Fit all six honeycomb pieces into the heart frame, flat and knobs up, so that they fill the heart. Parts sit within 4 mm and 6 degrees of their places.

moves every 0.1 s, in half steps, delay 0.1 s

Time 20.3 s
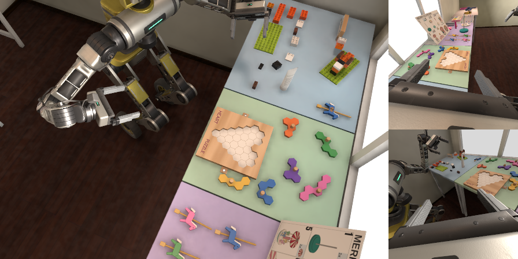C564 R450712381581535547550500414110e368743392 L553707449489534407408532523110e554750537

hold
R500496500 L500496500
R500484500e500484500 L500484500e500484500
R500468500e500468500 L500468500e498468501
R500454500e500456500 L500454500e502456499
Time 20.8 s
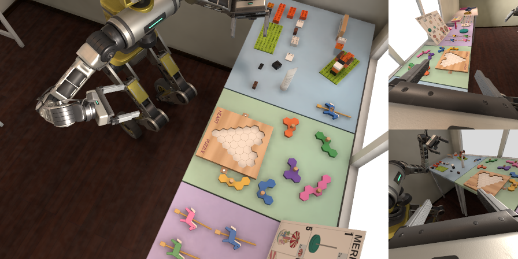C564 R450708381581535547550500414110e368739391 L553703449489534407408532523110e554746536

R500448500e499450496 L500446500e505450496
R500452500e500454497 L500452500e503454497
R500458500e500458500 L500458500e501458502
R500462500e500462500 L500462500e498462501
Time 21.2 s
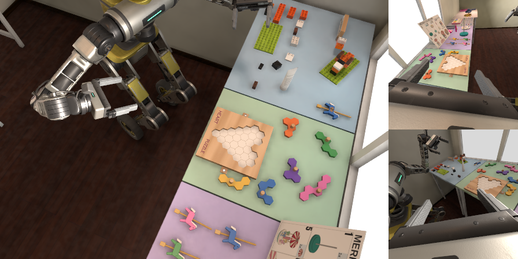C564 R450699381581535547550500414110e368731391 L553694449489534407408532523110e555738536

R500462500e500462500 L500462500e498462501
R500462500e500462500 L500462500e498462501
R500462500e500462500 L500462500e498462501
R500468500e500466503 L500468500e495466504
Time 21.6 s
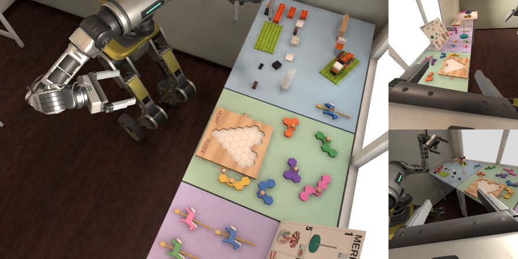C564 R450689381581535547550500414110e368720391 L553684449489534407408532523110e555727536

R500482500e499478506 L500482500e494480505
R500496500
hold
hold
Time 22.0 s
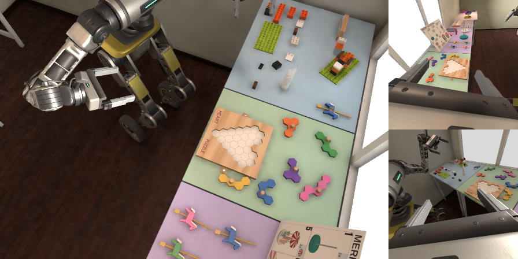C564 R450687381581535547551500414110e368718392 L553682449489534407408532523110e554725537

hold
hold
B500500497
B500500491
B500500481
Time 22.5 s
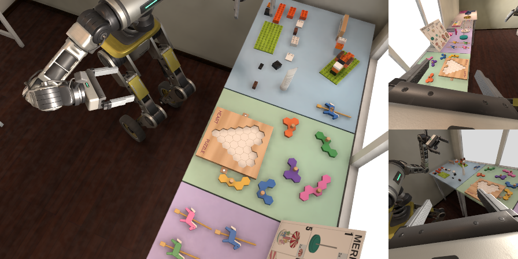C564 R449687381581535547549500413110e367718392 L553682447488534407408532524110e554725535

B500500471
L499500498 B500500462
R497500500 B500500455
B500500447
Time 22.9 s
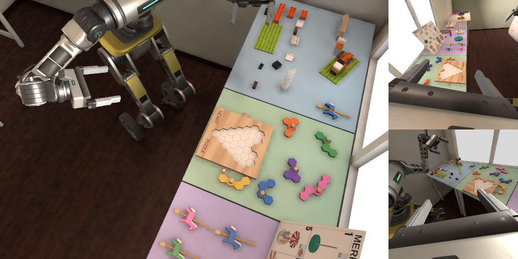C564 R439687381585535539541500409110e360718398 L548682438479534408411532532110e557725527

B500500440
B500500434
L499500498 B500500429
B500500425
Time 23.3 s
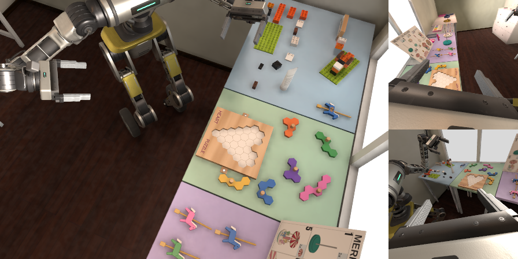C564 R418687384591535522524500403110e345718415 L536682419462534414419532548110e562725506

B500500422
B500500420
B500500419
B500500420
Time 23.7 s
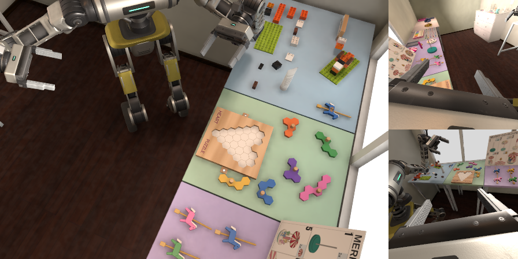C564 R393687393594534500500500400110e330718440 L516682398443534425432532566110e562725478

B500500422
B500500425
B500500428
B500500433
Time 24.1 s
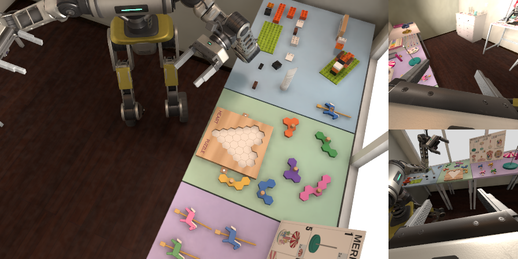C564 R372687408591534478476500403110e321718469 L493682384427534441450532580110e556725450

B500500440
B500500447
B500500454
B500500462
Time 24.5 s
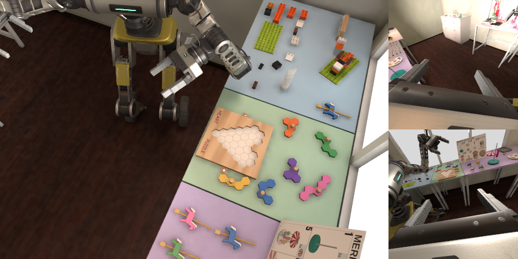C564 R358687422586534462459500409110e319718492 L473682377418534455465532588110e546725429

L503500500 B500500471
R502500499 B500500480
B500500489
R502500499 L503500500 B501500499
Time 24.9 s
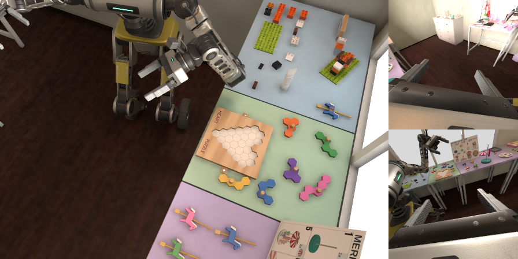C564 R353687429582534455452500412110e319718504 L464682375414534462472532591110e540725420

B506500510
B512500521
B519501532
R500500497 B525501542
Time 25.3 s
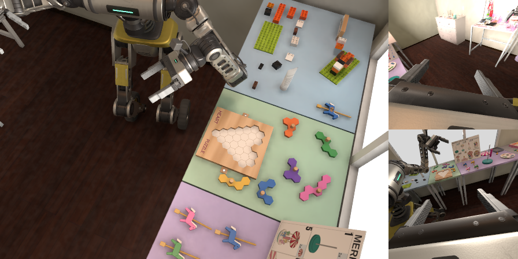C564 R355687422584534458456500410110e319718498 L468682373416534458468532589110e541725420

L502500499 B531501551
B535502559
R502500499 L502500499 B539502565
B542503571
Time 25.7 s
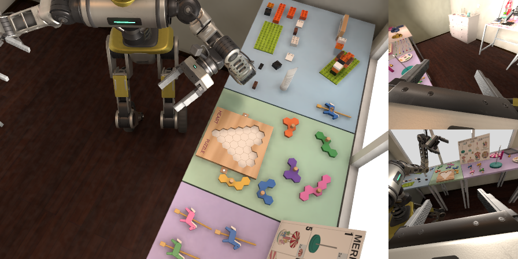C564 R366687394590534473471500404110e317718467 L486682364424534445454532583110e550725423

B544503575
R502500499 B545503578
B546503578
B546504577
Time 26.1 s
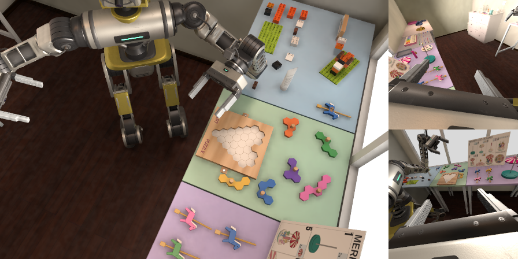C564 R389687359594535494494500400110e325717420 L513682358439534429436532570110e561725430

B544504575
L501500502 B541503572
B538502566
B535502559
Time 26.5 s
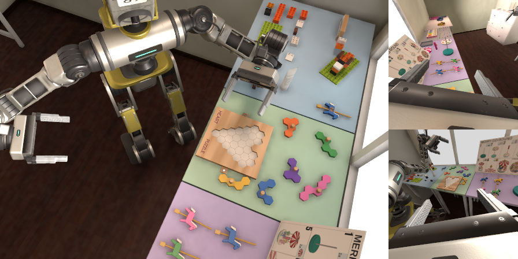C564 R422687329592535518519500402110e348717366 L542682358458534416421532552110e572725441

B530502551
R498500501 B525501542
L497500500 B519500532
B513500522
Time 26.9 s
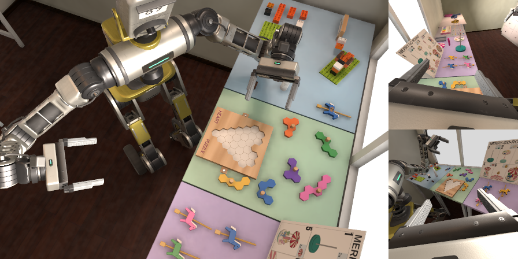C564 R441687317589535529531500405110e361717347 L557682361469534411415532542110e576725446

B506500511
R497500503 L498498501
hold
hold
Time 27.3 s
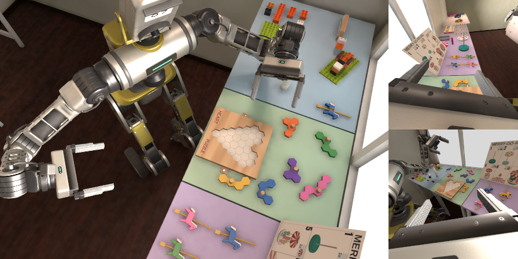C564 R446687315588535531533500406110e367718340 L560682362471534411414532540110e577725448

hold
hold
L500502500500500500460
L504516492503502500460
L506534482507504502460
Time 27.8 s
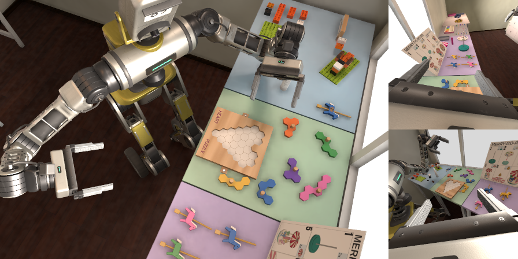C564 R445687315588535531533500406110e367718341 L560682362471534411414532540101e577725448

L510554471508506504460
L511572463511508504469
L514584457514510504500
L516592453517510505500
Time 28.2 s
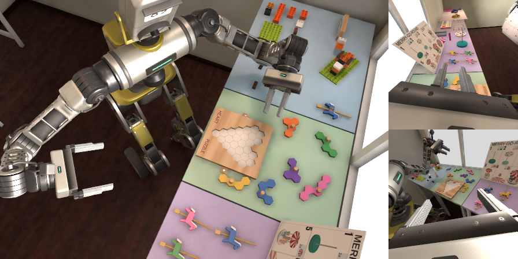C564 R446687315588535531533500406110e367718340 L561693356467539414415527546030e574729447

L516594450517508505500
L516596450515508503500e483520467
L516596450515510503500
L518596452515510503500
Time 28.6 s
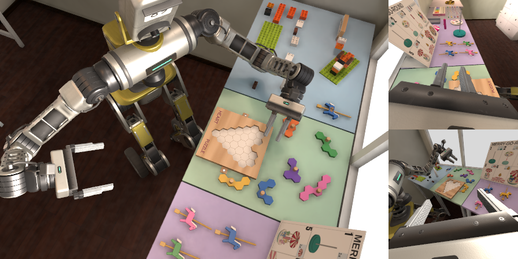C564 R446687315588535531533500406110e367718340 L565716344458549423419518556030e571734440

L518594452517508502500
L518594452517508502500
L518594452517508502500
L517594455517506502500
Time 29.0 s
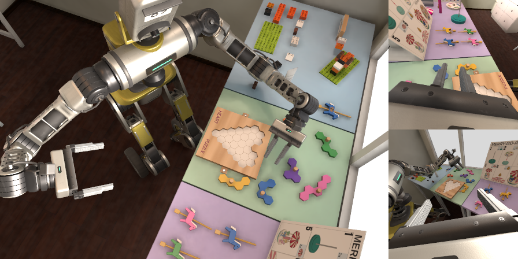C564 R446687315588535531533500406110e367718340 L569735334452556432422510562030e569734432

L517584460514506501500
L513570466512504498500
L511550476509502498500
L507532484506502501500
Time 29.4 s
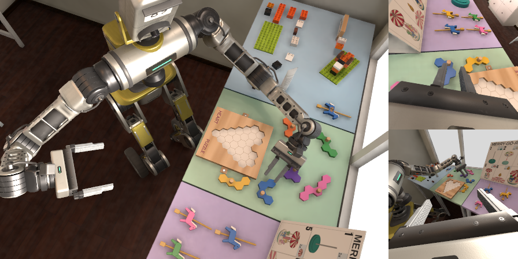C564 R446687315588535531533500406110e367718340 L572753325448562441426502567030e567731421

L504516492503500500500
L500508497
hold
hold
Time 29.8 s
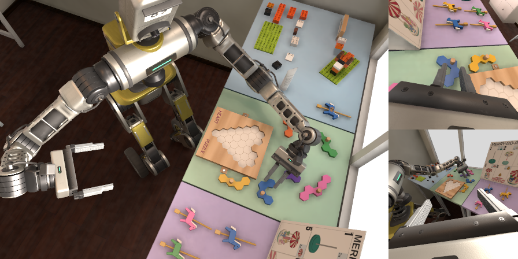C564 R446687315588535531533500406110e367718340 L573758323448564443426500568030e566730417

hold
L495504491
L489510480
L481516474
L476520473
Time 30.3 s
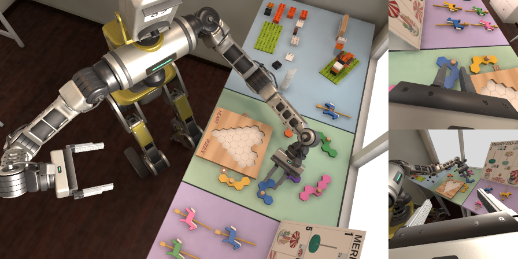C564 R446687315588535531533500406110e367718340 L572759321448564443426500567030e565729415

L478524476
L481522480
L487518487
L494514492
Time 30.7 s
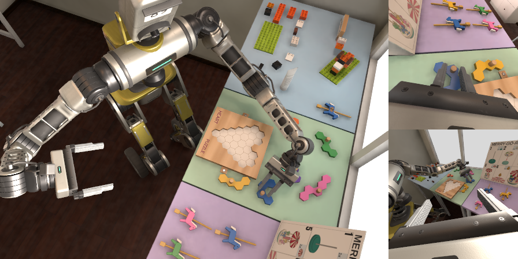C564 R446687315588535531533500406110e367718340 L567764316448564443426500567030e562730411

L497508497
hold
hold
L500500500500500500480
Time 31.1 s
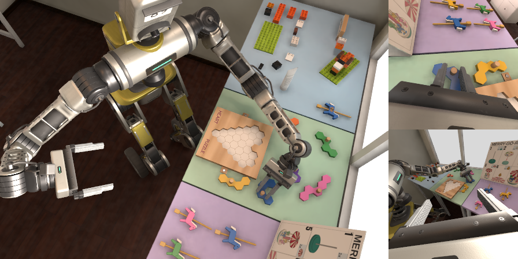C564 R446687315588535531533500406110e367718340 L566765315448564443426500567030e561730410

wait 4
L500500500500500500496
hold
hold
L500490500
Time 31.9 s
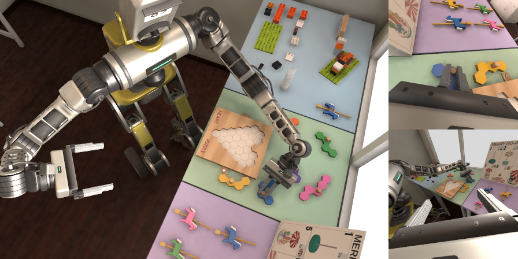C564 R446687315588535531533500406110e367718340 L566765315448564443426500567013e561730410

L500480500
L501466502e503496500
L501456502e503496500
L500450500500496500500
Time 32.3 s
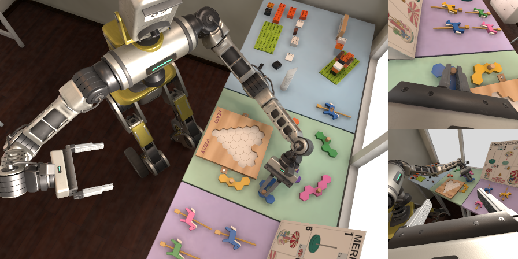C564 R446687315588535531533500406110e367718340 L566760315448564443426500567013e562729410

L502450499500492500500
L502450499500484500500
L502448499500478500500
L504446502500470500500
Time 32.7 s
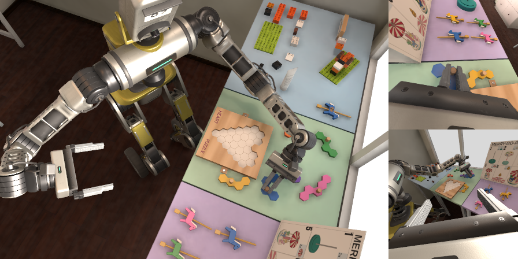C564 R446687315588535531533500406110e367718340 L567747315455564438419500558013e564729414

L506444501500466500500
L506444501500464500500
L504448502500464500500
L503452503498464501500
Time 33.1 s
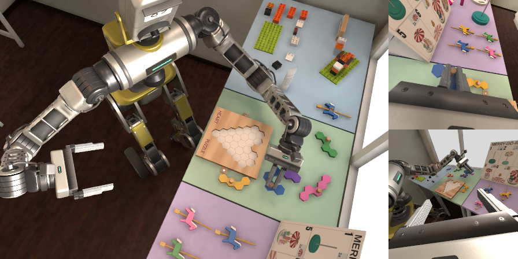C564 R446687315588535531533500406110e367718340 L568735315474564428406501535013e566730419

L502454506498462501500
L504460507500462500500e498502501
L502466509501464502500
L500472510501464502500
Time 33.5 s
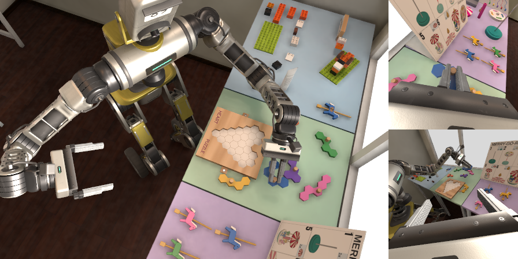C564 R446687315588535531533500406110e367718340 L568727317492564423401501511013e567730420

L500476513500464500500
L499482514500464500500
L498492517500464500500
L498500520500462500500
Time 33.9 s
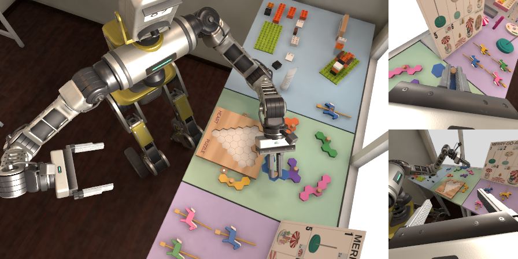C564 R446687315588535531533500406110e367718341 L568723319513564424401500483013e566731419

L496504521500462500500
L493512524500464500500e492508496
L493518526500464500500e501502502
L494524528500464500500e507494505
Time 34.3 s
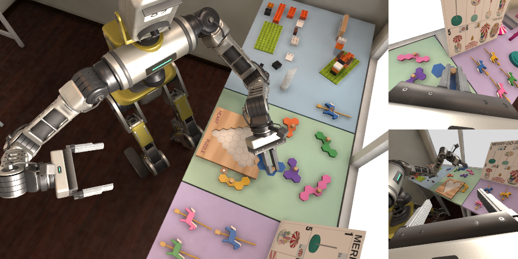C564 R445687315588535531533500406110e367718341 L567724324534563430410500457013e564733418

L493528529501464502500e518480506
L491536530501464502500e532462507
L492542535500462500500e537452504
L492546538500462500500e529452497
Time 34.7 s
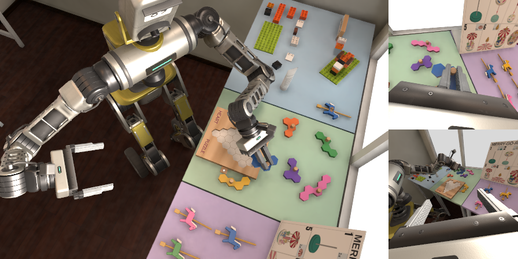C564 R446687315588535531533500406110e367718341 L565731331551563442425500434013e568729420

L490550539501464502500e517460489
L489554537501464502500e507472484
L489554537500464500500e498486481
L489548534500468500500e492496481
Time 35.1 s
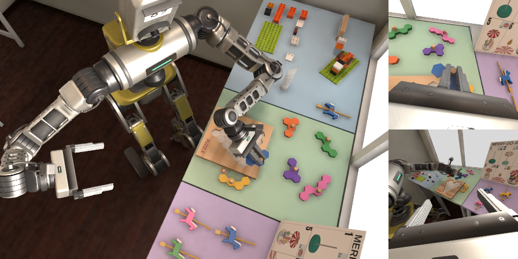C564 R446687315588535531533500406110e367718340 L563742339565563459446501416013e572720418

L490546529498472501500e490502485
L492548522500480503500e491506489
L494548515501488502500e494504492
L498542507500494500500e499494493
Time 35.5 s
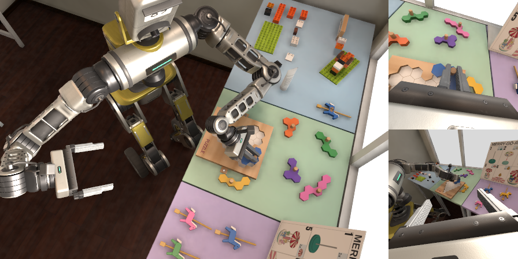C564 R446687315588535531533500406110e367718340 L561754346572564472463500407013e570721415

L498534501500498500500e502488493
L500526500e501490494
L500516500e502492496
L500508500e502490496
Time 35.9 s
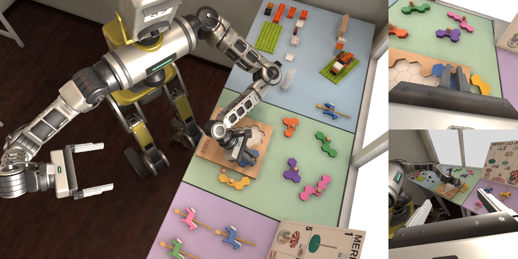C564 R446687315588535531533500406110e367718340 L561760346572563472464500407013e570719414

Le502490496
hold
hold
hold
L498500501e502492496
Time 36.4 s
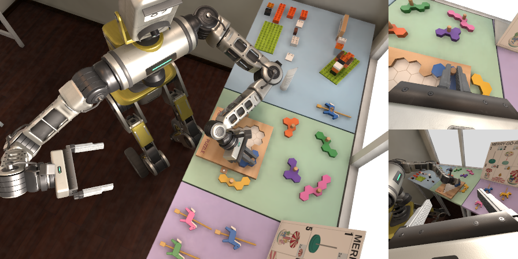C564 R446687315588535531533500406110e367718341 L561760346572564472464500407013e571717413

L497502503e503488495
Le502486493
L497504500
L500506500e501490494
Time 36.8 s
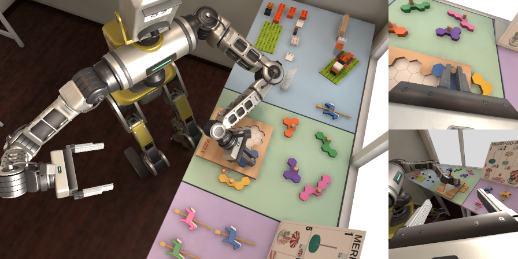C564 R446687315588535531533500406110e367718340 L561761346572563472464500407013e571715412

L500508500e501490494
L500506500e501488494
L500508500e501490494
L499508498e499490493
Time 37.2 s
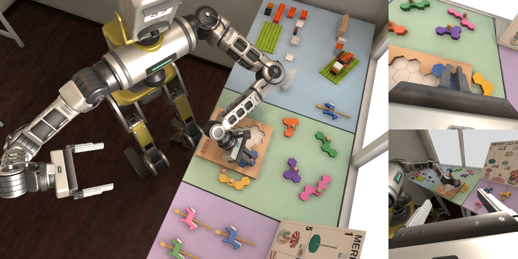C564 R446687315588535531533500406110e367718341 L561762346572563472464500407013e571713411

L499506498e499490493
hold
hold
L500500500500498500500
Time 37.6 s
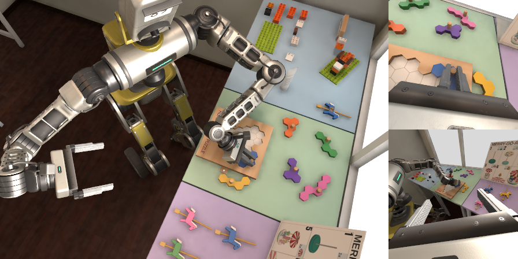C564 R446687315588535531533500406110e367718341 L561763346572564472464500407013e571711410

hold
L500500500500500500510
L500500500500500500508
hold
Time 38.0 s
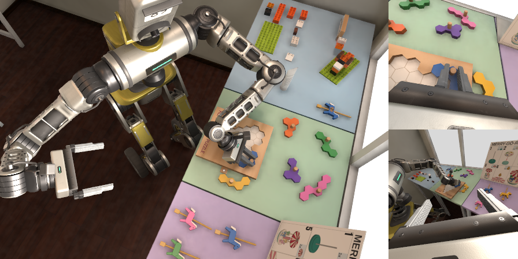C564 R446687315588535531533500406110e367718340 L561763346572564473464500407022e571711409

hold
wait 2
L500488500e503482495
L502474499e505464491
L510464497500498500500e508452491
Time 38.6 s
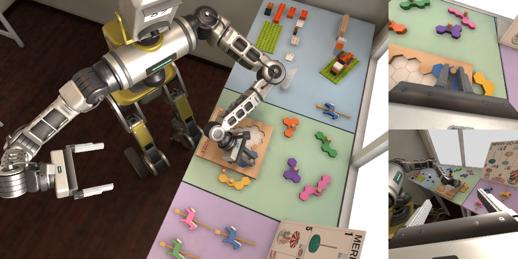C564 R446687315588535531533500406110e367718340 L561763346572564473465500406021e572710409

L523464497500494500509e508452494
L543474493500486500500e507452496
L564488489500480500500e505450496
L581500485498476501500e503462497
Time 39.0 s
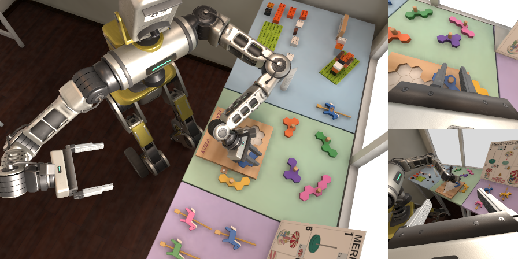C564 R445687315588535531533500406110e367718340 L566756345574563477470500405030e573699408

L593508484498474501500e502484499
L587512486501476502500
L571510489500480500500
L549506491500486500500
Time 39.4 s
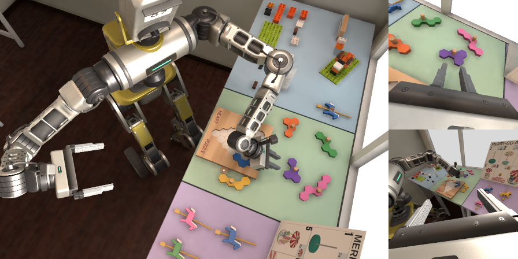C564 R446687315588535531533500406110e367718340 L587757341576564492490500401030e573696406

L532504495500492500500
L516502497500496500500
L506502498500498500500
hold
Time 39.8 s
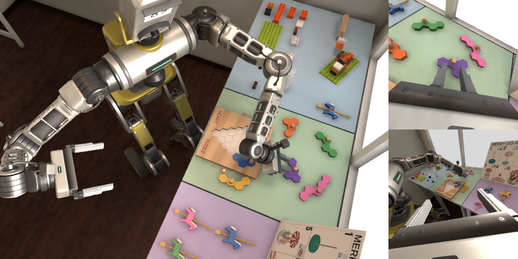C564 R446687315588535531533500406110e367718340 L593758341577564497496500400030e573696406

hold
hold
L508504501
L519510498
L529516497
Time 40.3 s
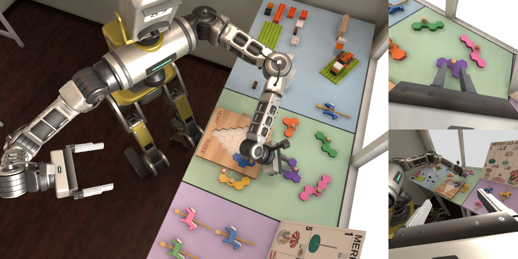C564 R445687315588535531533500406110e367718340 L593758340577564497496500400030e572697406

L534520498
L534522501
L528522500
L520518499
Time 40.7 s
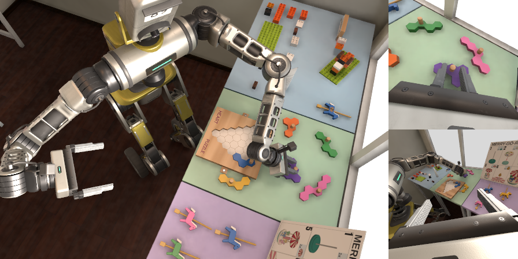C564 R446687315588535531533500406110e367718340 L600762340577564497496500400030e573699406

L509514498
hold
L500502500
L500498500500500500480
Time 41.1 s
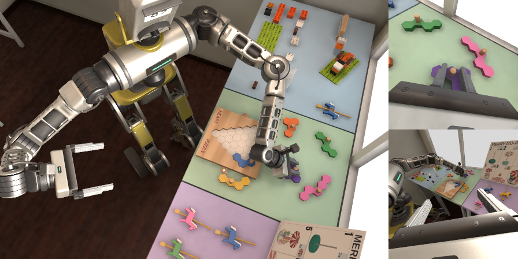C564 R446687315588535531533500406110e367718340 L603765340577564497496500400030e572701406

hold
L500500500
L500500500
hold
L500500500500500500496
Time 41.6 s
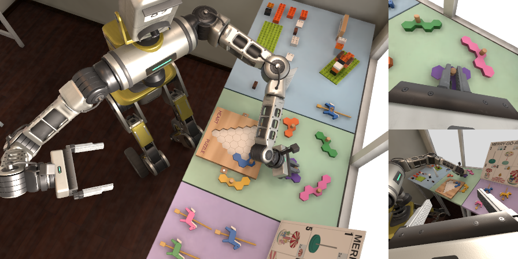C564 R446687315588535531533500406110e367718340 L603765340577564497496500400013e572701406

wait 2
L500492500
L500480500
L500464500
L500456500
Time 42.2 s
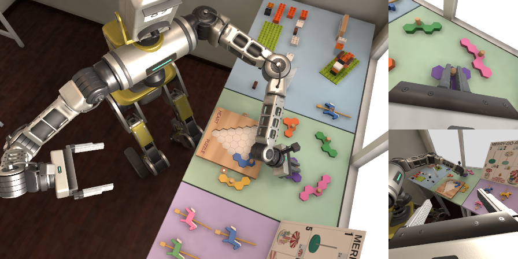C564 R446687315588535531533500406110e367718340 L603762340577564497496500400013e573699407

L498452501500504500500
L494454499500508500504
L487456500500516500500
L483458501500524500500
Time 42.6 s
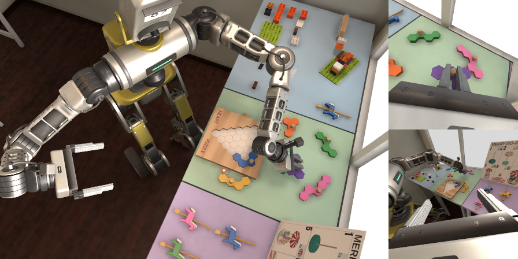C564 R446687315588535531533500406110e367718340 L602752340576564493491500400013e575694409

Re502500499 L479456499499530498500e520464538
L474454500500534500500e519464539
L473456502500538500500e518464544
L473456502500538500500e517472546
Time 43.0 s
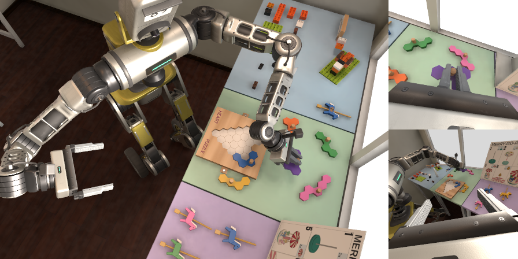C564 R445687315588534531533500406110e367718340 L596741340572564472464500407013e580685420

L471458503500538500500e516478551
L470460501500538500500
L468464503500538500500
L470464504500536500500
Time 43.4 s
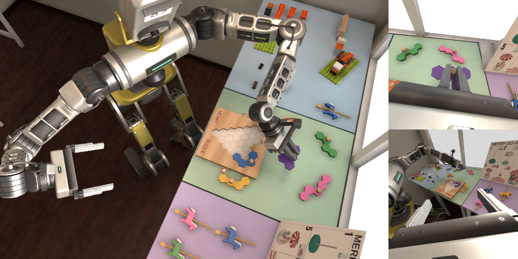C564 R446687315588535531533500406110e367718340 L590733340563564455442500419013e583681428

L470468504500536500500
L468472505500538500500
L468476508500538500500
L468478508501538502500e502488547
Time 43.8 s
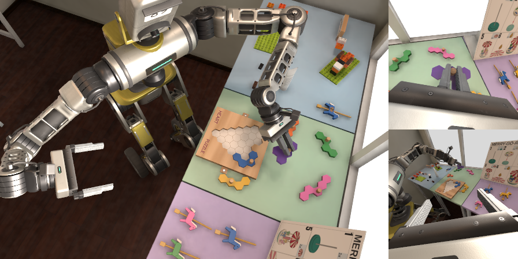C564 R446687315588535531533500406110e367718340 L583727341548564439421500438013e584679439

L466482509501538502500e500490544
L465486511500536500500e501496546
L465490514500536500500e499500540
L465494514500538500500e498498538
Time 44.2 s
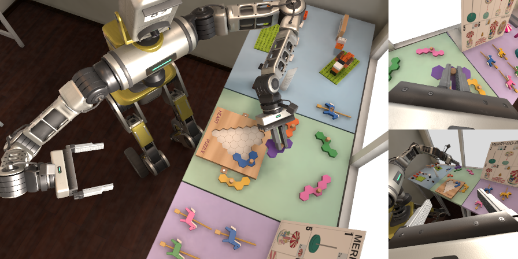C564 R446687315588535531533500406110e367718340 L576723344529564429407500463013e585677449

L463500515500538500500
L461504516500538500500
L460506517500538500500
L460510520500538500500
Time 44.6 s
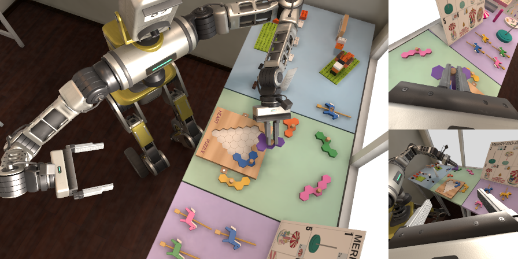C564 R446687315588535531533500406110e367718340 L567723347507564423400500491013e584678457

L460514520500538500500
L461518522500538500500
L459524523500538500500
L458528524500538500500
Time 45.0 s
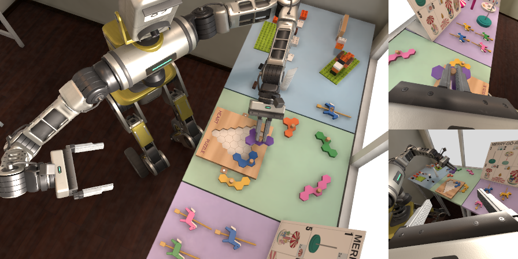C564 R445687315588535531533500406110e367718340 L559726352485564424402500519013e584679462

L456530525502538499500
L456532525500538500500
L456534528500540500500
L456538528500540500500
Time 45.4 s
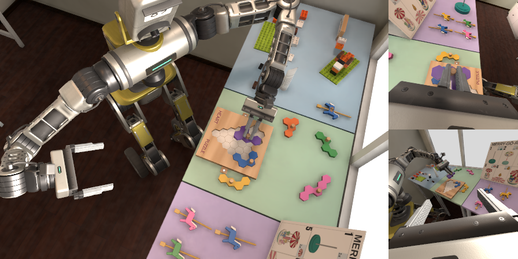C564 R445687315588535531533500406110e367718340 L549733357465564431411500546013e584683464

L454540530500538500500
L454542530500538500500
L456544531500538500500
L456544531500538500500
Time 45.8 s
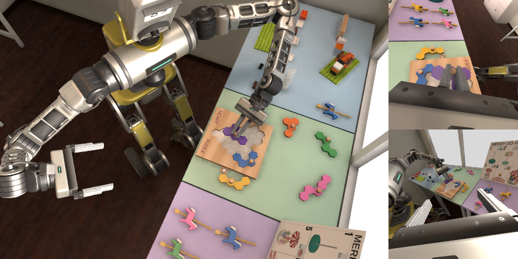C564 R445687315588535531533500406110e367718340 L539742364447564445428500569013e584688463

L460540527500534500500e505510481
L467536522499528498500e504508479
L476538517500520497500
L485542513502514499500
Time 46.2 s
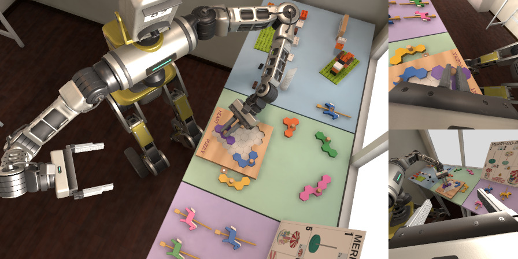C564 R446688315588535531533500406110e367718340 L531751369435564458446500584013e585692459

L494538505
L498530501500502500500
L500522500
L500514500
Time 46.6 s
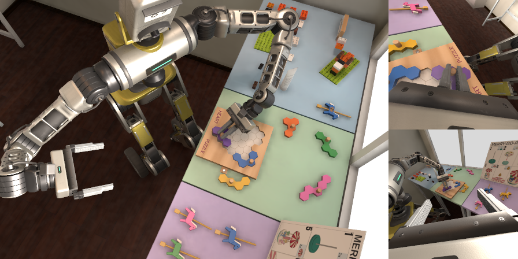C564 R446687315588535531533500406110e367718340 L530758370434564462450500587013e585695456

L500508500
hold
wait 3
L502502499
L503504500
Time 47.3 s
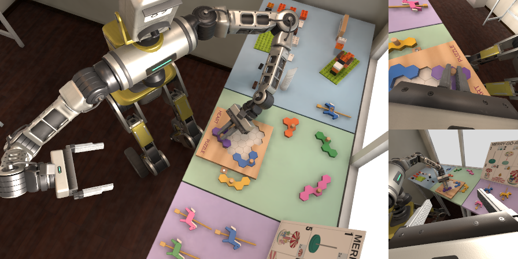C564 R446687315588535531533500406110e367718340 L530760370434564461450500586013e585696455

L503508500
L500510500
L497512500
L498512501500502500500
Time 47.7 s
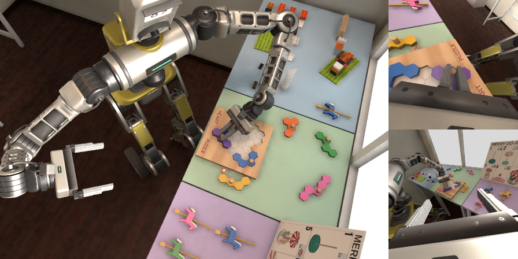C564 R446687315588535531533500406110e367718340 L530761370434564461450500586013e585697455

L498510501
L499506498
L500504500
hold
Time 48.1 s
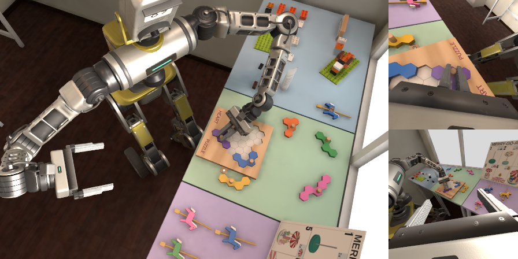C564 R446687315588535531533500406110e367718340 L530763370433564462451500587013e585698454

hold
L500502500500500500510
L500502500500500500508
L500500500
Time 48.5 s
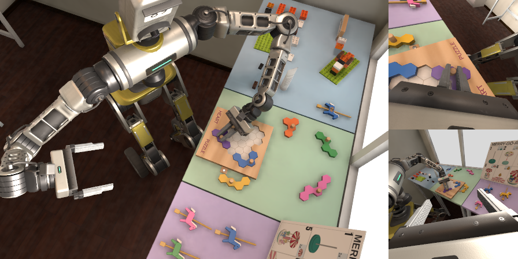C564 R445687315588535531533500406110e367718340 L530763370433564462451500587023e585698454

hold
hold
hold
L500486500
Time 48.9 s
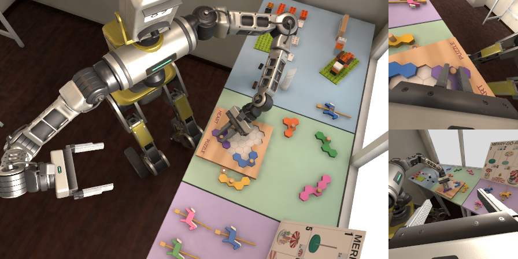C564 R446687315588535531533500406110e367718340 L530764370433564462451500587021e585698454

L500472500
L505464496500496500500
L509462492500492500509
L520470486500484500500
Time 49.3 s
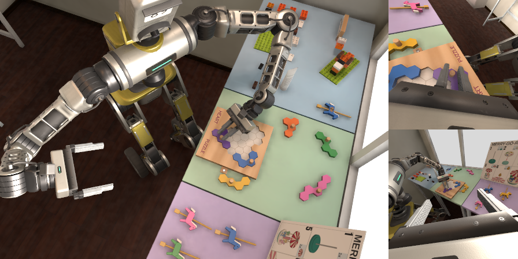C564 R446687315588535531533500406110e367718340 L530758370434564461449500586021e585696456

L529480482500476500500
L535490476498470501500
L540498473498464501500
L544504472500462500500e501482507
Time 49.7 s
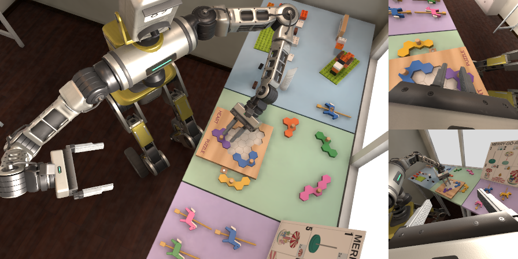C564 R445687315588535531533500406110e367718340 L537754366443564448433500574030e585694459

L544504472500464500500
L546502470500464500500
L544504472500462500500
L542502473500464500500e502478483
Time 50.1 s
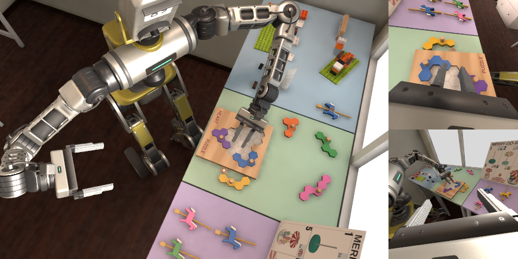C564 R446687315588535531533500406110e367718341 L547754359459564434415500553030e585690459

L539502476500466500500e501494489
Re502502499 L539502476500466500500e500516500
L542502473500464500500
L547502472500462500500
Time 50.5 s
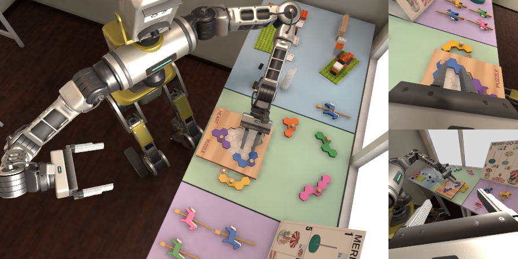C564 R445687315588535531533500406110e367718340 L556755353480564425404500526030e585691458

L548502474500460500500
L547500472497460500500
L547500472497462500500
L545502473498462501500
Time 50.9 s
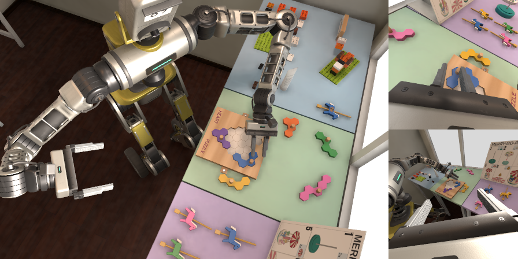C564 R446687315588535531533500406110e367718340 L566755347502563422400500498030e585699456

L545502473500462500500
L545502473500462500500e499518464
L545502473499462498500e498516460
L544502475499462498500
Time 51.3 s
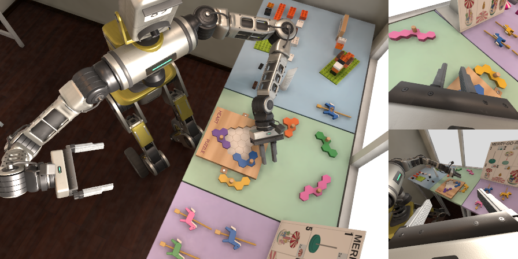C564 R446687315588535531533500406110e367718340 L575756342521563425404500473030e584703451

L542502476500462500500
L544502475500462500500
L544502475500464500500e494504448
L544502475500464500500e493500447
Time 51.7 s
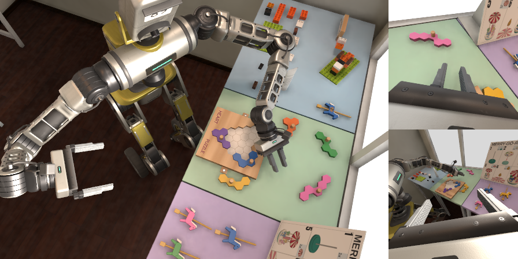C564 R446687315588535531533500406110e367718340 L586756335544563435417500444030e583707438

L544502475499462498500e488506445
L544502475499462498500
L544500475500464500500
L542502476500464500500
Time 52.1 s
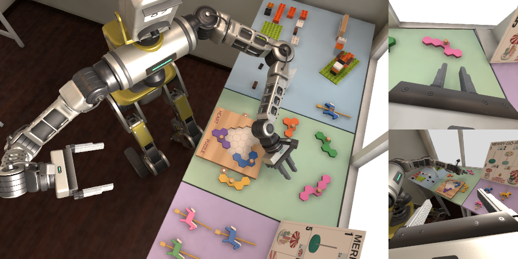C564 R446687315588535531533500406110e367718340 L595757330559562448434500425030e581708429

L542502476499462498500
L542502476500462500500
L542502476500464500500e469488430
L539502478502466499500e466476430
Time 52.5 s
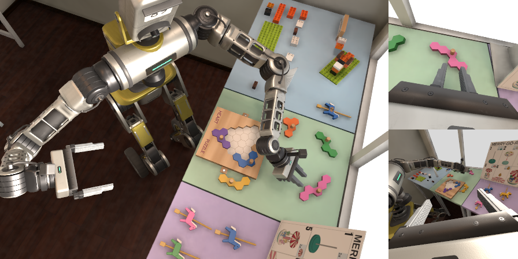C564 R446687315588535531533500406110e367718340 L604757325571562467458500409030e575710416

L534500482500470497500e465478438
L525500487499478498500e470486454
L516500492500486500500e477492469
L508500494500492500500e485496481
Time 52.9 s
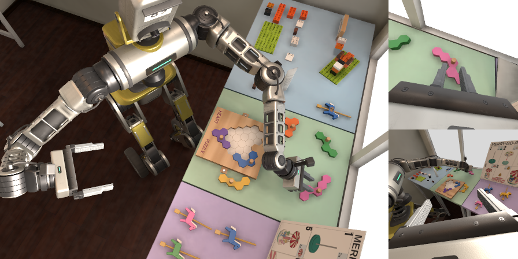C564 R446687315588535531533500406110e367718340 L611758321577562481476500403030e568706402

L503500497
hold
hold
hold
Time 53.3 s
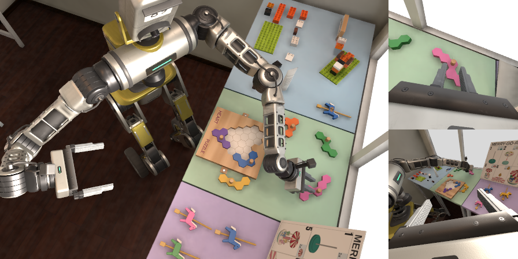C564 R446687315588535531533500406110e367718340 L612758321577561483479500402030e566706400

L509506498
L520512496
L529518494
L533520493e482500481
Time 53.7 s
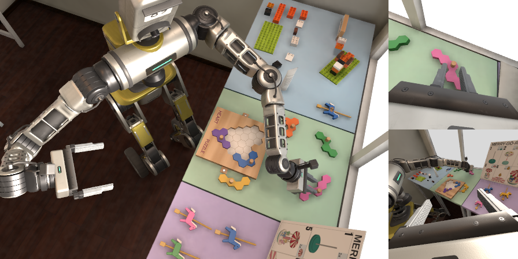C564 R446687315588535531533500406110e367718340 L615759320577561483479500402030e565706399

L533522493
L528518493
L516518495
L509514498
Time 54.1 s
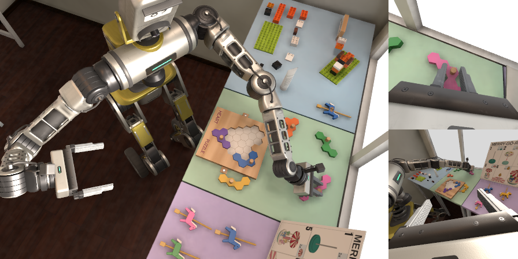C564 R446687315588535531533500406110e367718340 L621764319577561483479500402030e560708395

hold
hold
L502498499500500500480
hold
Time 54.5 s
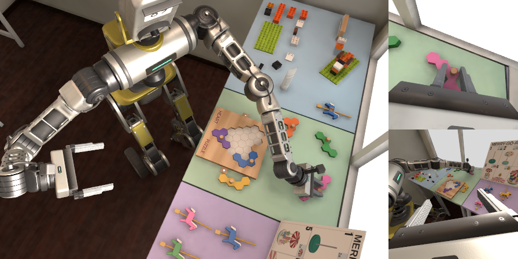C564 R446687315588535531533500406110e367718340 L622765319577561483479500402027e559709394

L500500500
hold
L500500500500500500496
L500500500500500500504
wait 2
L500492500
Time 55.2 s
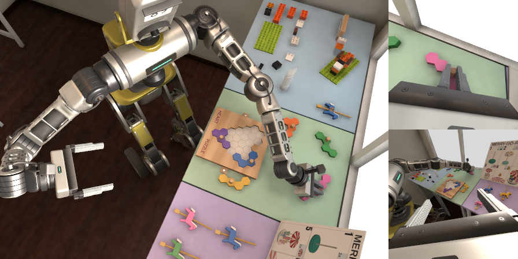C564 R446687315588535531533500406110e367718340 L622765319577562483479500402014e558709393

L500480500
L500466500
L500456500
L497454503500504500500
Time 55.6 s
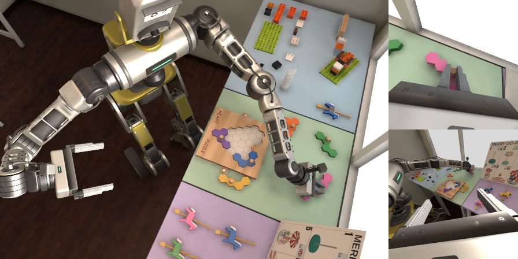C564 R446687315588535531533500406110e367718340 L622760319577561483479500402014e562705395

L494458505500510500500
L489468509500518500500
L482474512500524500500
L476478517500532500500
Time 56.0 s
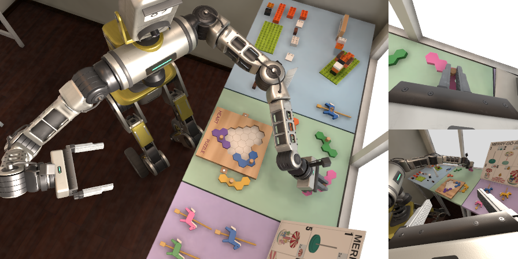C564 R446687315588535531533500406110e367718340 L620752320576561477471500404014e569701402

L472478520501536502500
L471478521501538502500
L468480521500540500500
L468480521500540500500
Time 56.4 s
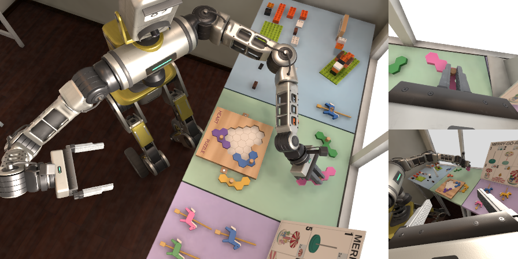C564 R446687315588534531533500406110e367718340 L615747324567562459448500415014e579697417

L471480521500538500500e522478562
L471482521498538501500
L468484521498540501500
L468484521500540500500
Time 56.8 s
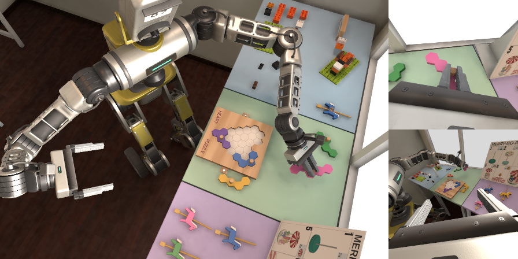C564 R445687315588535531533500406110e367718340 L608743329552561441425500434014e584693432

L470484520500538500500
L471486521501538502500
L469488523501538502500
Re502500499 L469492523500540500500e500476538
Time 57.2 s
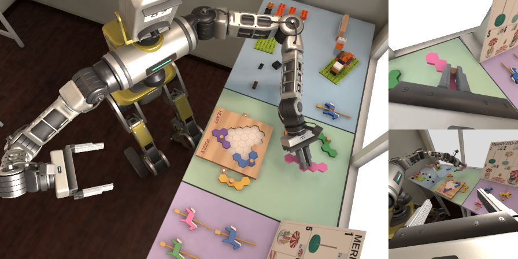C564 R446687315588535531533500406110e367718340 L601739334533562428409500459014e586690444

L469492523500540500500
L469494523500540500500
L468496524502538499500
L468498524502538499500
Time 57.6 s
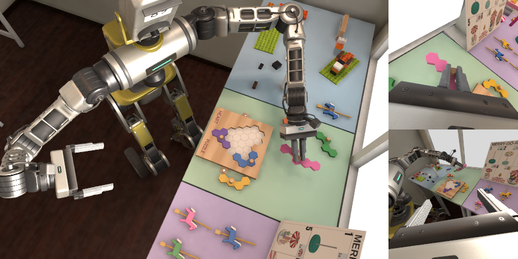C564 R445687315588535531533500406110e367718340 L594738339510562422401500487014e586685451

L468500524500540500500
L468502524500540500500
L468502524500540500500
L467502522500542500500
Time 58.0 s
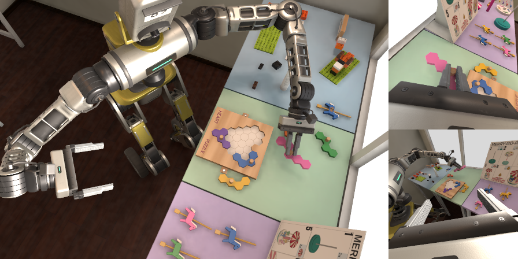C564 R446687315588535531533500406110e367718340 L587738344488562422401500516014e585688457

L468504524500542500500
L468508524500540500500
L469510525500538500500
L469512525500540500500
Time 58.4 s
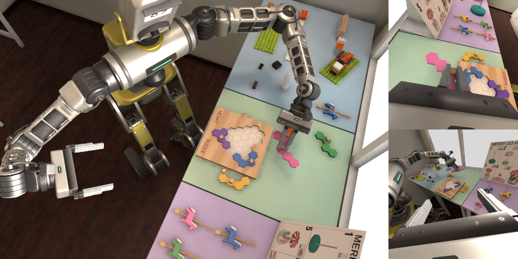C564 R446687315588535531533500406110e367718340 L579739350462562431412500548014e585693457

L469512525500540500500
L468514524500538500500
L469516525500538500500
L469518525500540500500
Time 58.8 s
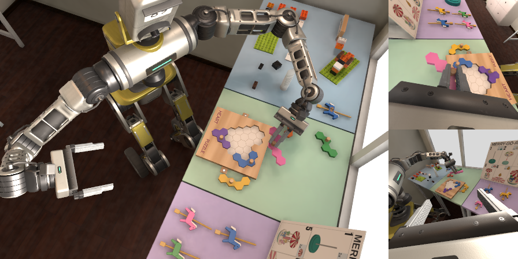C564 R446687315588535531533500406110e367718340 L573742355444562445430500571014e585696454

L469518525500540500500
L470520527500538500500
L470520527500538500500e500506474
L469520525500538500500e500502469
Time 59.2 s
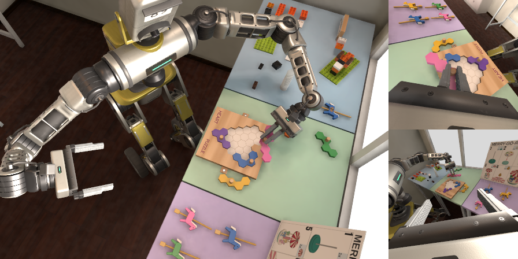C564 R446687315588535531533500406110e367718340 L566746361430561463454500589014e585698449

L472520526500538500500
L475518523500534500500
L480518519500528500500
L485526513502522499500
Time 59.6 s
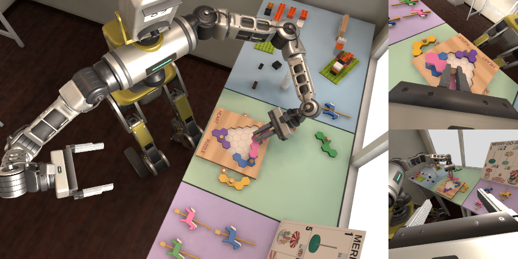C564 R446687315588535531533500406110e367718340 L561749366423561481477500597014e585699444

L489534509502514499500
L494534505500506500500
L498528501
L500522500
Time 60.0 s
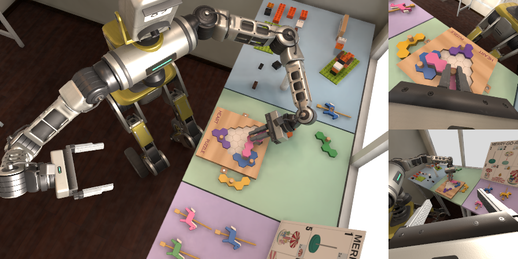C564 R446687315588535531533500406110e367718340 L558756368422562491488500599014e584702441

L500514500
hold
L502502499
hold
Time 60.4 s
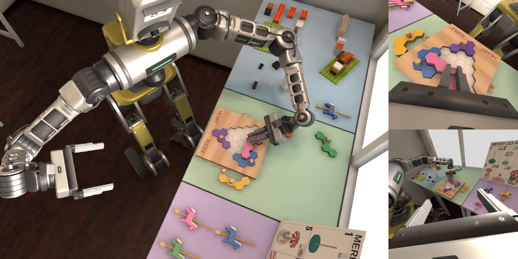C564 R446687315588535531533500406110e367718340 L558759368422562491488500599014e584704440

L500500500
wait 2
L500502500
L500506500
L500510500
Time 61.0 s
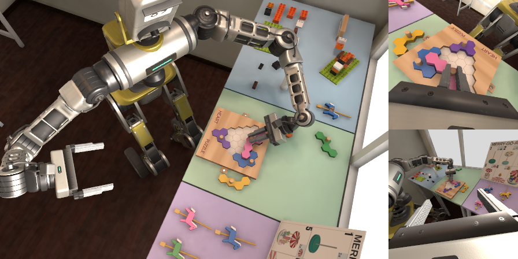C564 R446687315588535531533500406110e367718340 L558759368422562490488500599014e584704440

L499510498
L500510497
L502512499
L503510500
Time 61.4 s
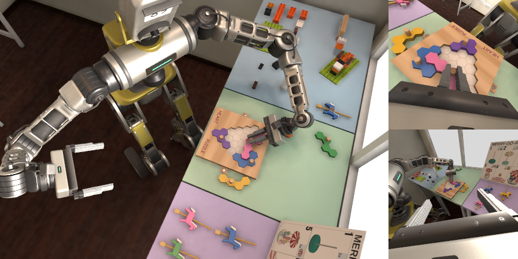C564 R446687315588535531533500406110e367718340 L558762368422562490488500599014e584705439

L502506499500502500500
L500504500
hold
hold
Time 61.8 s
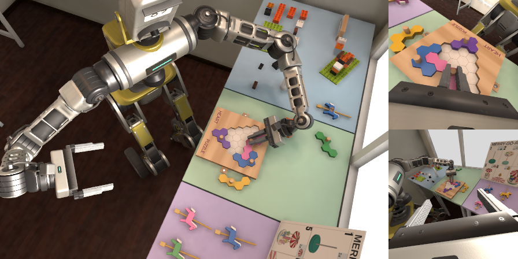C564 R446687315588535531533500406110e367718340 L558763368422562491489500599014e583706438

L500500500500500500510
L500500500500500500508
hold
L500500500
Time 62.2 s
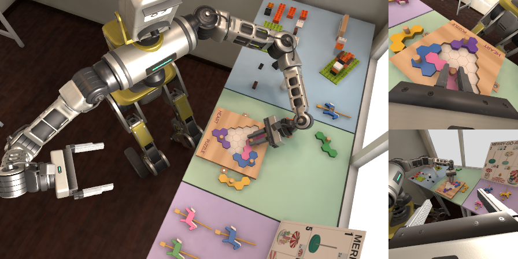C564 R446687315588535531533500406110e367718340 L558763368422561491489500599022e583706438

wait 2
L500486500
L500472500
L507464502500496500500
L518464503502490499509
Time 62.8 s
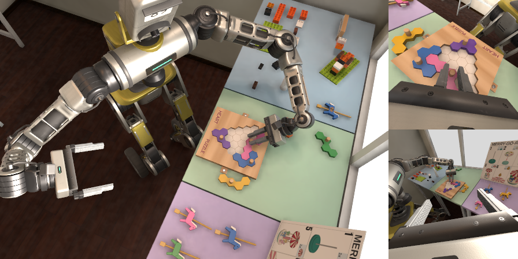C564 R446687315588535531533500406110e367718340 L558760368422561491489500599022e584705439

L532470505500484497500
L546480506500476497500
L560492507500470497500e504486536
L569502508500466497500e502486537
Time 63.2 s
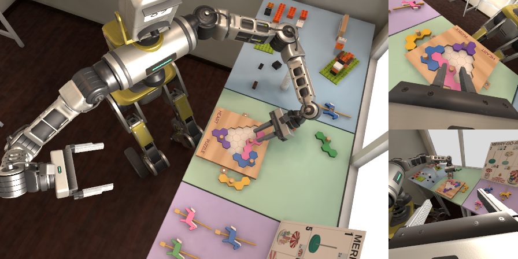C564 R445687315588535531533500406110e367718340 L565754369424563482477500597031e585701445

L573504510502462499500
L574504512502462496500
L574504512502464496500
L573506510502462496500
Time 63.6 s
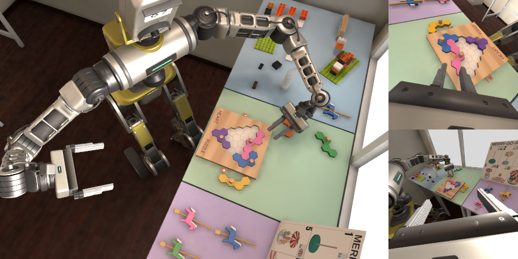C564 R446687315588535531533500406110e367718340 L581754371433565463451500587031e585699453

L573506510503462497500
L574506512503464497500
L574504512503464497500
L573504510503462497500
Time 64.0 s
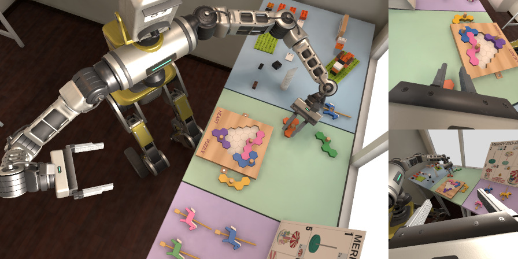C564 R445687315588535531533500406110e367718340 L597755373447567447429500570031e584699458

L573504510502462496500
L574504512503462497500
L574504512503462497500
L576504510503462497500
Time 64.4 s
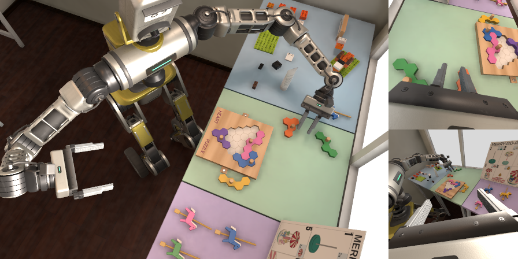C564 R445687315588535531533500406110e367718340 L613756376465569436412500547031e584699461

L574506512503464497500
L571506511504464499500
L566504511504468499500
L554502510502472499500e502494493
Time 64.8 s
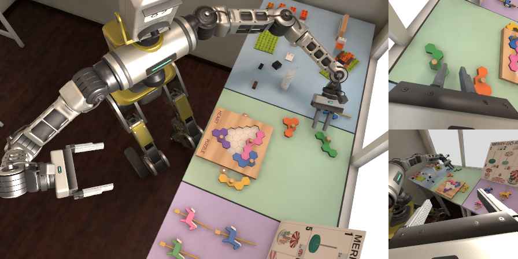C564 R446687315588535531533500406110e367718340 L629757379485571431402500521031e584699461

L538502505502480499500
L525500503502488499500
L514502501502494499500
hold
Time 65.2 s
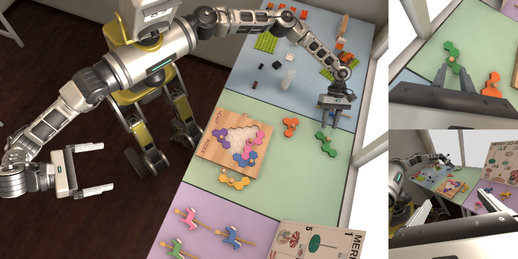C564 R445687315588535531533500406110e367718340 L638758380496572431400500506031e584698459

hold
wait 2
L500504490
L499510480
L499518470
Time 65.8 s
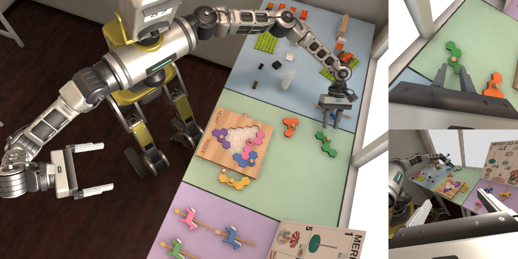C564 R445687315588535531533500406110e367718340 L639758379497572431400500505031e584699458

L498522463
L498524466
L498522473
L500518482
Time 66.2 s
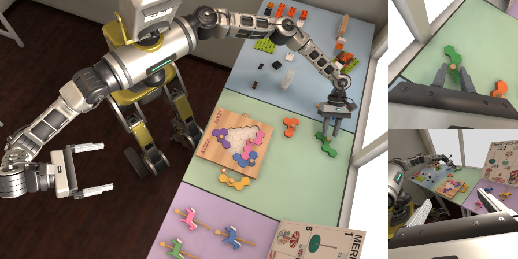C564 R446687315588535531533500406110e367718340 L639763372497572431400500505031e585702449

L501512489
hold
L500502500
L500500500500498500479
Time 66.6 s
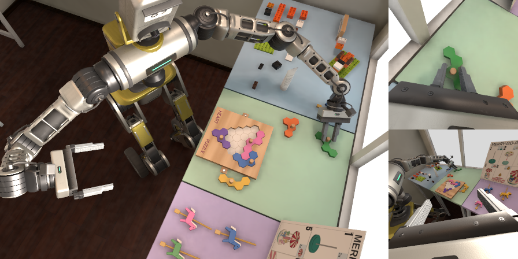C564 R446687315588535531533500406110e367718340 L639765370497572431400500505031e584703447

hold
hold
hold
hold
L500500500500500500496
L500500500500500500504
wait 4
L500490500
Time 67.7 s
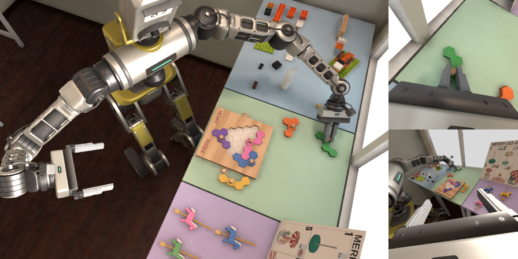C564 R446687315588535531533500406110e367718340 L639765370498572431400500504014e584703448

L500480500
L500466500
L500456500
L497454497498498501500
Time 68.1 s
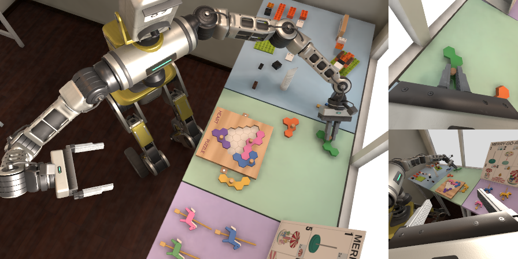C564 R446687315588535531533500406110e367718340 L639761370498572431400500504014e585701449

L496458495500492500500
L493464488500484500500
L489468483500476500500
L484470477500470500500
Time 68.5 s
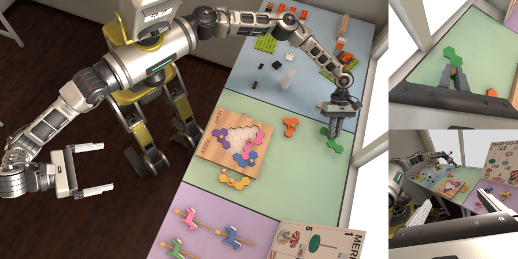C564 R446687315588535531533500406110e367718340 L638752368502572431400500497014e585696454

L481470474500466500500
Re500498500 L480472475501464502500e499456508
L477472478500462503500
L474474477498462501500
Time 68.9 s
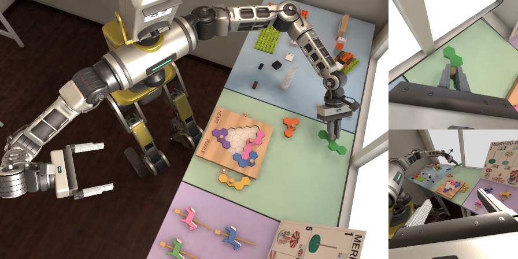C564 R446687315588535531533500406110e367718340 L634746363519573434404500473014e585688458

L472478482500464500500
L469480484500464500500e500480490
L469482487500462500500e501494486
L466486489500460500500e500490482
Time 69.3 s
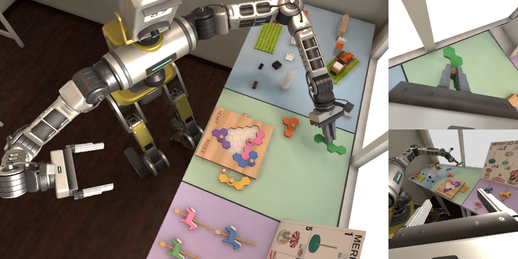C564 R446687315588535531533500406110e367718340 L627741359536572441414500449014e585681457

L462488492498460501500
L458490496498462501500
L453492500500462500500
L448496503500462500500
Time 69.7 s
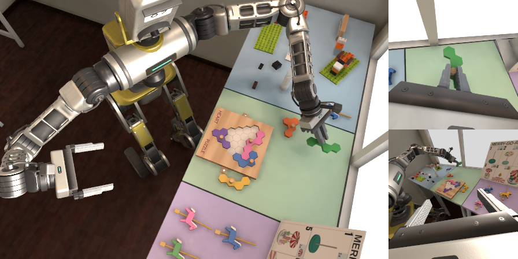C564 R446687315588535531533500406110e367718340 L619738357551572453433500426014e585679452

L445502506500462500500
L441506510500464500500
L436508514500464500500
L431512517500462500500
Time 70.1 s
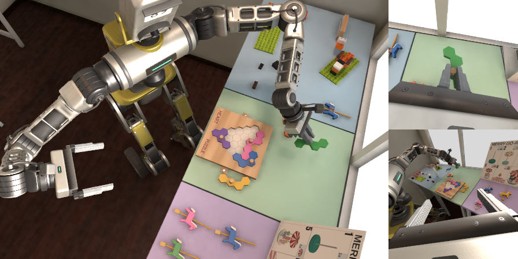C564 R446687315588535531533500406110e367718340 L607738358562572469456500410014e585678443

L428516520500462500500e492494442
L425518522500462500500
L424520524501462502500e485496437
L421524526500464503500e481504436
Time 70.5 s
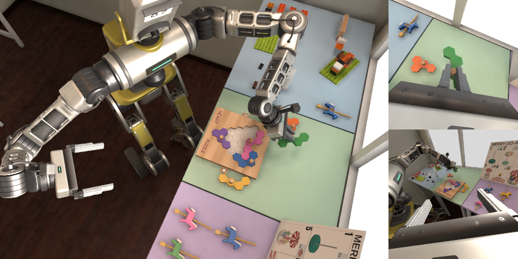C564 R446687315588535531533500406110e367718340 L589742363569572490486500401014e582678427

L419524530500464500500e481512438
L416526533500462500500e476524432
L414528531500462500500e470510432
L423526529500468500500e464494437
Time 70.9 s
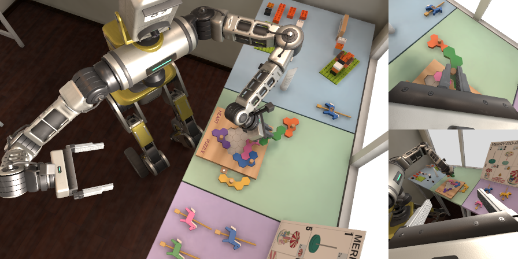C564 R446687315588535531533500406110e367718340 L573746369569572507510500400014e578680417

L435524525500474500500e469496450
L453528518500478503500e471498459
L469536513501484502500
L484534505
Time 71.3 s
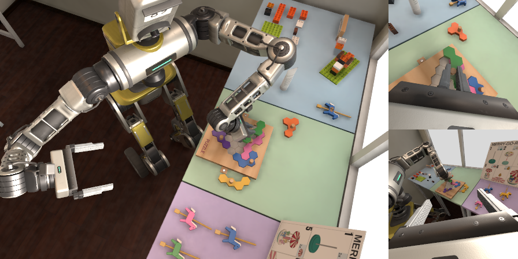C564 R446687315588535531533500406110e367718340 L558753375566572522532500405014e570681403

L496530501
L500522500498500501500
L500514500
L502506499
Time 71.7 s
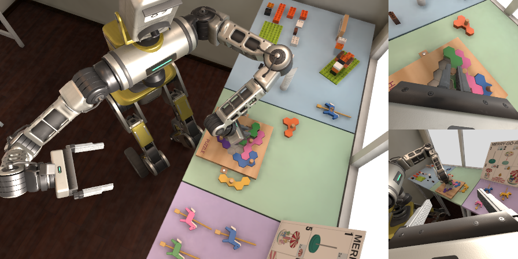C564 R446687315588535531533500406110e367718340 L557759375565572523533500406014e570684402

hold
L500502500
hold
hold
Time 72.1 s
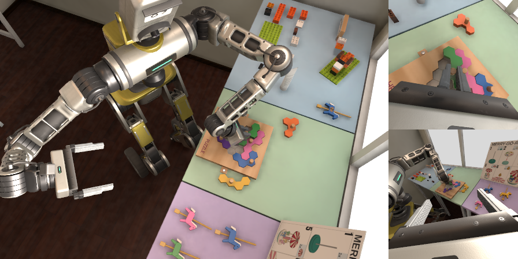C564 R446687315588535531533500406110e367718340 L557760375565572523533500406014e570684402

hold
L500502500
L500506500
L500510503
L498510501
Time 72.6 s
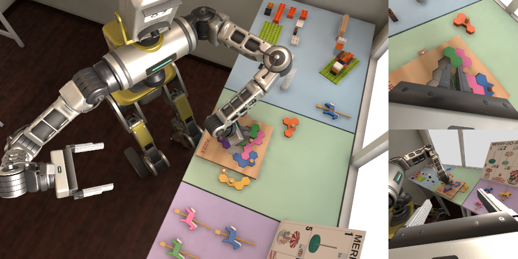C564 R446687315588535531533500406110e367718340 L557761375565572523533500406014e570685402

L500510500
L502510499
L502510499
L502508499
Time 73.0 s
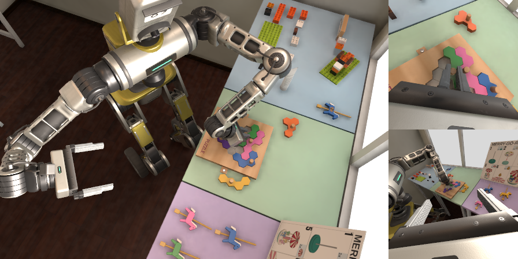C564 R446687315588535531533500406110e367718340 L557763375565572523533500406014e570686401

hold
hold
L500500500500498500510
L500500500500498500507
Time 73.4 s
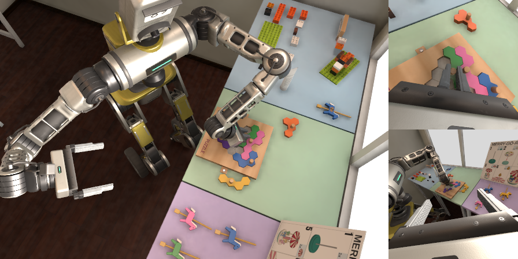C564 R446687315588535531533500406110e367718340 L557764375565572524534500406020e569687401

hold
hold
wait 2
L500486500
L500472500
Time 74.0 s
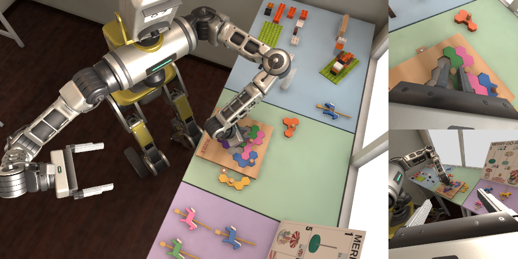C564 R446687315588535531533500406110e367718340 L557764375565572524534500406021e569687401

L495464491500502500500
L488464479500504503509
L478474461498506504500
L469484443498506504500
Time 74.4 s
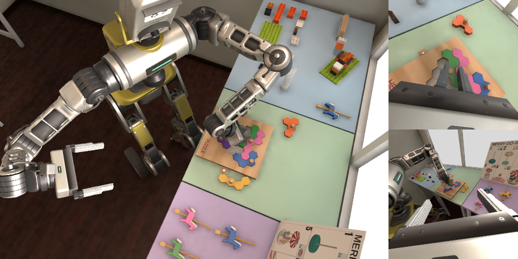C564 R446687315588535531533500406110e367718340 L556757373565573523533500405021e569683401

L458496426498508507500
L452506416498510510500
L451508411498512510500
L449508410496512508500
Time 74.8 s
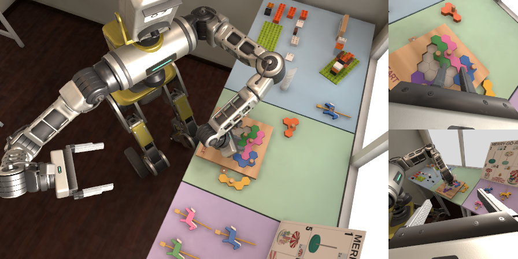C564 R446687315588535531533500406110e367718340 L547755358562576518527500404030e562684393

L449510410496512508500
L452510413498512510500
L457508422498512510500
L464506434498510507500
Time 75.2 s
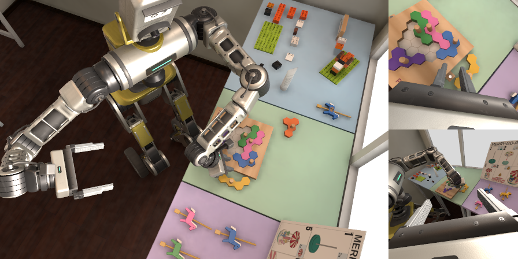C564 R446687315588535531533500406110e367718340 L537757338558581512519501402030e549688383

L474504452498506504500
L485504469497504503500
L493502485
L498500494
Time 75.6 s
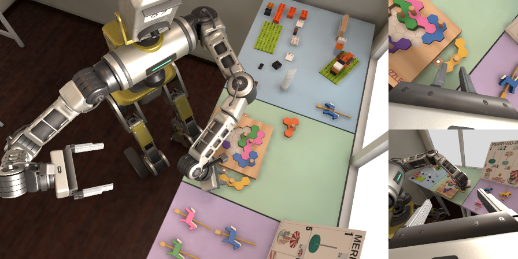C564 R445687315588535531533500406110e367718340 L531758327555583508514500401030e540690379

hold
hold
hold
L510506500
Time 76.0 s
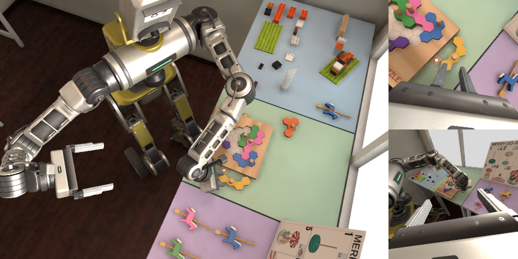C564 R446687315588535531533500406110e367718340 L530758326555583507514500401030e539691379

L520512502
L529518504
L535520505
L534522503
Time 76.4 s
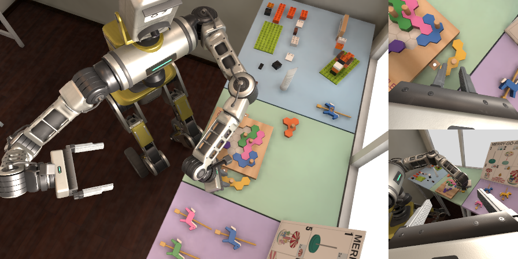C564 R446687315588535531533500406110e367718340 L535761327555583507514500401030e542691380

L528522503
L517518502
L510512502
hold
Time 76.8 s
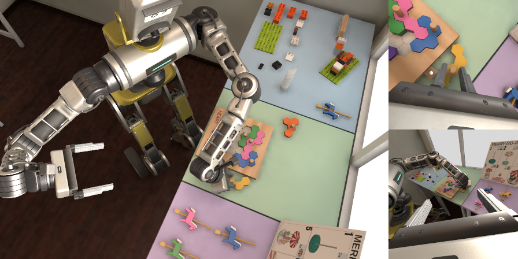C564 R446687315588535531533500406110e367718340 L540765328555583507514500401030e545694381

L502502499
L500500500500502500480
hold
hold
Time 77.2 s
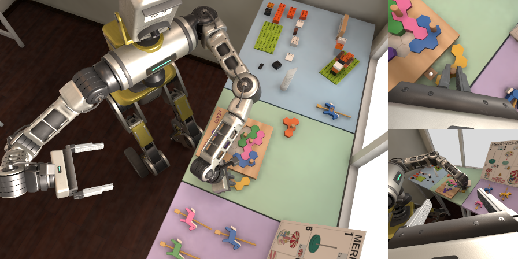C564 R446687315588535531533500406110e367718340 L541766328555583507513500401014e545694381

hold
L499500498500500500496
L500500500500500500504
L500500500
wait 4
L500492500
L500480500
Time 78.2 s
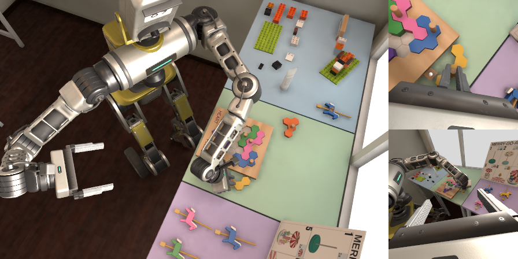C564 R446687315588535531533500406110e367718340 L541766328555583507513500401014e545694381

L500466500
L500456500
L501454502500502500500
L502460506500508500500e512462508
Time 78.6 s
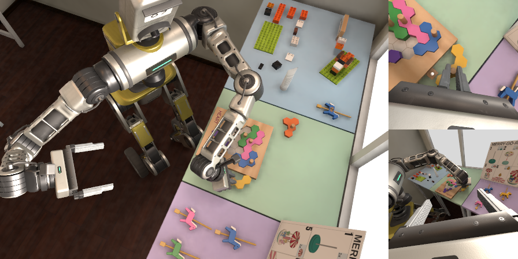C564 R446687315588535531533500406110e367718340 L541759327555583507513500401014e546690382

Re497496503 L505466512502516499500e521464514
L505472516502524499500
L506476521501530502500
L506478523501534502500
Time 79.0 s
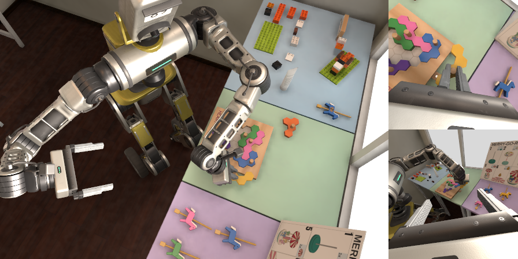C564 R445687315588535531533500406110e367718340 L541751330556583500501500400014e551683385

L506476523500536500500
L507478525500538500500
L507478525500538500500
L507480525500536500500
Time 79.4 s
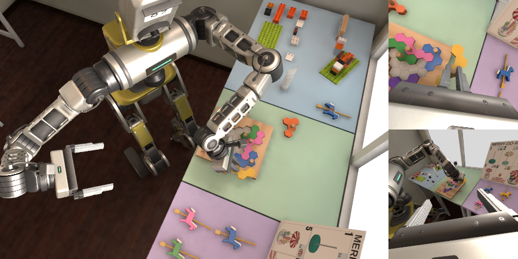C564 R445687315588534531533500406110e367718340 L543746335554583485474500404014e560676393

L506482523500536500500
L506482523500536500500
L507482525500538500500
L507486525500538500500
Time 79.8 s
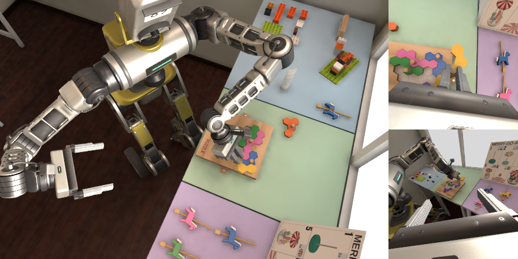C564 R446687315588534531533500406110e367718340 L544742340548583471448500415014e568672402

L507488525500536500500e527482552
L505490525503536500500e526484554
L505490525501536502500
L506494526500536500500
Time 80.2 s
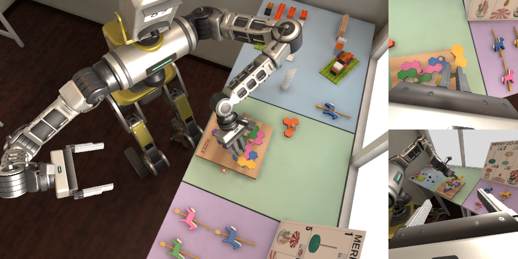C564 R445687315588534531533500406110e367718340 L545739347536583458424500436014e576669418

L506494526500538500500
L505496525500538500500
L505498525500536500500
L506502526500536500500e516502567
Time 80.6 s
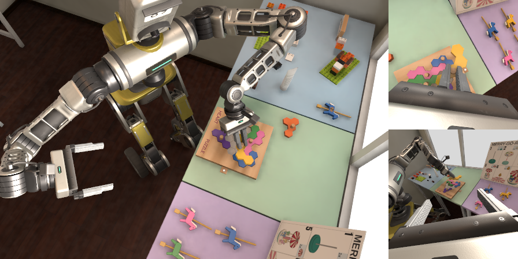C564 R446687315588535531533500406110e367718340 L547738352522583449408500460014e582670432

L506504526500538500500
L503504526500538500500
L503506526500538500500
L504510527500538500500
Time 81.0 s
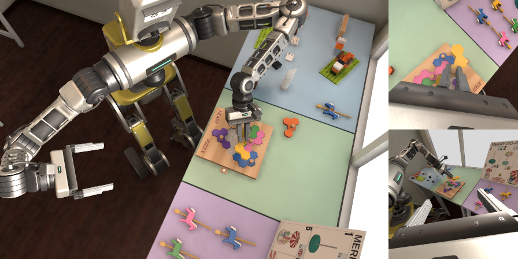C564 R446687315588534531533500406110e367718340 L548738358507583445401500487014e584672446

L504512527500538500500
L504512527500536500500
L504514527500536500500
L503516529502538499500e500524544
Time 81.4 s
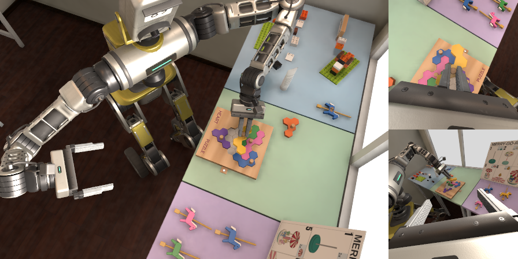C564 R446687315588535531533500406110e367718340 L548741363493583445401500511014e584675455

L503516529502540499500e498522535
L501518530500538500500
L501520530500538500500
L501522530500538500500
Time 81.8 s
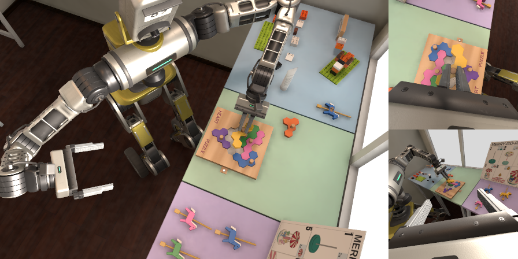C564 R446687315588535531533500406110e367718340 L549744370478583449408499539014e583679464

L501522530499538498500
L500522528499538498500
L500520526500534500500
L501518523502528499500
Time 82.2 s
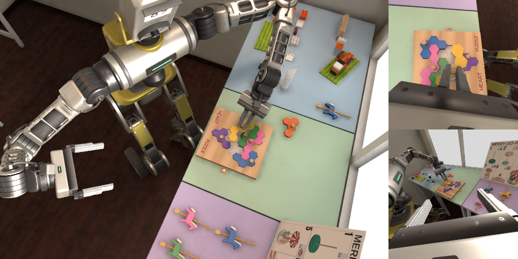C564 R446687315588535531533500406110e367718340 L549749376465583457422500563014e583683468

L501524517502522499500
L500532510500514500500
L499534506500508500500
L501530502
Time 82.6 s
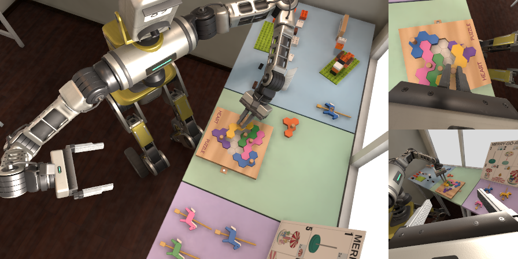C564 R446687315588535531533500406110e367718340 L549754380458583464434499575014e583685467

L500522500
L500514500
L500508500
hold
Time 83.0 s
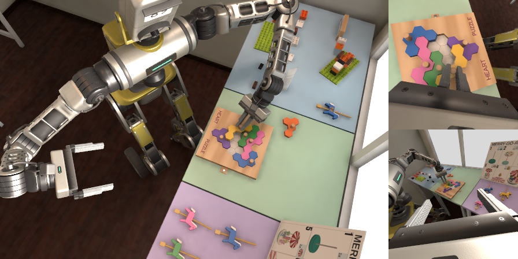C564 R446687315588535531533500406110e367718340 L549760380458583464435500576014e583687466

hold
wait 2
L502502499
L502504499
L500508500
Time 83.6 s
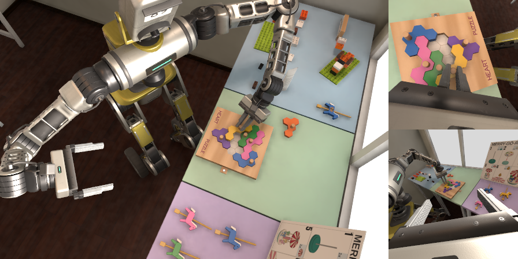C564 R446687315588535531533500406110e367718340 L549760380458583464435500576014e584687465

L500512500
L500512500
L500510500
L500508500
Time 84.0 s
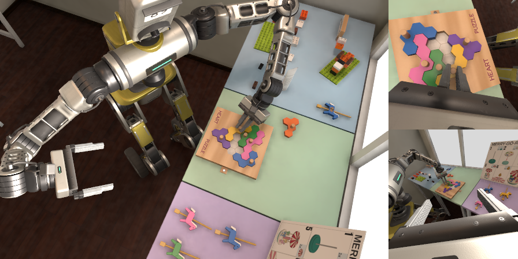C564 R446687315588535531533500406110e367718340 L549763380458583464435500576014e584687465

L500506500
L498504501
hold
hold
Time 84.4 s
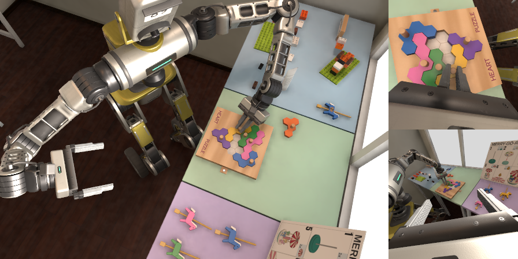C564 R446687315588535531533500406110e367718340 L549764380458583464435500576014e584688464

hold
L500500500500500500510
L500500500500500500507
hold
hold
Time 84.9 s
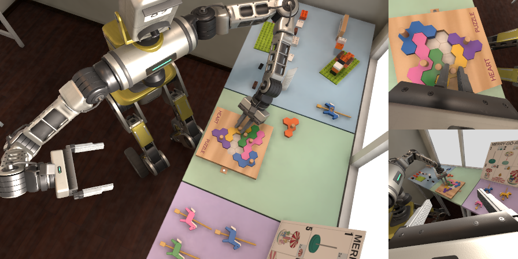C564 R446687315588535531533500406110e367718340 L549764380458583464435500576021e584688465

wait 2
L500488500
L500474500
L503464500500496500500
L509462498500490500509
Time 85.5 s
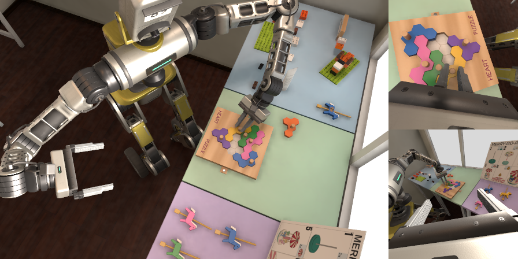C564 R446687315588535531533500406110e367718340 L549760380458583464434500576021e584687465

L513468497498484501500
L519480498498476501500
L525492495498468501500
L529498494497464503500
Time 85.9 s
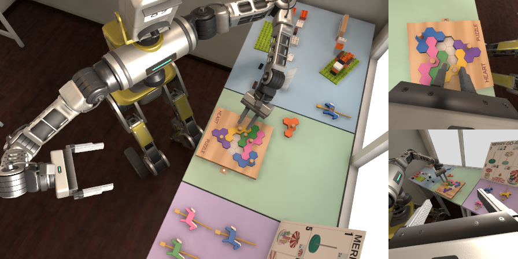C564 R446687315588535531533500406110e367718340 L554754379465582456422500562030e582686472

L529502494497462503500
L529502494497462503500
L527502496496462501500
L529502497497462500500
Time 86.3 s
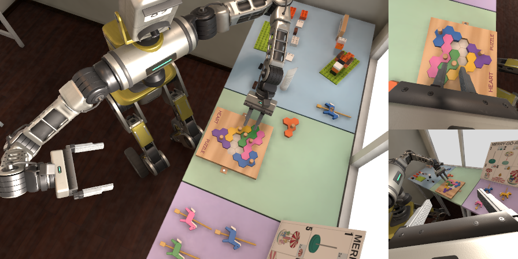C564 R446687315588535531533500406110e367718340 L559754378476581446409500541030e580687475

L529502497498462501500
L527502496497462503500
L529502497497460500500
L529502497497460500500
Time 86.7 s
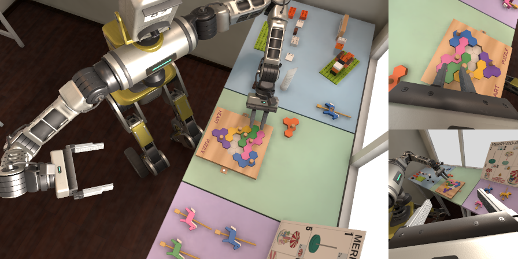C564 R446687315588535531533500406110e367718340 L565755378492580440401500513030e579688478

L527502498497462500500
L527502498497462500500
L526502497497460500500
L526500497496460498500
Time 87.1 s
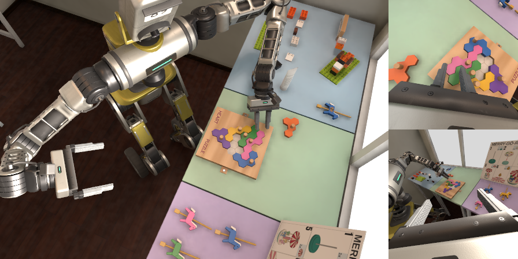C564 R446687315588535531533500406110e367718340 L571755377510578439401500484030e579689478

L526502500496462498500
L524502501497462500500
L524502501497460500500
L523500499496460498500
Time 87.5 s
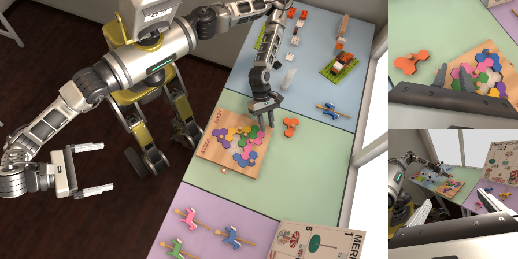C564 R446687315588535531533500406110e367718340 L577756377528577442410500456030e580690475

L523502502496462498500
L523502502496462498500e511500463
L523502502499462498500
L521502501499462498500
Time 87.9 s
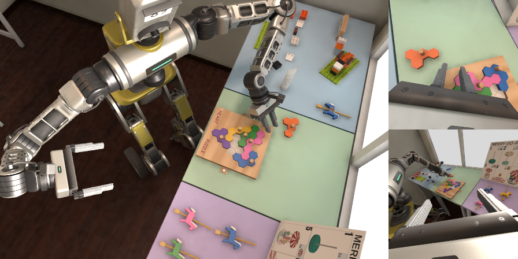C564 R446687315588535531533500406110e367718340 L582756377545575451427500432030e583691468

L520504502497460497500
L520502502497460497500
L519502505500462497500e508498452
L518502506500462497500e505496449
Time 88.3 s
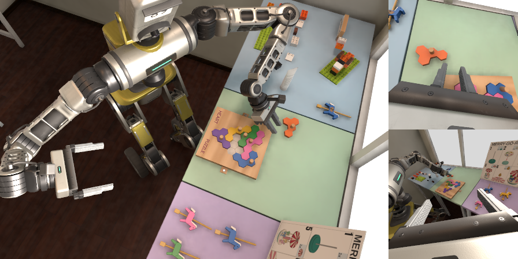C564 R446687315588535531533500406110e367718340 L586757378559573466450500414030e585693459

L518500503499462496500e505502455
L517502505497462497500e500506453
L517502505500462497500
L517502505500462497500
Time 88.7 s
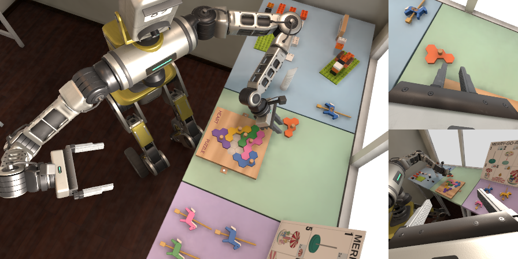C564 R446688315588535531533500406110e367718340 L590757379568571484477500403030e586693448

L515502506500462497500
L514502507500462497500
L512502505500462497500
L514502504499462496500
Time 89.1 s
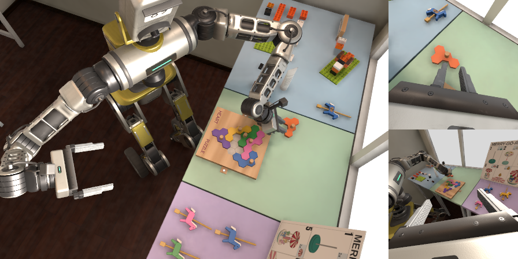C564 R446687315588535531533500406110e367718340 L593757380571570504506500400030e585695440

L515502506502462496500
L514502507502464496500
L512502505500468497500e493498469
L508502504500472497500e495490475
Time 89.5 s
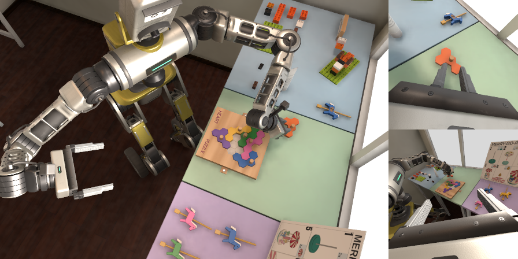C564 R446687315588535531533500406110e367718340 L596758382569568525533500406030e584697432

L507500502500480497500e495494478
L504500502500488500500
L503498500500494500500e498492491
Le499488493
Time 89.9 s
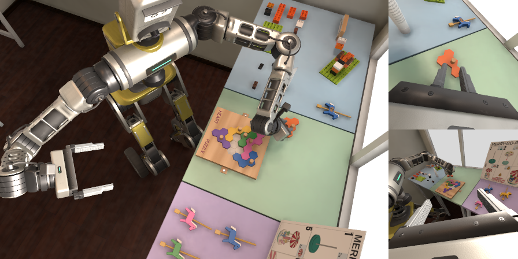C564 R446687315588535531533500406110e367718340 L598758382566567534546500411030e583696428

L500500500
L500500500500500500500
hold
hold
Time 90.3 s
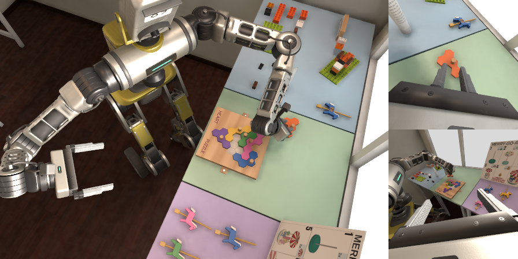C564 R446687315588535531533500406110e367718340 L598758382566567534546500411030e583695427

hold
L509506505
L519512510
L527516514
L531520516
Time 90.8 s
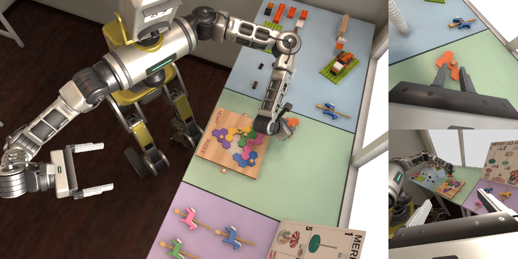C564 R446687315588535531533500406110e367718340 L600759383566567534546500411030e583695428

L530522517
L524522514
L516518510
L508514504
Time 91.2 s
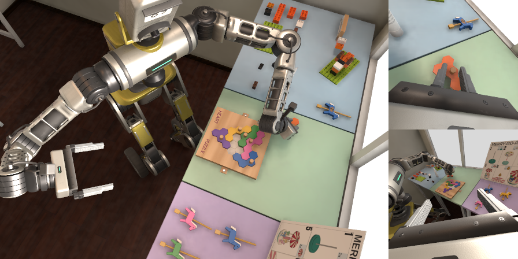C564 R446687315588535531533500406110e367718340 L606764387566567534546500411030e584697432

L504506502
hold
L500500500500500500480
hold
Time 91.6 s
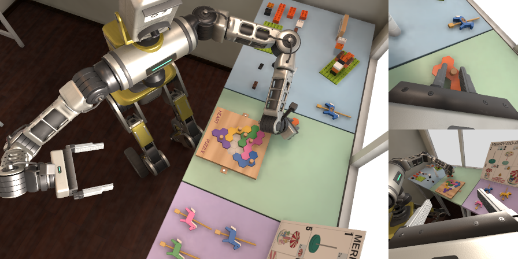C564 R446687315588535531533500406110e367718340 L607765387566567534546500411030e584697432

hold
hold
hold
L500500500500500500496
L500500500500500500505
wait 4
L500490500
L500480500
L500466500
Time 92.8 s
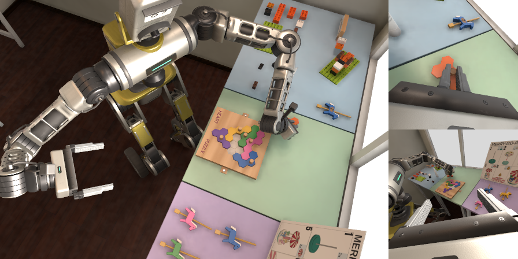C564 R446687315588535531533500406110e367718340 L607764387566567534546500411014e584697432

L500456500
L499454498500504500500
L496460495500508500500e503474510
L494468492500516500500
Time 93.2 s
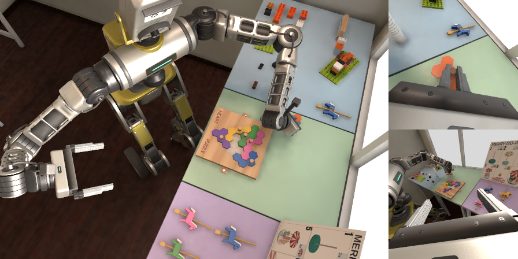C564 R446687315588535531533500406110e367718340 L607755387567567533544500410014e585692435

L491476489500524500500
L489480486500530500500
L486480483500534500500
L486480483500536500500
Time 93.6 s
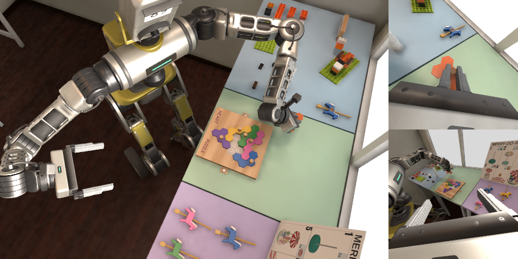C564 R446687315588535531533500406110e367718340 L605750385571567522529500404014e585689438

L486480483500538500500
L485480484500538500500
L483482483500536500500
L483482483500536500500
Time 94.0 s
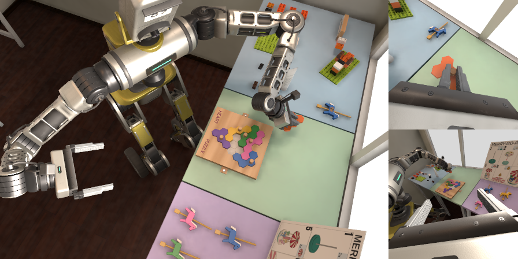C564 R446687315588535531533500406110e367718340 L602746381574567501501500400014e586687444

L482484484500538500500e499484534
L480484485500538500500e498488535
L480486485500538500500e496496537
L480488485500536500500e496498537
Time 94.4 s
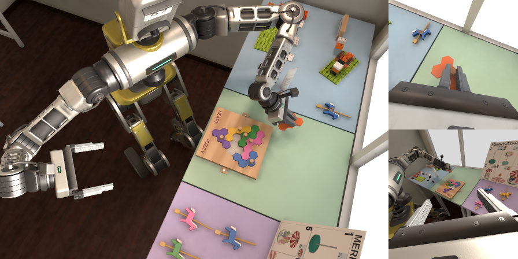C564 R445687315588535531533500406110e367718341 L598742377572567480473500404014e585684452

L479486486500536500500
L477488488500538500500
L477490488500538500500
L477492488500538500500
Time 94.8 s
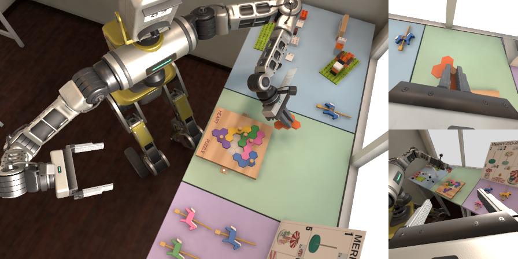C564 R445687315588535531533500406110e367718340 L593739374563567461447500415014e584684460

L476494486500538500500
L474494487498536501500
L473496489498536501500
L473498489500538500500
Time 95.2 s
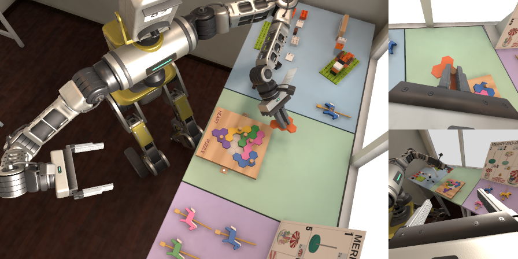C564 R446687315588535531533500406110e367718340 L587738371550567445426500433014e583685469

L471500490500538500500
L471500490500536500500
L470502491500536500500
L470504491500538500500
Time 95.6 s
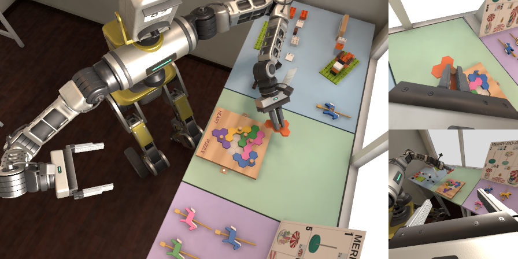C564 R446687315588535531533500406110e367718340 L581737369532567433410500457014e581686475

L468504493500538500500e493494511
L468506493500538500500
L467508494500538500500
L467510494500538500500
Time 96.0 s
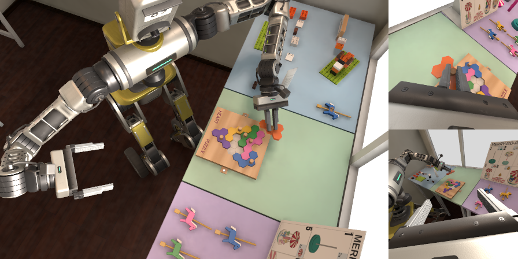C564 R445687315588535531533500406110e367718340 L573739367509567426401500487014e579686477

L465510495500538500500
L465512495500538500500
L463512496500538500500
L463514496502538499500
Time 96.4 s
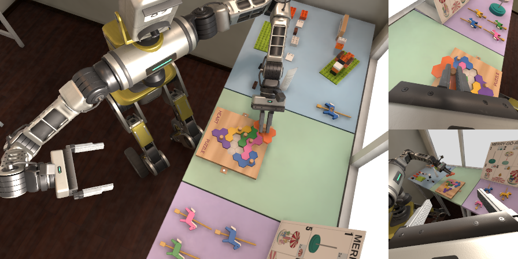C564 R446687315588535531533500406110e367718340 L567741366491567426401500512014e580685476

L461516496502538499500
L459516497500538500500
L460516499500538500500
L460518499500538500500
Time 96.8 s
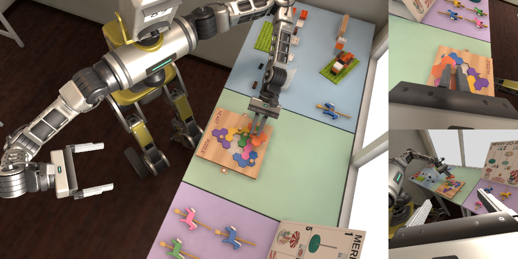C564 R446687315588535531533500406110e367718340 L558744365471567432408500539014e582685471

L459518497500538500500
L459518497498538501500
L462518498497536500500
L466516499499532498500
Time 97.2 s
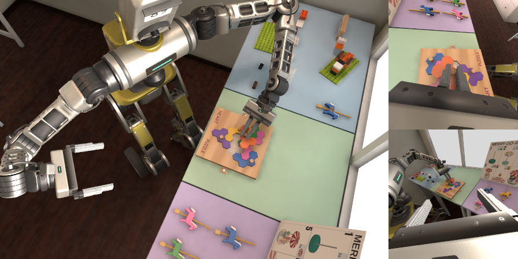C564 R445687315588535531533500406110e367718340 L550748365452567443423499564014e584688464

L472516500500528500500
L480524501500520500500
L487532500500514500500
L493532501
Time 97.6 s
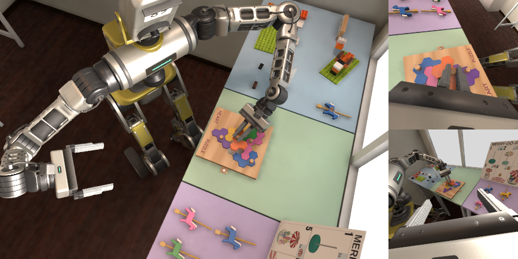C564 R446687315588535531533500406110e367718340 L543752365442567453438500578014e585691457

L497528500
L500522500
L500514500
L500508500
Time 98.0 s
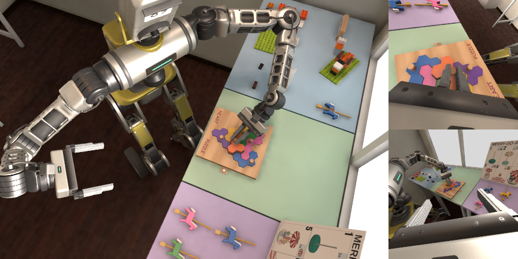C564 R446687315588535531533500406110e367718340 L542758365440567455440500580014e585693455

hold
hold
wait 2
L500502500
L503506500
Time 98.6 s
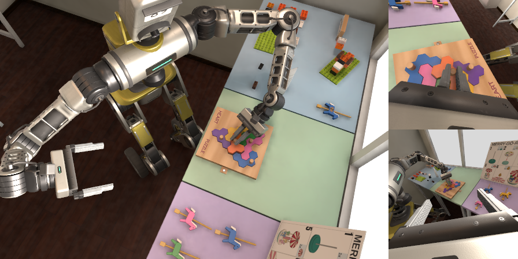C564 R446687315588535531533500406110e367718340 L542759365440567455440500580014e585694455

L503508500
L500510500
L497512500
L500512500
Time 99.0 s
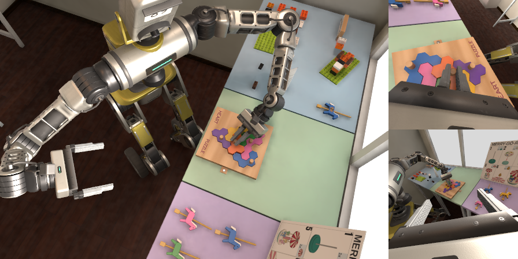C564 R445687315588535531533500406110e367718340 L543761365440567455440500580014e585695454

L501510502
L500506500
hold
hold
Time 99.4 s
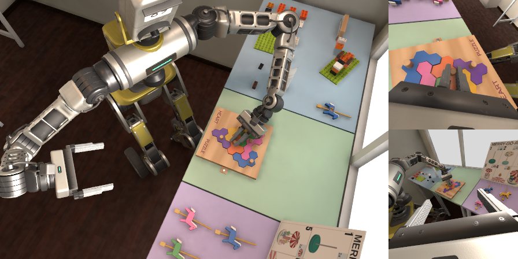C564 R446687315588535531533500406110e367718340 L542763365440567455440500580014e585696454

hold
L500500500500500500510
L500500500500500500507
hold
hold
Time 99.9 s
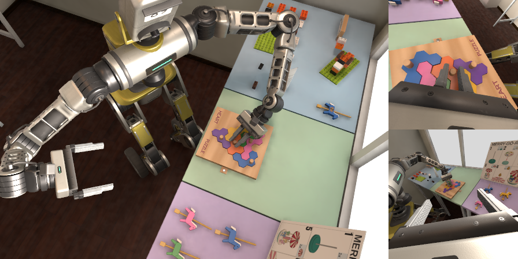C564 R446687315588535531533500406110e367718340 L542763365440567455440500580021e585696454

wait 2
L500488500
L501472502
L507458505
L514450511500500500540
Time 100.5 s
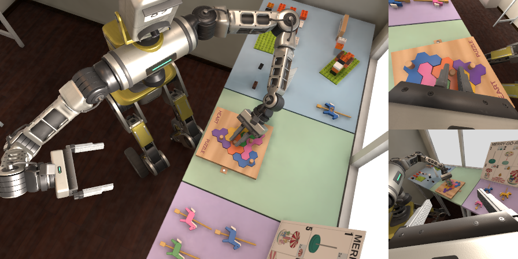C564 R446687315588535531533500406110e367718340 L543760365440567455440500580021e585694455

L528448518500500500540
L538450528500500500540
L550452539500500500530
L558454543
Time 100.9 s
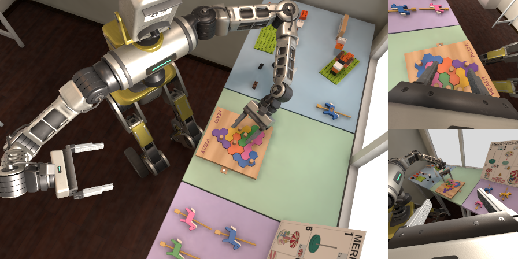C564 R445687315588535531533500406110e367718340 L548750369441567455440500580070e584691462

L553460539
L545466533
L532476523
L520486515
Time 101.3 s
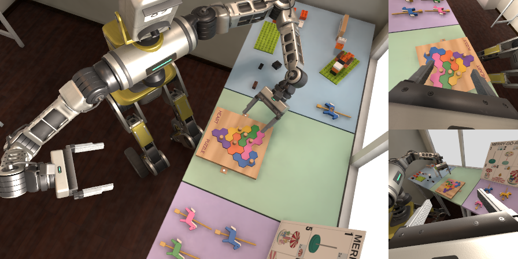C564 R445687315588535531533500406110e367718340 L560740377441567455440500580090e582689472

L511494507
L505498503
hold
hold
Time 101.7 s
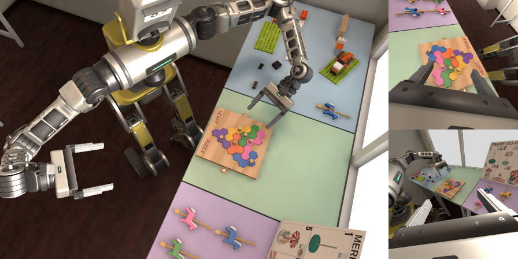C564 R446687315588535531533500406110e367718340 L563738380441567455440500580090e581689474

hold
hold
hold
hold
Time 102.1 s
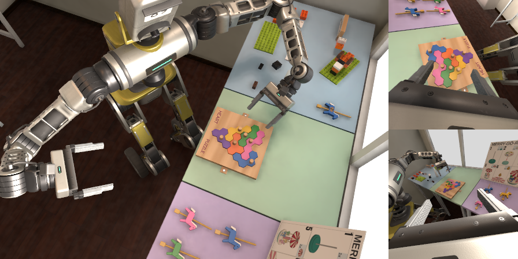C564 R446687315588535531533500406110e367718340 L563738380441567455440500580090e581689474

hold
hold
hold
hold
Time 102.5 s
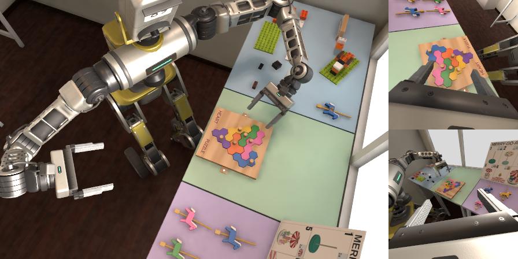C564 R446687315588535531533500406110e367718340 L563739380441567455440500580090e581689474

done
